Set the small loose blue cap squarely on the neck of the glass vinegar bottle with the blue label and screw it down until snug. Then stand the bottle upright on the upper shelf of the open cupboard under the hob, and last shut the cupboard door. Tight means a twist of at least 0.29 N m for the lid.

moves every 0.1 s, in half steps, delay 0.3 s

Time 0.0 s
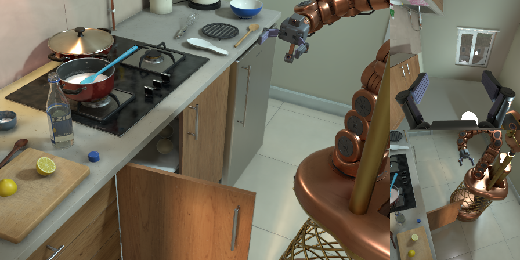C533 R557633553448507415585512449096e642605593

hold
R499494502
R500480500e500482500
R500464500e500464500
R500454500e500454500
R500452500e501454498
R500456500e500456500
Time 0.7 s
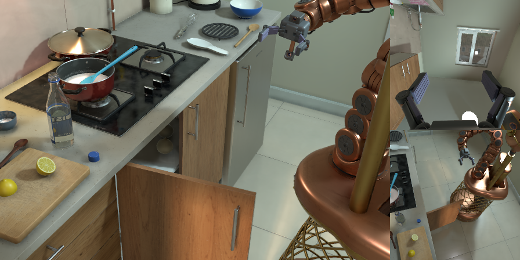C533 R557630553448507415585512449096e642603593

R500470500e498464503
R500486500
hold
hold
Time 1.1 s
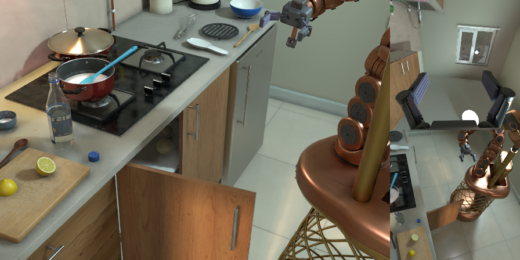C533 R557621553448507415585512449096e642593593

hold
hold
R470504504500506493460
R438508508501514487500
R409512510502518480500
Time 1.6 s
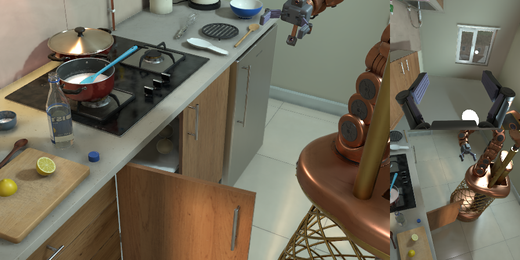C533 R557620553448507415585512449096e642591593

R396512512502522476500
R386518513503526474500
R386520513502526476500
R387522515504526477500
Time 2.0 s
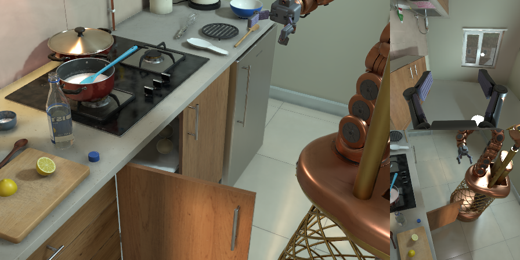C533 R546621554443512419582505443081e634589594

R389524516506526478500
R389524516507526481500
R389528519506524482500
R389530519506524485500
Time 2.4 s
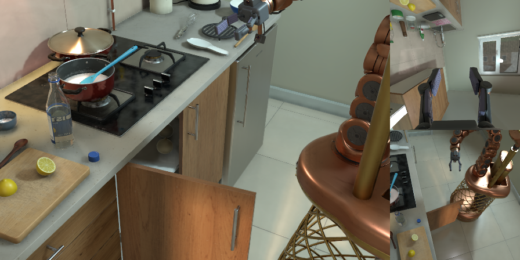C533 R521625558434526429571492430056e616584591

R391528520508524486500
R392532518508522486500
R391530520509520492500
R393536521508518493500
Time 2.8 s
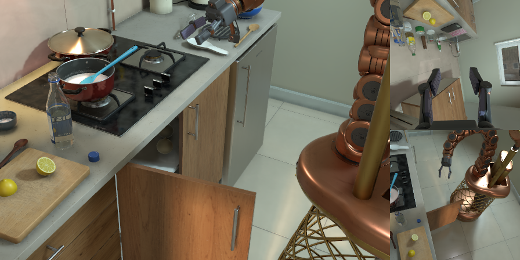C533 R500630561429538440560487421056e596582586

R393534521509518496500
R393538521508518498500
R392536523509516501500
R394538524508514502500
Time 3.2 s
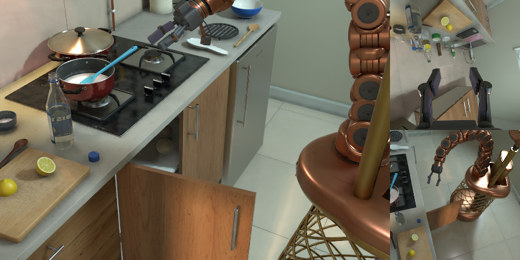C533 R474638566426549454546487412056e575585581

R395540522507512504500
R394536524505512507500
R394540524504510509500
R395540522503508511500
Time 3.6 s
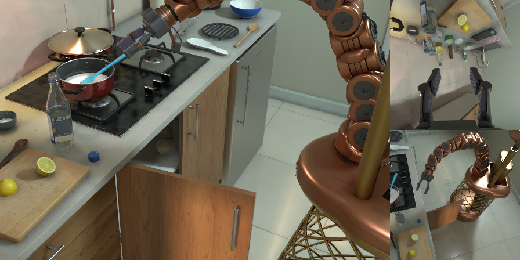C533 R451646571423553465537492407056e555594578

R398538520502506513500
R414534517502506513500
R433528516500504512500
R462514510
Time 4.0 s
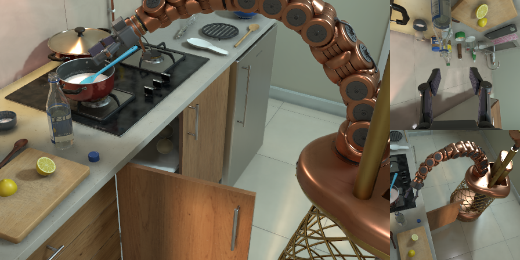C533 R431653575419551471532497405056e537608581

R485502505500502504500
hold
hold
hold
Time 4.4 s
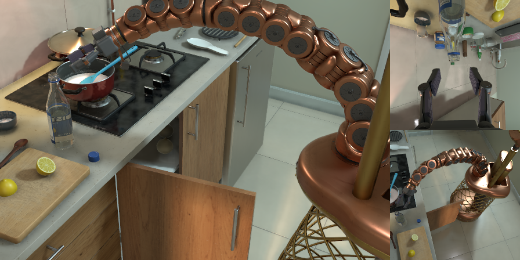C533 R414660578415546473530499405056e526622585

hold
R482516494500500500490
R464530491
R450544487
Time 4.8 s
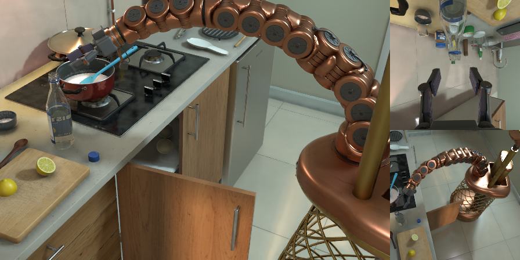C533 R414660578415545474529500404056e526621584

R448536486
R454534487
R465520489
R481508496
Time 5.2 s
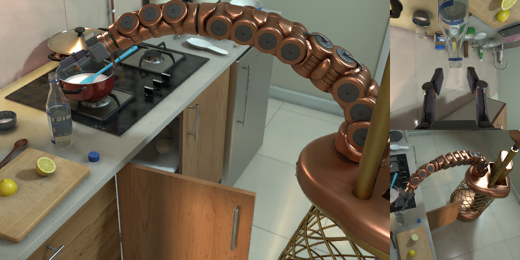C533 R409664577415546474529500404046e520630585

R494504499
hold
hold
hold
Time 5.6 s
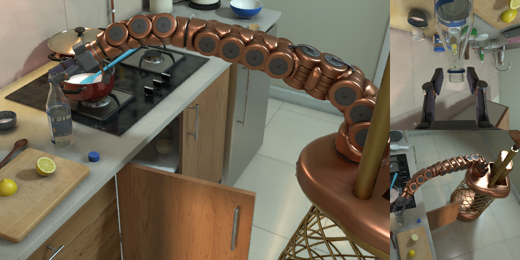C533 R400670575415546474529500404046e513641584

hold
R501500498500500500460
R500500500500500500460
R500500500500500500460
R500500500500500500460
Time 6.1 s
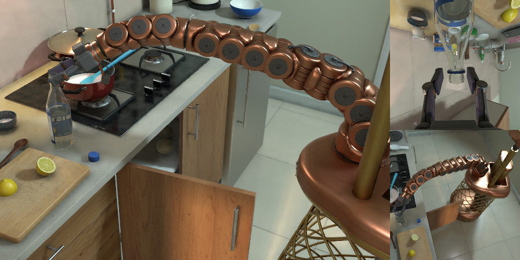C533 R400671575415545474529500404046e513641584

R501498498500500500465
hold
hold
hold
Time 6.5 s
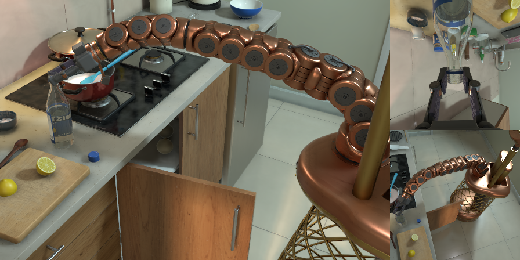C533 R400671574415546474529500404027e513641583

hold
hold
hold
hold
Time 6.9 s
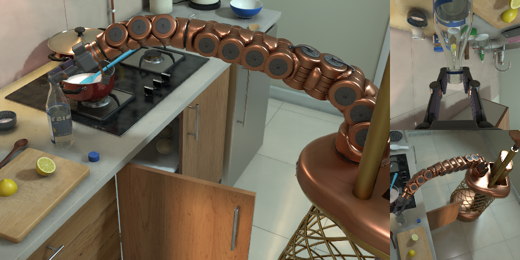C533 R400671574415546474529500404027e513641583

R501498503
hold
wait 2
R510484506
R521470512
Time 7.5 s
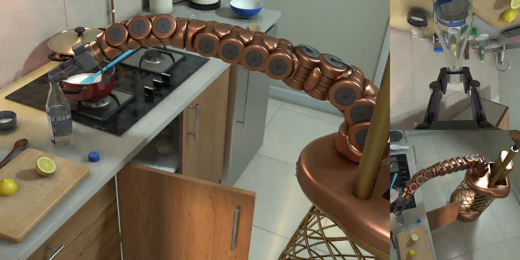C533 R400671575415546474529499404027e513642584

R536454521
R551452527501504503500
R561464535501506503500
R566482538500508500500
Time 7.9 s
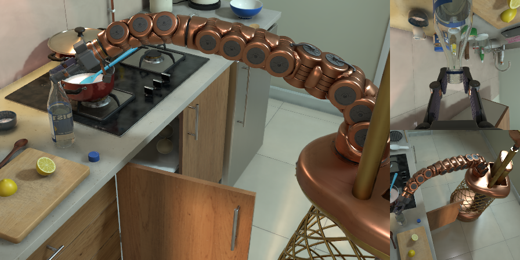C533 R401669576415546474529500404027e515638584

R569494540499508497500
R575492541500510500500
R578492545500510500500
R584496546499510497500e561454498
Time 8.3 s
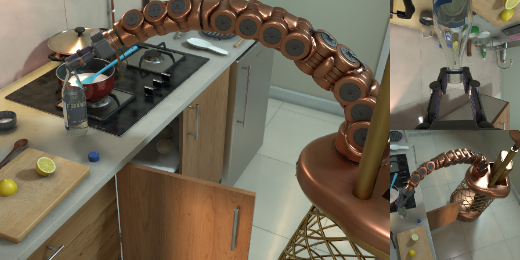C533 R413663582414545478525500403027e526622585

R590494552500512500500e566454506
R598496559500514500500e576454521
R595494551498512499500e575460527
R592490553500512500500
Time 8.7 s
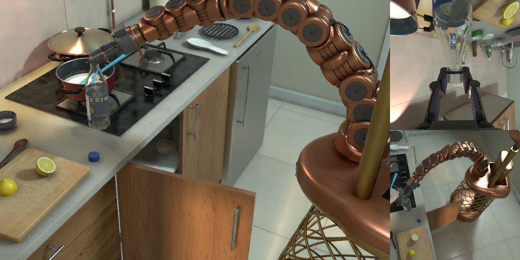C533 R429662592412545484518500402027e539611586

R592494553500510500500
R586498547500510500500
R576506544500508500500
R560514532500504500500e553504540
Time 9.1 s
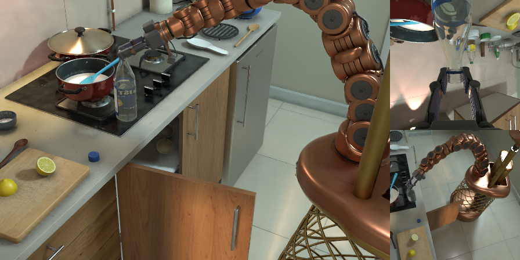C533 R448662602411545492509500400027e556603592

R546522524e533510531
R531528518e521516528
R520522514499500502500e512518528
R509516508e505514519
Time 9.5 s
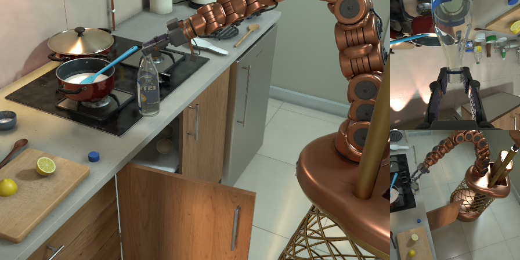C533 R467664613411545499502500400027e571601600

R505512503e503510511
R503506499e500506504
Re499502502
hold
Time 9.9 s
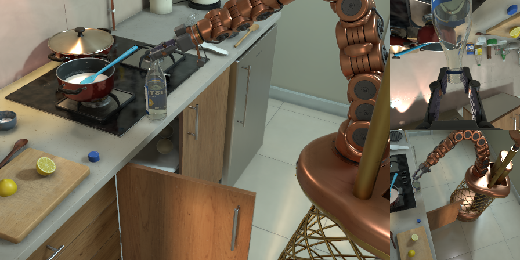C533 R471669616411545499501500400027e575604606

hold
R501502498500500500523
hold
hold
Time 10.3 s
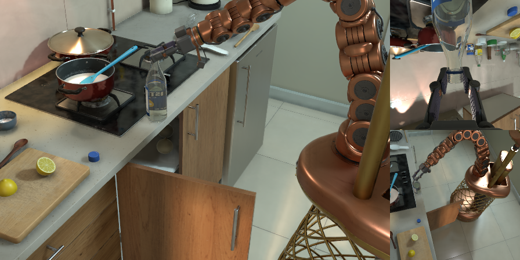C533 R471670616411545499501500400027e575605606

R500502500
hold
hold
R499496502499500497500
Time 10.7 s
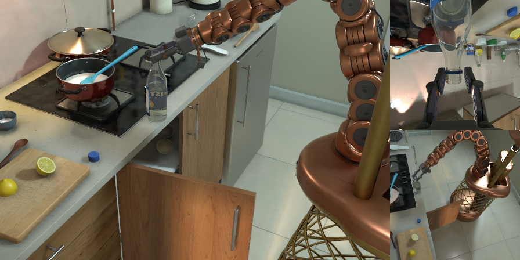C533 R472671616411545499501500400040e575605607

R499490502501500491500
R499484502502500485500e472462449
R500484500501500482500e468464440
R500486500499500481500e467472441
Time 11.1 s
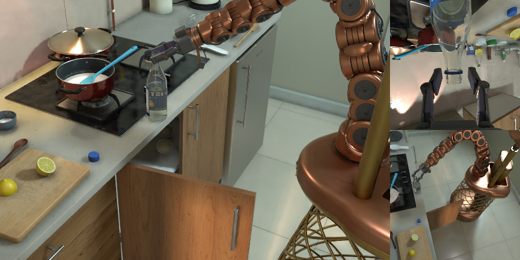C533 R471670616411546499501500400050e574605606

R500490500499500481500
R498486499499500478500
R498480499499500474500e470490457
R500480500500500472500
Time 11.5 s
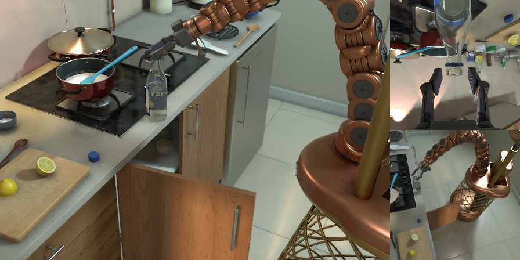C533 R471667616418557499502501400050e567597594

R501478503500500472500
R500480500499500474500
R500484500499500478500
R500490500498500487500
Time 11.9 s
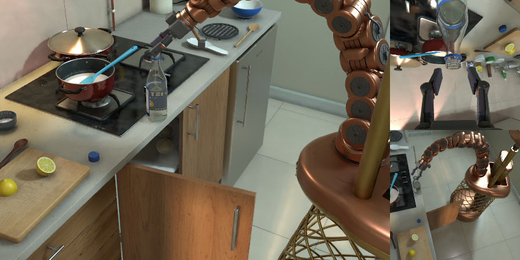C533 R471664616430571499502501400050e560595584

hold
hold
hold
hold
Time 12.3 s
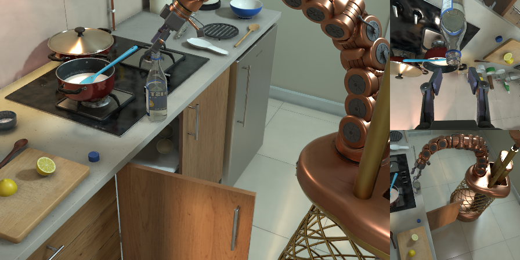C533 R471661615443582500501500400050e556597584

hold
R490490485
R476484465
R460486442
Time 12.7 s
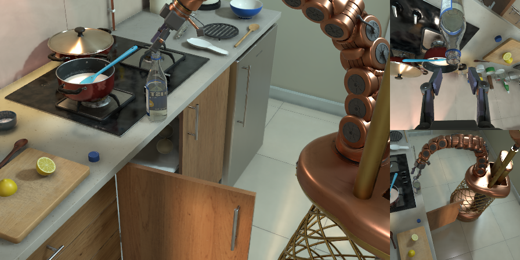C533 R471661616443582499501500400050e557597584

R450498427
R446516418500496500500
R448538419500490500500
R450558427499486502500
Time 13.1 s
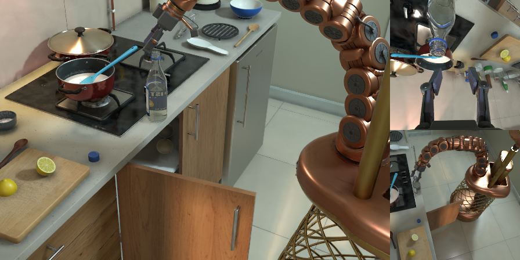C533 R465658607443582499501500400050e554597581

R452572431499482502500
R455576430499480502500
R457578431499480502500e460564498
R457582431499480502500
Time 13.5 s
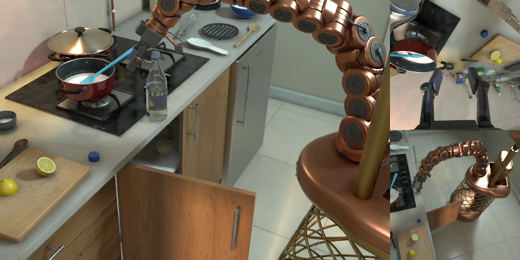C533 R455666592443582496507500400050e546604575

R455580434499482502500
R454580432499482502500
R455580434499482502500
R462584438497484501500
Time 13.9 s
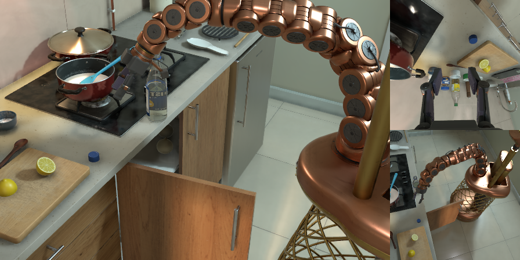C533 R444684575444582487523500403050e538617574

R465586445500486500500
R475580460500492500500e465566496
R483566474e479554497
R493538489e490530497
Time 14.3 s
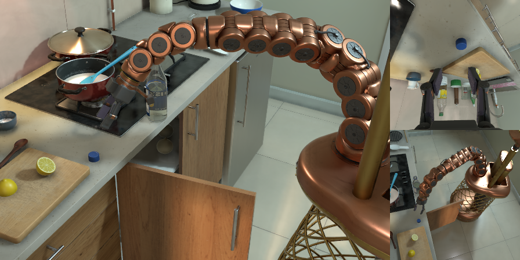C533 R435701561446582480535500406050e527632574

hold
R501500503
hold
hold
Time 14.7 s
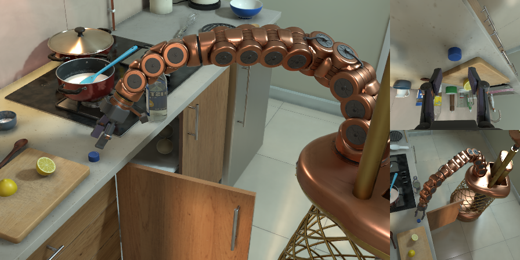C533 R431713556447582479537500407050e522643573

hold
R494516499500500500496
R489532496
R485544494
R485548494
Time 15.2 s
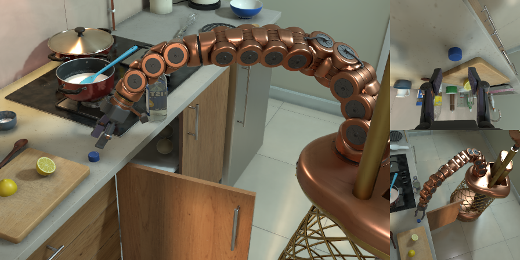C533 R431713557447582479537500407050e522643573

R487542495
R490524497
R497510498
hold
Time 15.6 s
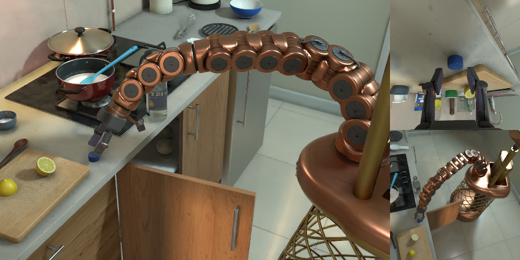C533 R428722555447582479537500407046e518649573

hold
hold
R500500500500500500460
R500500500500500500460
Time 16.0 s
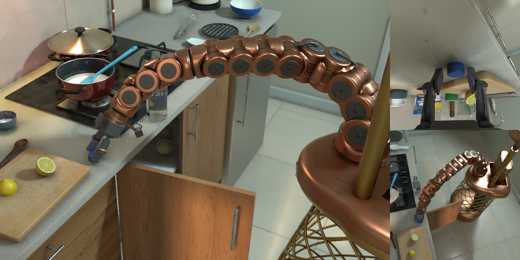C533 R427725555447582479537500407046e517652573

R500500500500500500460
R500500500500500500460
hold
hold
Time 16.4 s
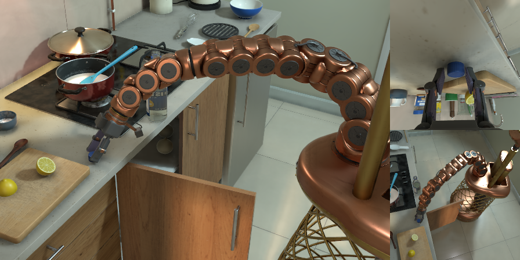C533 R427725555447582479537500407040e517652573

hold
hold
hold
hold
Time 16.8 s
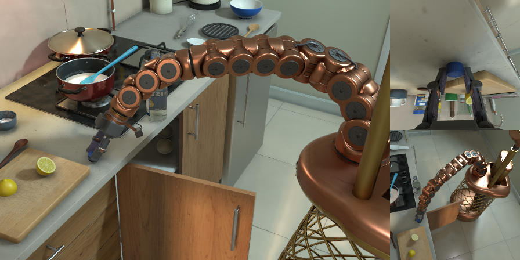C533 R427725555447582479537500407033e517652573

R504478505
R507454511
R514430520500502500500
R521420528500504500500e530444513
R531418541500508500500
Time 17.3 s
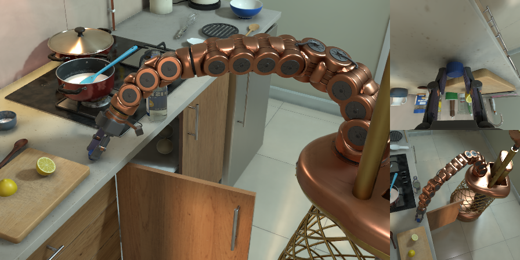C533 R428722556447582479537500407033e517651573

R538420554498510499500
R544418560499514497500
R545418566499516497500
R545418563501516498500
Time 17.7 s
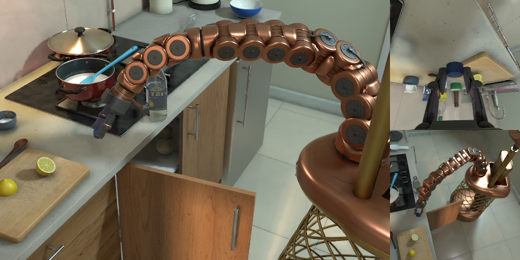C533 R433705562445581481533500405033e524639574

R546420564501516498500
R547420562501516498500
R547418562501516498500
R546420564499516497500
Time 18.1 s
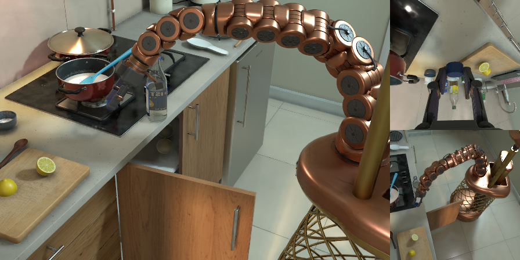C533 R442688576443581488522500402033e534623574

R545420563499516497500
R546424564501516498500
R546434564501514498500
R548450565500510500500
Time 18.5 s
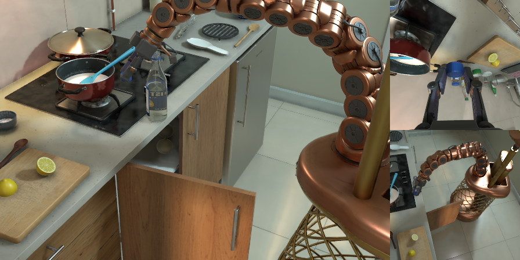C533 R452670589442582494510500400033e543608574

R548474565
R546490564499502497500
R544498560
R535506551e516500521
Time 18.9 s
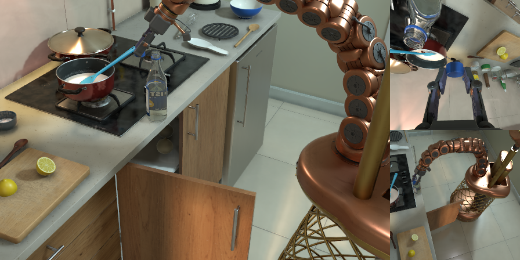C533 R462658603442581499501500400033e551598577

R528512539
R516516523
R510514510
R502508504
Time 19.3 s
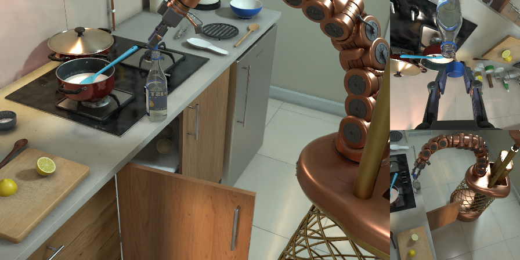C533 R470658614443582500501500400033e556595584

hold
hold
hold
hold
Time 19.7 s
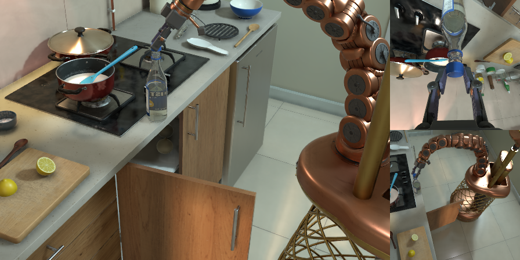C533 R472660617443582499501500400033e557596585

R500502500
R501504498
R501506498
R500508500
R500510500
R500512500
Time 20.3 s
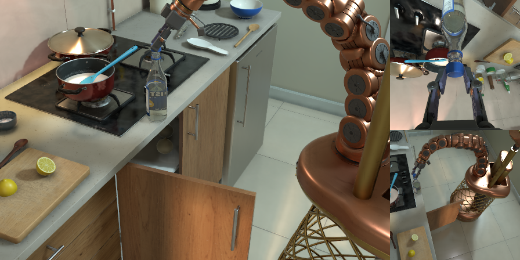C533 R472661617443582499501500400033e557596585

R502512501
R502512501
R502512501
R500512500
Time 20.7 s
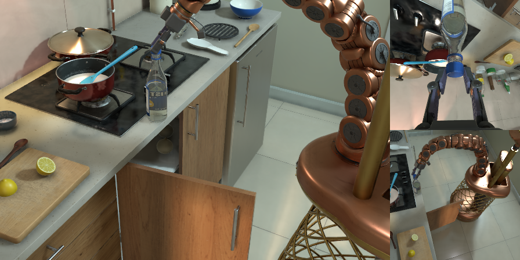C533 R472663617443582499501500400033e557597585

R500510500
R502506501
R502500501
hold
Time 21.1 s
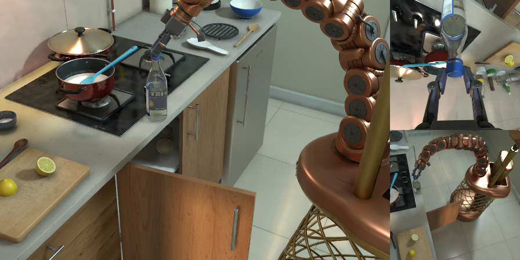C533 R472665616443582499501500400033e556598585

hold
hold
hold
R500500500
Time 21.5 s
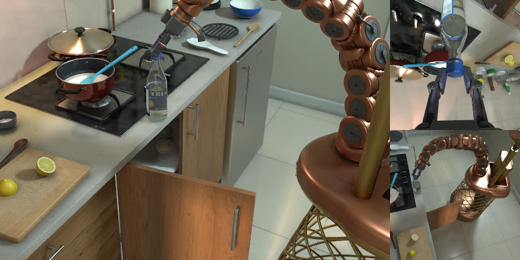C533 R472665616443582499501500400033e556598585

R500500500500500500521
hold
hold
hold
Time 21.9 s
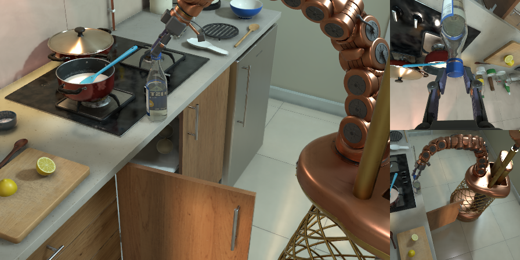C533 R472665616443582499501500400033e556598585

hold
hold
R502500501507486500500
R502502504520460498500
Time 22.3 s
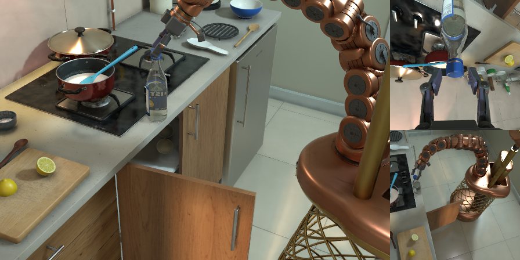C533 R472666616443582499501500400054e556598585

R502504504533436496500
R503506502541418494500
R502504504541410496500
R502504504540408498500
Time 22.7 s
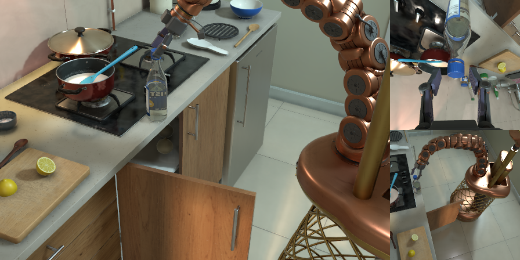C533 R472666617444583496521510403054e556598587

R501502503541406501500
R500500500539406504500
R498502503538406506500
R499498502536404509500e495526541
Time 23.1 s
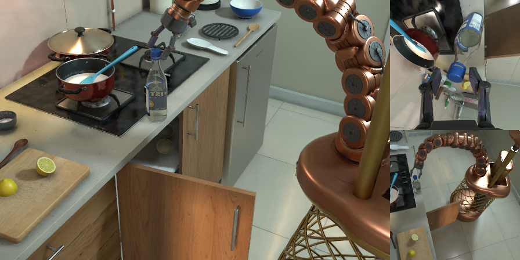C533 R473666617452587488575534443054e554600594

R499500502535406511500
R502502501532408512500
R497502498531408514500
R500500500529408514500e493530544
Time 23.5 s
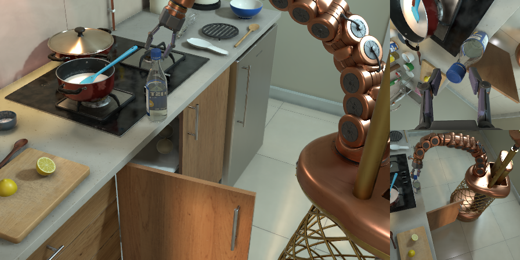C533 R473666618458589482588545516054e552603602

R499500502528408516500e485518533
R498502499527408518500e485512521
R500504500526406520500e484514520
R499504502525406521500e481516521
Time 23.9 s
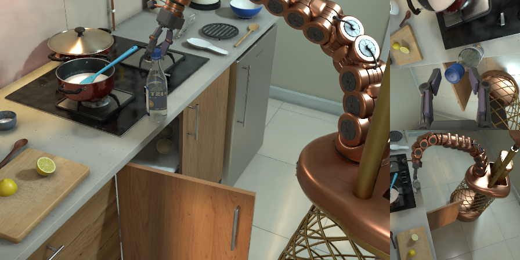C533 R473667617464590476550540576054e551610611

R498502499526404522500e480520518
R497500498524404526500e479518516
R498504499523406525500e478514510
R500506500520416521500e479518509
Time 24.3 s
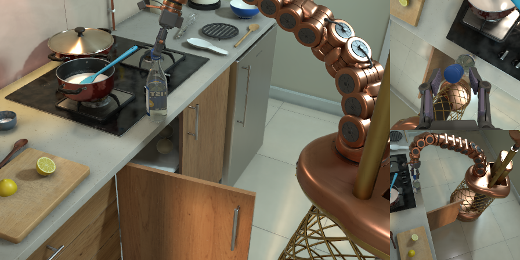C533 R472667618469590470482525595054e547612615

R498502499515434518500e482518508
R501502498508464509500
hold
R500500500
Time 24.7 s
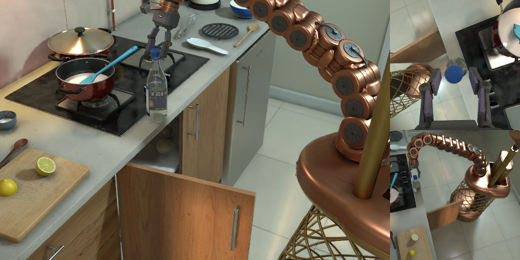C533 R472668618474590466425503566054e543616618

hold
R500500500500500500460
R500500500500500500460
R500500500500500500460
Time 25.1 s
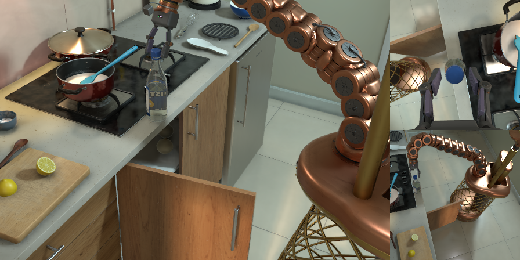C533 R472668617475591466419500558054e542617618

R500500500500500500460
R502500501500500500460
hold
hold
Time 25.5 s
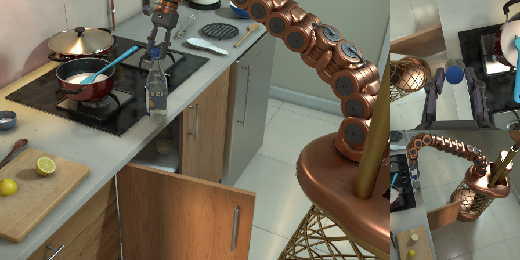C533 R472668617475591466419500558041e541617619

hold
hold
hold
R498502499500516500500
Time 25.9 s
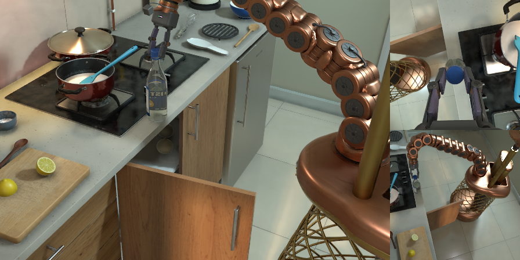C533 R472668617475591466419500558033e542617618

R498504499500532500500
R501504498500544500500
R502506501500550500500
R502508501500554500500
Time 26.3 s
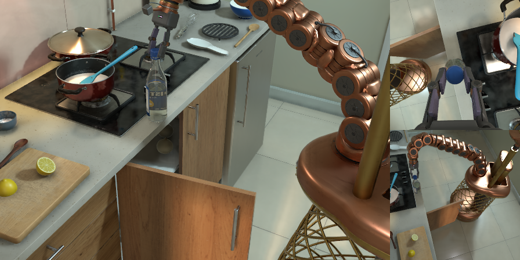C533 R472668617473591468423500564033e542615617

R500508500500562500500
R498508499501572498500
R501508498501576498500
R500508500501578498500
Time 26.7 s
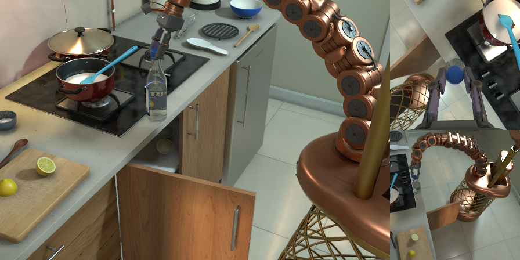C533 R472668617462590480453500588033e548604606

R498508499501578498500
R498508499501578498500
R498508499501578498500
R498508499500578500500
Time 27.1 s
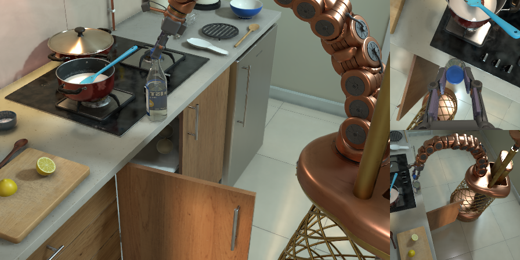C533 R472668617457590503507500600033e551598591

R498508499500578500500
R497508501500578500500
R497508501498574499500
R497508501500570500500
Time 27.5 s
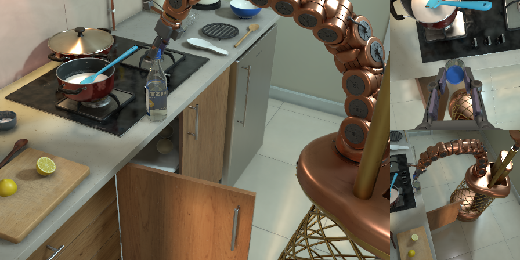C533 R472668617466591526561500580033e548600578

R498506503500568500500e451534513
R498506503498568499500e439528506
R497506501500564500500e436532500
R496504500500558500500e439540497
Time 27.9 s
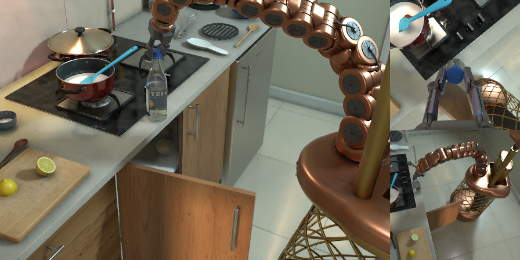C533 R472668616484590539593500537033e541608577

R499504502500546500500
R502504501500526500500e472528500
hold
R499504502
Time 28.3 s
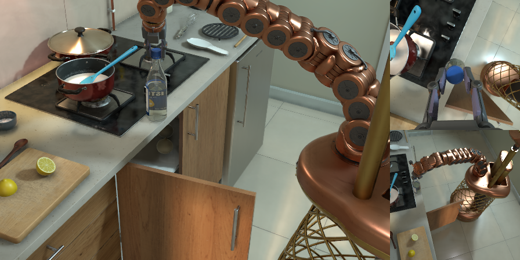C533 R472668617503591542600500494033e528614578

R499504502
R499504502500500500513
R499502502e501492494
R499500502500494500500e508484493
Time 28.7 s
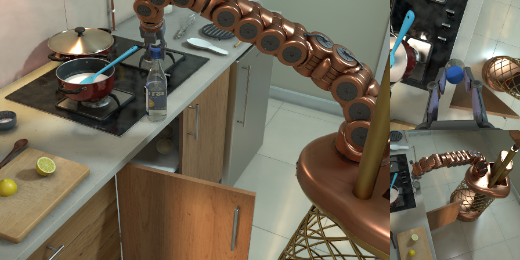C533 R472668617506591542599500487033e524618578

R501496498500476500500e529470498
R502498501500460500500
R502496501500450500500
R501498498500444500500
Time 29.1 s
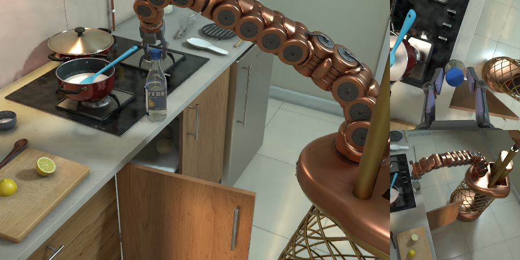C533 R471669617504591542600500491046e525617577

R501498498499442502500
R501496498499440502500
R501498498499428502500
R502496501499418502500
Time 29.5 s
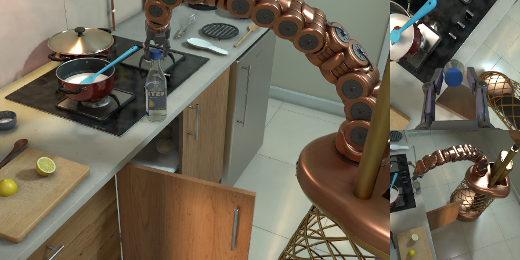C533 R472669617489591541596499528046e534607575

R504498500500414500500
R502500501500412500500
R500498500499412502500
R499502502500412500500
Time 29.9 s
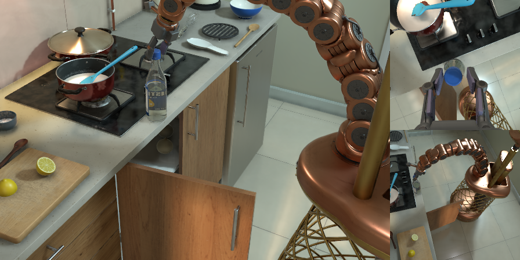C533 R472668617469591528567500574046e544598577

R500502500500412500500
R500502500500410500500
R501500503500410500500
R502500504500414500500
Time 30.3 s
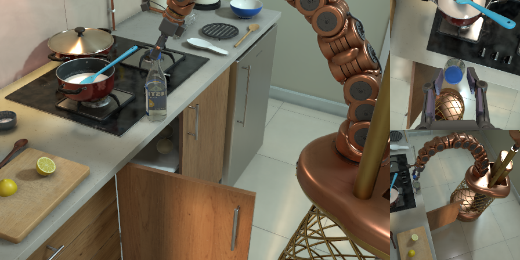C533 R472668617458591504509500600046e552596590

R501502503500420500500e458542552
R499498502500434500500
R498502499500440500500e461548547
R497504498500452500500
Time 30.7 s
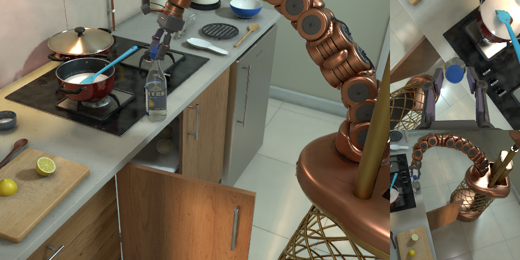C533 R472668618464591478448500585046e548604604

R501500498498474499500
R499502497498490499500
hold
hold
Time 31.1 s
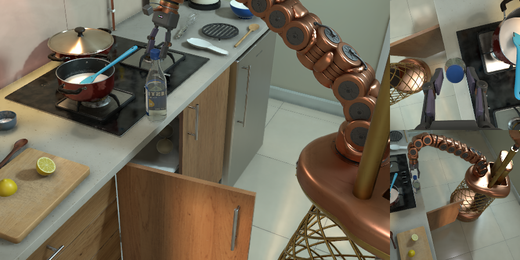C533 R472668617475591467420499560046e541612612

hold
R500500500
R500502500
hold
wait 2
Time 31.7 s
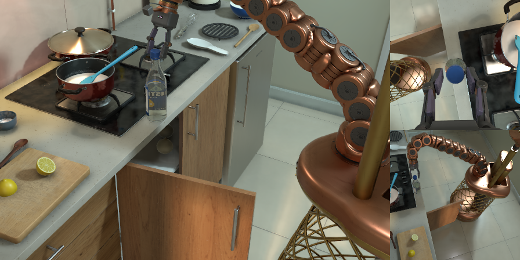C533 R472668617476591466419500558046e540614614

R500500500500500500460
R500500500500500500460
R500500500500500500460
R500500500500500500460
hold
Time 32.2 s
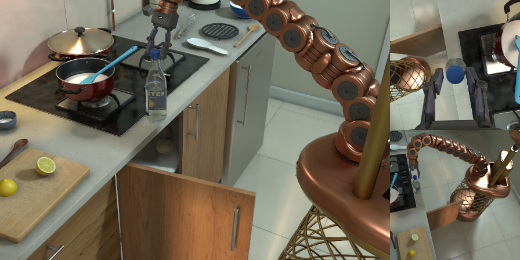C533 R472669617476591466419500558045e539614614

hold
hold
hold
hold
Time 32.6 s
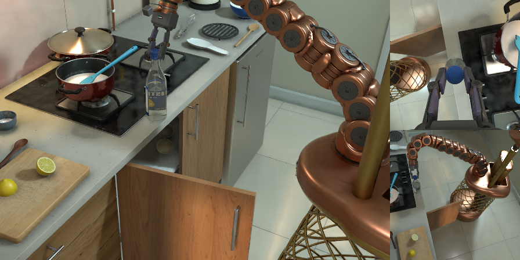C533 R472669617476591466419500558033e539615614

hold
R500502500500518500500
R500504500500538500500
R503506499500550500500
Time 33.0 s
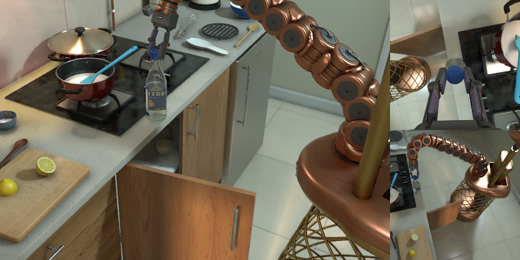C533 R472669617476591466419500558032e539615614

R503506499500556500500
R501508498500564500500
R500508500500572500500
R500508500500580500500
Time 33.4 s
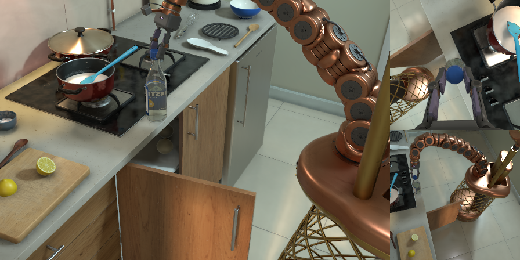C533 R472669617467591474438500579032e544607609

R500510500500584500500
R500512500500584500500
R499514502501584498500e484504417
R499516502501582498500
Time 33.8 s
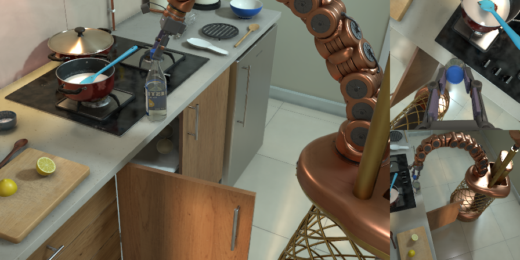C533 R472669617458591495488500599032e551598597

R499518502501580498500
R498520503501580498500
R498522503501572498500
R500524504500560500500
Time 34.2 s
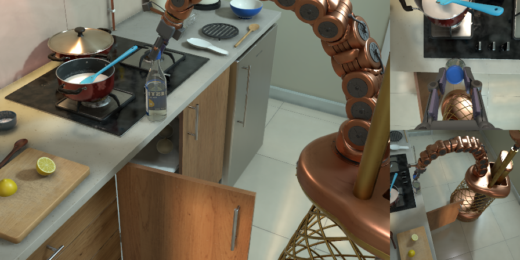C533 R472669616462590520547500588032e549597581

R500524504498538499500
R500524504
hold
hold
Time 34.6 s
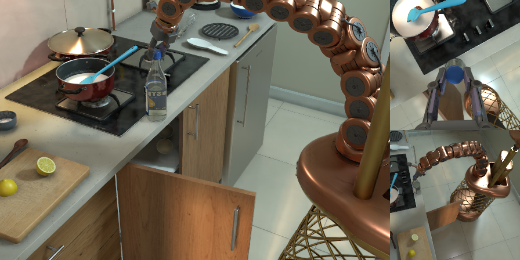C533 R472669616474590534581501559032e543603574

R501526503498508496500
R501530503498522496500
R501534503498534496500
R499536502497538498500
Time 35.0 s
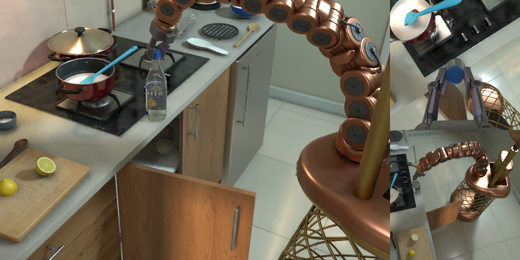C533 R472669616476590536584501554032e542604574

R498536499497536498500
R498536499495526497500
R496536500495516497500
R496538502495510497500
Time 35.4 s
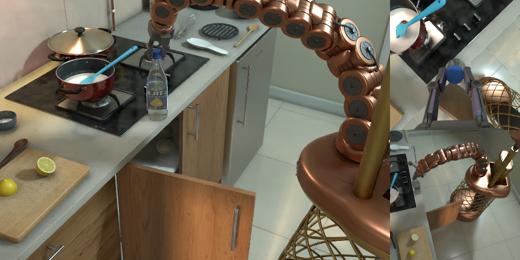C533 R472669617484590541594501535032e539607575

R496538502495506497500
hold
hold
R499520502494502499513
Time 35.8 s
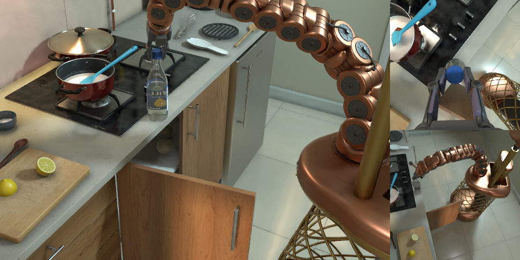C533 R472669616490589543597501522032e536610576

R502506501
R502502501
hold
hold
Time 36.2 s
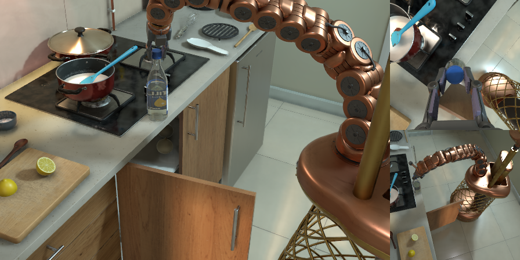C533 R472670616491590543598500521034e536611576

hold
hold
R500500500
hold
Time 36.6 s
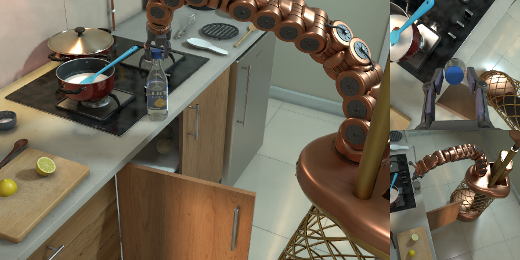C533 R472669617491591541598500521045e536611578

hold
R498500499500478500540
R498500499500454500540
R502500501502440501540
R500502500503432502540
R503504499504432505535
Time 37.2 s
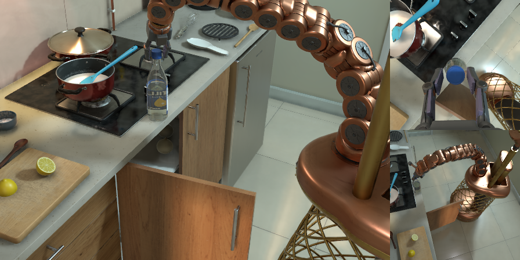C533 R472669616486591540595500532048e537609577

R503506499507438508500
R503510499507442511500
R503514499510450515500e536484505
R504524500511462520500
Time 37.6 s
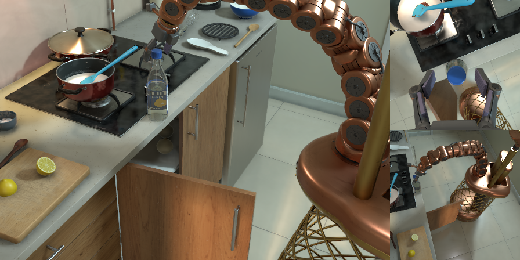C533 R472670617467589531569501572079e545602573

R503536499514472524500
R504546498514484527500
R503550499515494530500
R504556500515500530500
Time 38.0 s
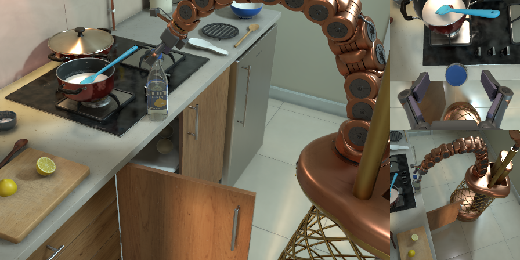C533 R473674617447582523542501591093e553598575

R504562500512500530500
R500564496510500527500e504560553
R496564495507500520500
R489560498505500515500
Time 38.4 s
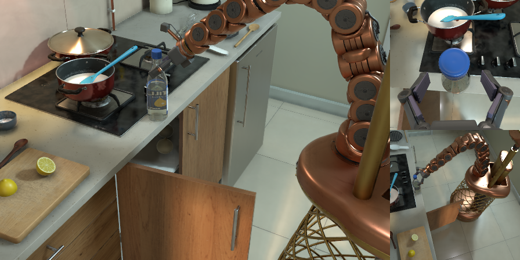C533 R473685617430566528537500593093e558602581

R490558506
R489554503
R492546502
R495530501
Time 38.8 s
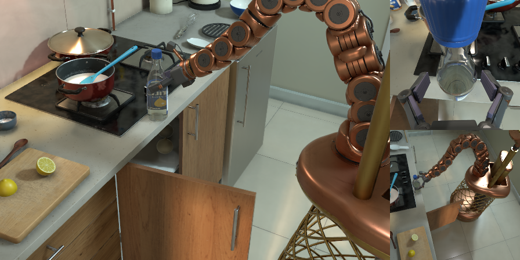C533 R472696617422555531537500593093e558614592

R498514503
hold
hold
R500500500
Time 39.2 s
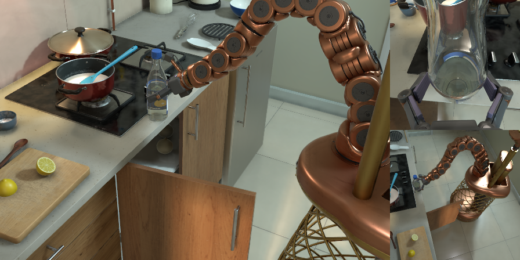C533 R470706617422554531537500593093e554622595

R500500500500500500460
R500500500500500500460
R500500500500500500460
R500500500500500500460
R500500500500500500460
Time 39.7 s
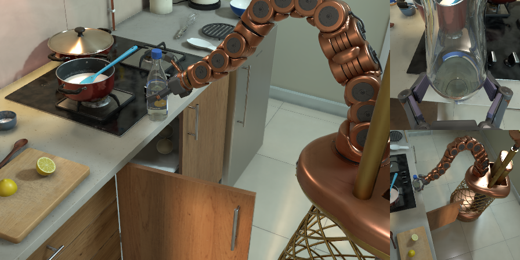C533 R470707617422554531537500593091e553623595

R500500500500500500460
R501500498500500500490
R500500500500500500490
R500500500500500500490
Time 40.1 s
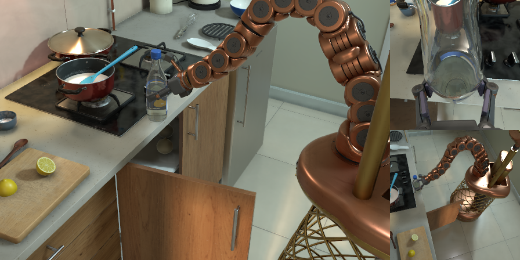C533 R470706617422554531537500593069e553622595

hold
hold
hold
hold
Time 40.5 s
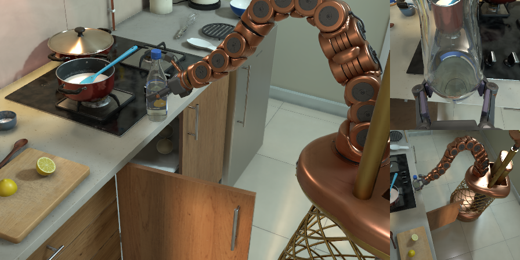C533 R470706617422554531537500593069e553622595

R507490495500506500500
R520478489500514500500
R543470478500520500500
R561474471500526500500
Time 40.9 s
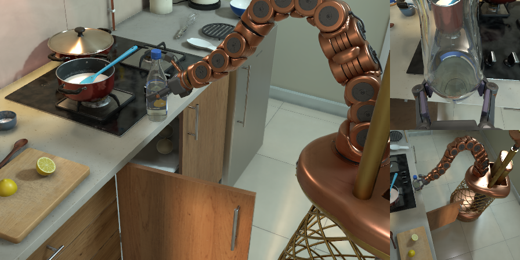C533 R470706617422554531537500593069e553622595

R577490464500526500500
R574514464502524501500
R552548475500516500500
R524578486
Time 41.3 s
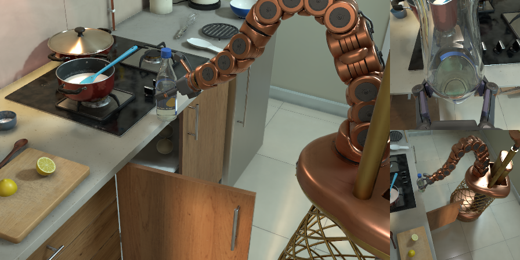C533 R479703613427555541549500587069e555616582

R510600494500500500500
R506608494500494500500
R501608494498494499500
R500608496498494499500
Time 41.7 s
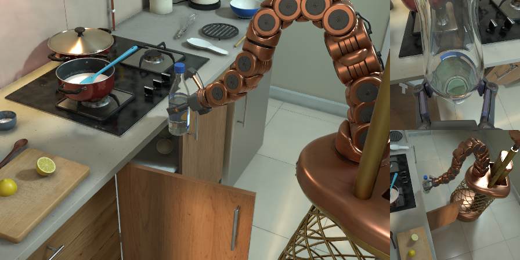C533 R490716607432554549559500581069e553622575

R501610494498492499500
R501608494500490500500
R502608492501488498500
R500606493500488500500
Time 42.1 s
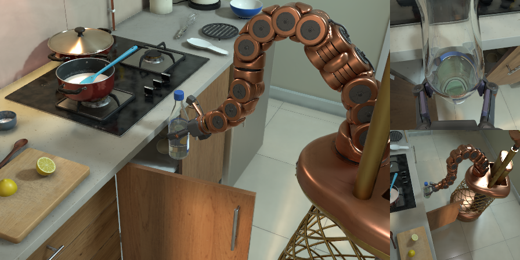C533 R490738607430554547556500583069e543645582

R499606495498490499500
R493604496498488499500
R478598501500486500500
R464590509500486500500
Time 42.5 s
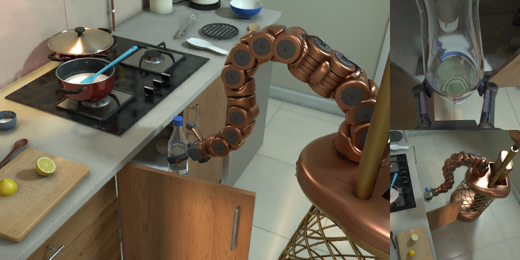C533 R489763606427554541549500587069e536669585

R462574510499486497500
R466552510498488499500
R480522507500492500500
R496504502
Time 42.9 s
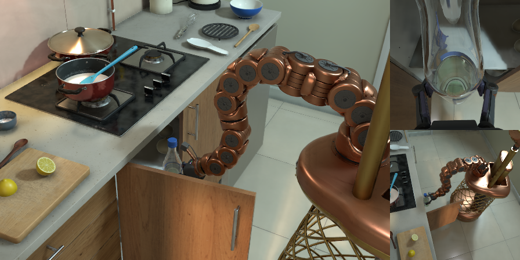C533 R483788607423554533540500592069e531692588

hold
hold
hold
R501494498
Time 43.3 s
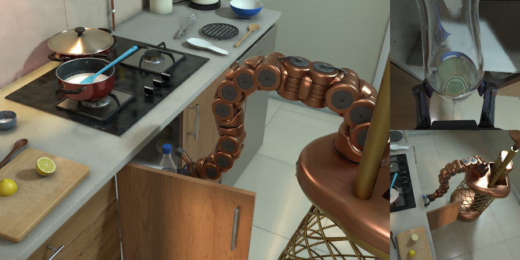C533 R480794608422555530535500594069e530700590

hold
R500492500
hold
hold
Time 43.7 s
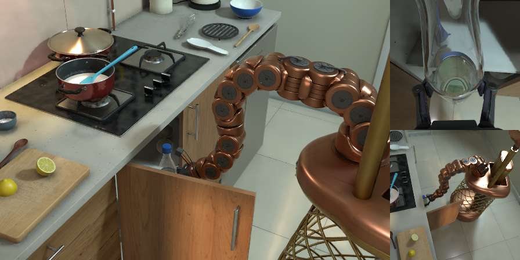C533 R480794608422555530535500594069e530699590

hold
R490498522500502500500
R474500545500504500500
R462500566501506503500
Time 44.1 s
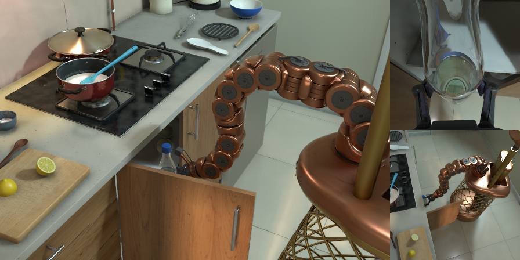C533 R480793608422555530535500594069e530699590

R460498576502508501500
R455496585500510500500
R454498584500510500500
R456500581500508500500
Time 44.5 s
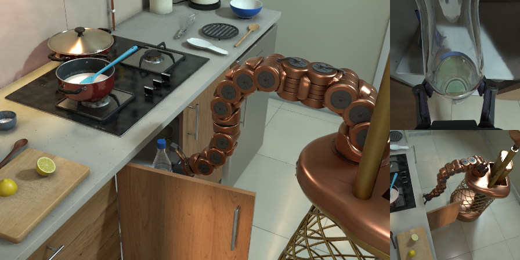C533 R473795618423554532538500592069e529701595

R458502573500506500500
R462504554499506502500
R467510537
R476514521
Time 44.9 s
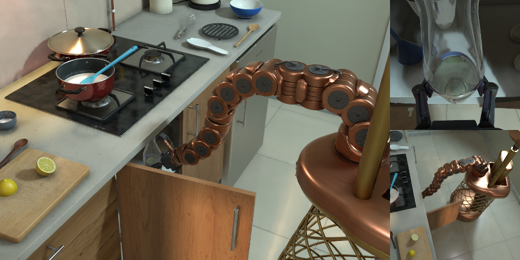C533 R463797636425555537544500590069e528704602

R487514511
R493506505502500501500
R500508500
hold
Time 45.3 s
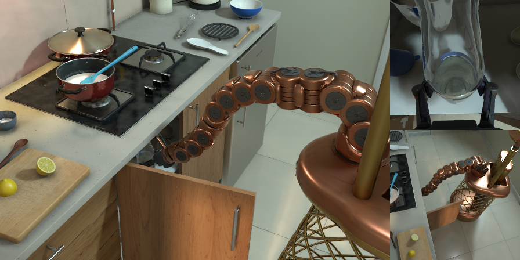C533 R456800644426555538546500589069e527711605

hold
hold
R503496499500500500500
hold
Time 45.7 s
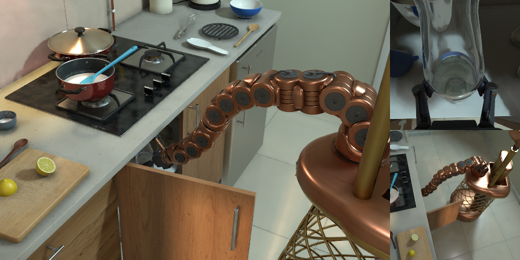C533 R455801644425554539546500589069e526714605

hold
R500496500
R503496499
hold
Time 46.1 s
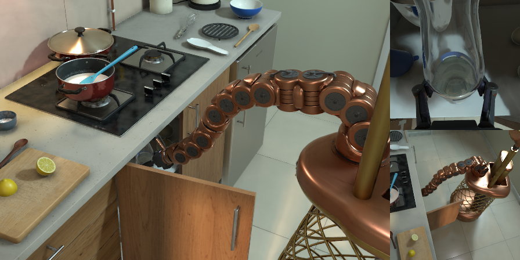C533 R455802644425554539546500589069e527714605

hold
R500496500
R500496500500500500520
R500500500
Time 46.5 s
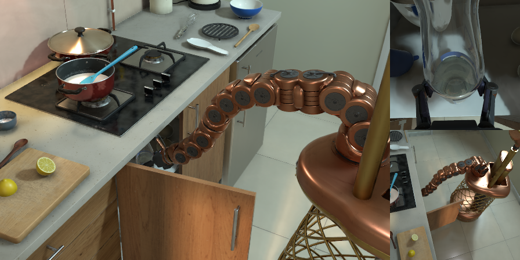C533 R455802644425554539546500589069e527714605

hold
hold
hold
R500500500
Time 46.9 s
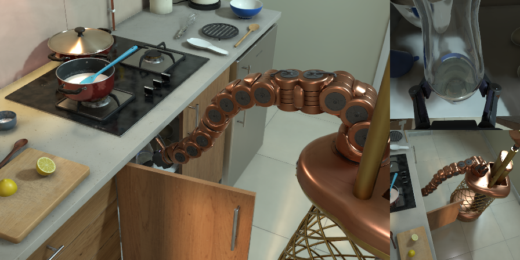C533 R455801644425554539546500589079e526714605

hold
R517496491
R540492479
R566486466
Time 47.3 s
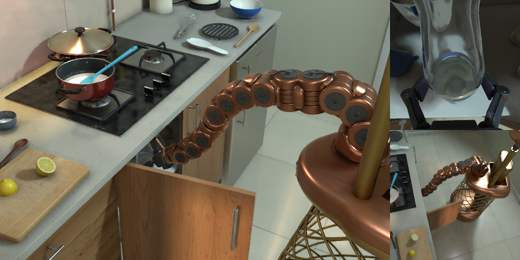C533 R455801644425554539546500589089e526714605

R582480458
R581476457
R569482464
R544488477500500500500
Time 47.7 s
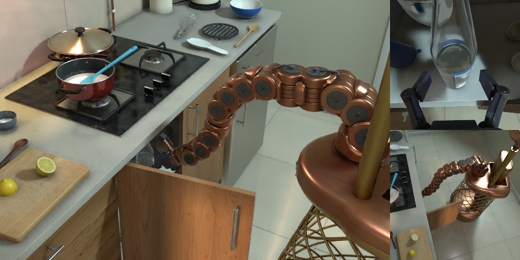C533 R466799639425554539546500589089e528709605

R519498490
hold
R502500501
hold
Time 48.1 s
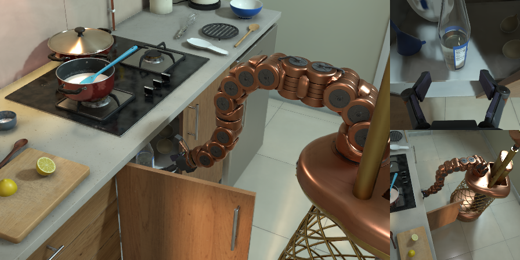C533 R478796632426554539546500589089e533702604

hold
hold
R502502501
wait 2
R504498498500500500460
R520486486498506496460
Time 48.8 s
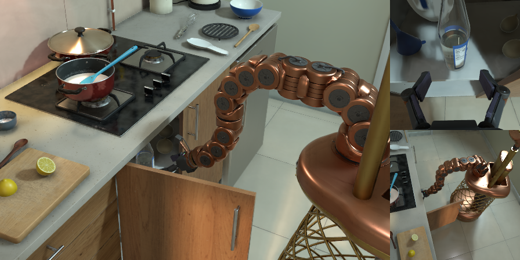C533 R478796632426554539546500589089e533702604

R541474473495512493460
R557460461493518492460
R568452454493522489460
R571446449493524489460
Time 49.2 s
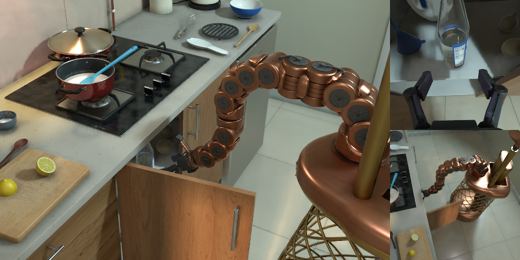C533 R481795631427556540548500588082e533700604

R567444449493522489460
R544434447494518490460
R523424449495514493462
R504414449495508493500
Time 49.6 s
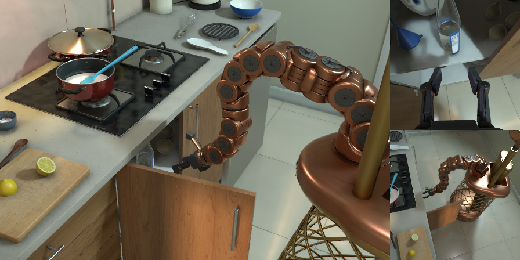C533 R495785621438563546560501580047e535686596

R489406452496506495500
R483406449496504495500
R482406448496504495500
R482404451498504496500
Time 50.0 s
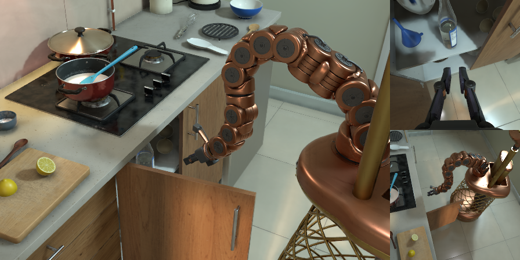C533 R501769610446568549568500574011e537667587

R483404449498502496500e526406455
R483404449498502496500e529408454
R485412445496504495500
R492428433496504495500
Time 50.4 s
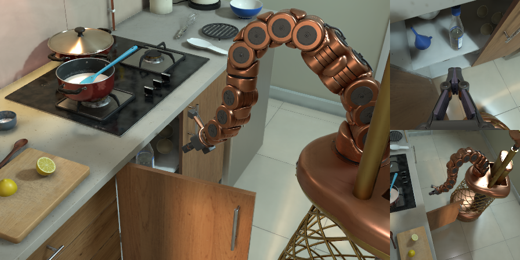C533 R498749599450572549570500572000e539645574

R499446421495502497500
R508470410495502497500
R515488402498504496500
R519496395498504496500
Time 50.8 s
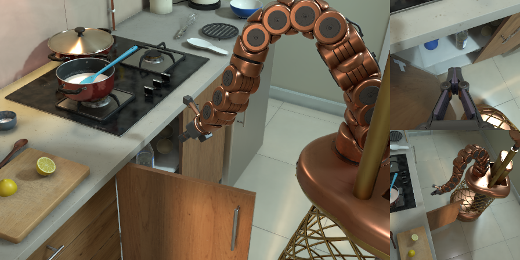C533 R495731587453574548571499570000e544627561

R520498394495504497500
R520498394495504497500
R520498394496504495500
R520500394496502495500
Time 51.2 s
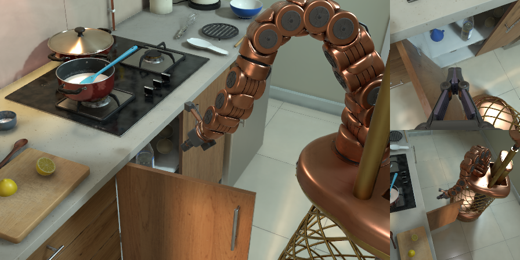C533 R498727569456576547573499569000e546623545

R521504399495502497500
R517518415497502498500
R511538433497502498500
R508562463
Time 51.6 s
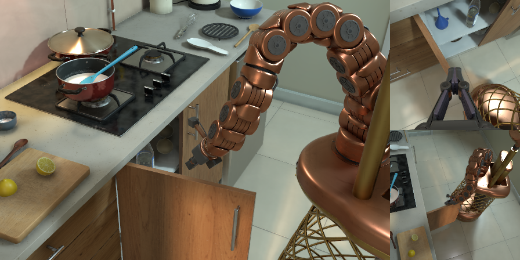C533 R503727543460580546575499566000e548623531

R508578491
R507570508
R509552517
R505524512
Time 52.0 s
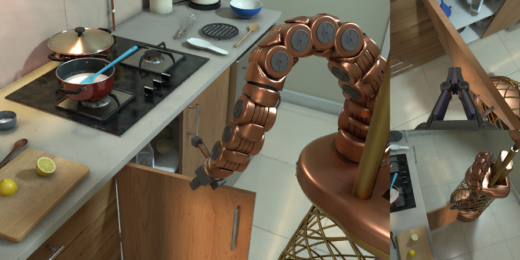C533 R505734528462581545576500565000e547629518

R502506504
R500500500
hold
hold
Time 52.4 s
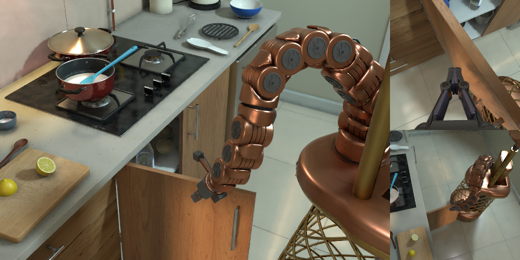C533 R506746530462581545576500565000e543638515

hold
R504500516
R510500531
R513500549
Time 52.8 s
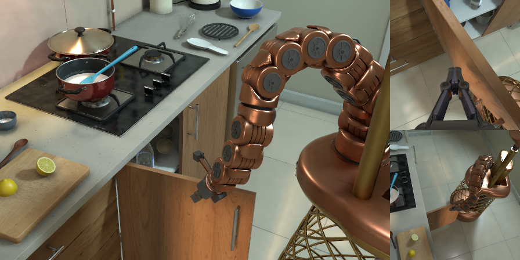C533 R506746530462581544576500565000e543638515

R515500562502500501500
R517502575
R516504576502500501500
R512506579502500501500
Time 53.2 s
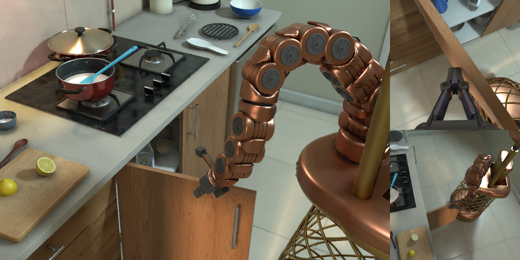C533 R509746537461581544575500566000e544637519

R510510582503502502500
R505514586
R497516589503502502500
R494520589505502503500
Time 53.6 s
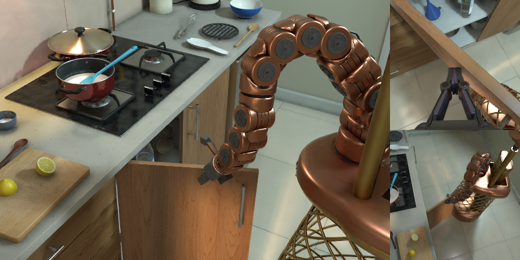C533 R512747554460580545575500566000e543637530

R493522588507500504500
R490522589508496507500
R487524590508494507500
R484526588508492507500
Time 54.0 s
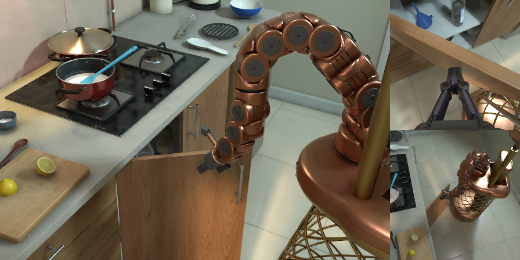C533 R511751573459578548576500565000e540641545

R478524586509490508500
R474522584508490509500
R471522582508488509500
R468522579509488508500
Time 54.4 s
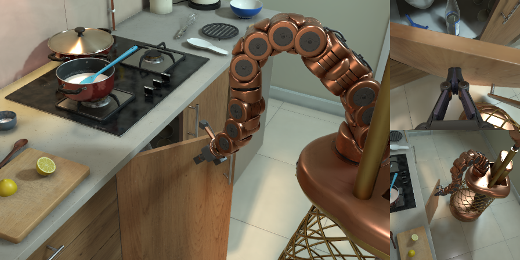C533 R508757593453573550573500569000e537649561

R463516571509490508500
R460510565507492508500
R460510560505492507500
R463506552506492506500
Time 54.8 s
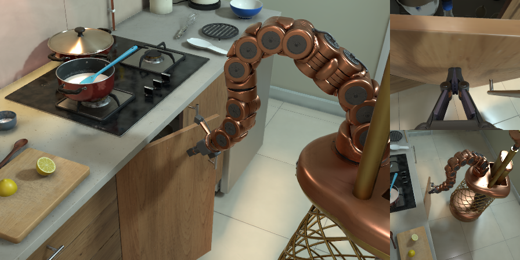C533 R502761610445567550567500574000e536658577

R464502546506494506500
R465498537505494507500
R470500531503494506500
R475500527502496504500
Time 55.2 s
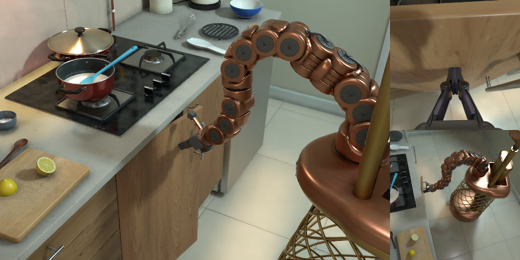C533 R494764622439563549563500578000e535664588

R475498523502496504500
R481498517
R489500512502498501500
R494500506
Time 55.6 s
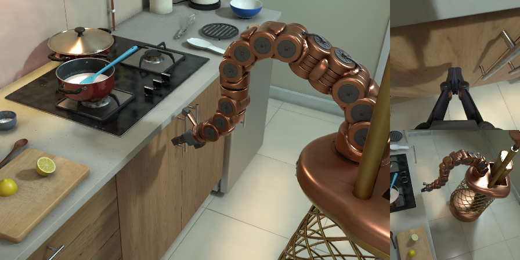C533 R488764629436560548560500580000e534667594

hold
hold
R511498493498500499540
R524496486496502495540
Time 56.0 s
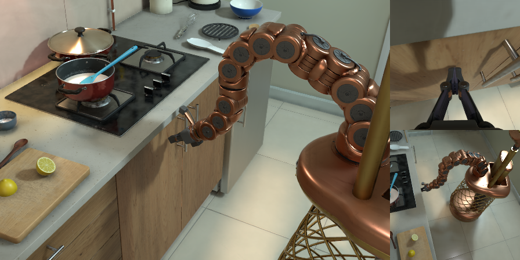C533 R485764631434558548559500581000e534668596

R536492482495502493540
R540492479495502493540
R544494477493504492540
R544494477492504491540
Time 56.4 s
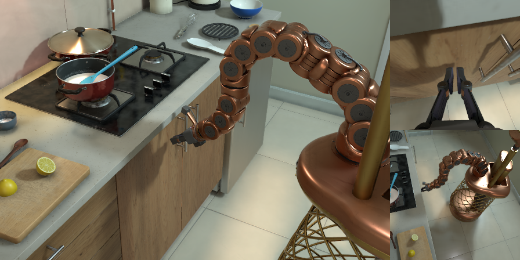C533 R489763629436560548560500580010e535666595

R539494481493504492540
R529496487497502494540
R516498493498502496540
R505500499498502499537
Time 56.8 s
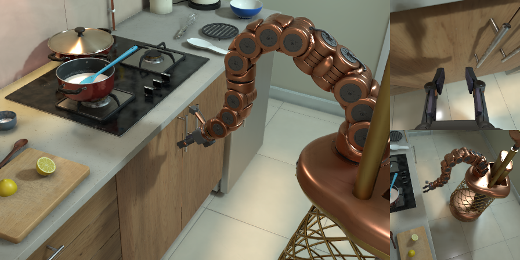C533 R498761624441566546561500579045e538660593

R500500500500500500500
R500500500
hold
hold
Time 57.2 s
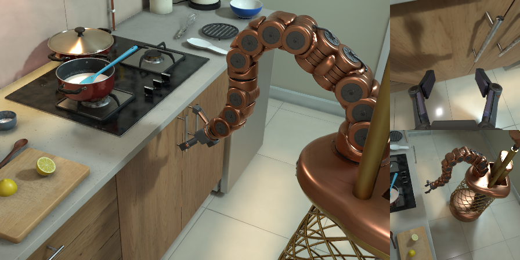C533 R501761623443568546562500578081e539658592

hold
hold
hold
hold
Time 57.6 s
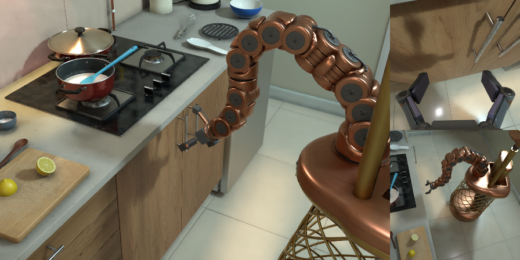C533 R501761623443568546562500578095e539658592

hold
hold
hold
hold
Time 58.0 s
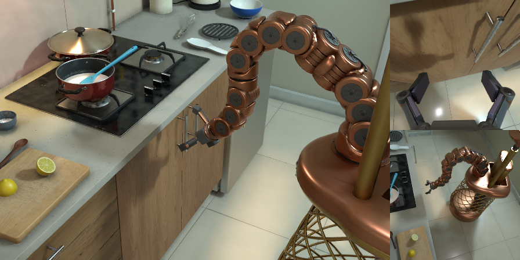C533 R501761623443568546562500578095e539658592

hold
hold
hold
hold
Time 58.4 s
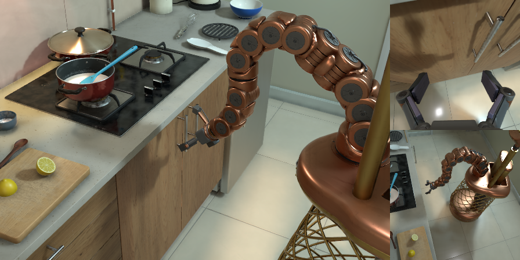C533 R501761623443568546562500578095e539658592

done
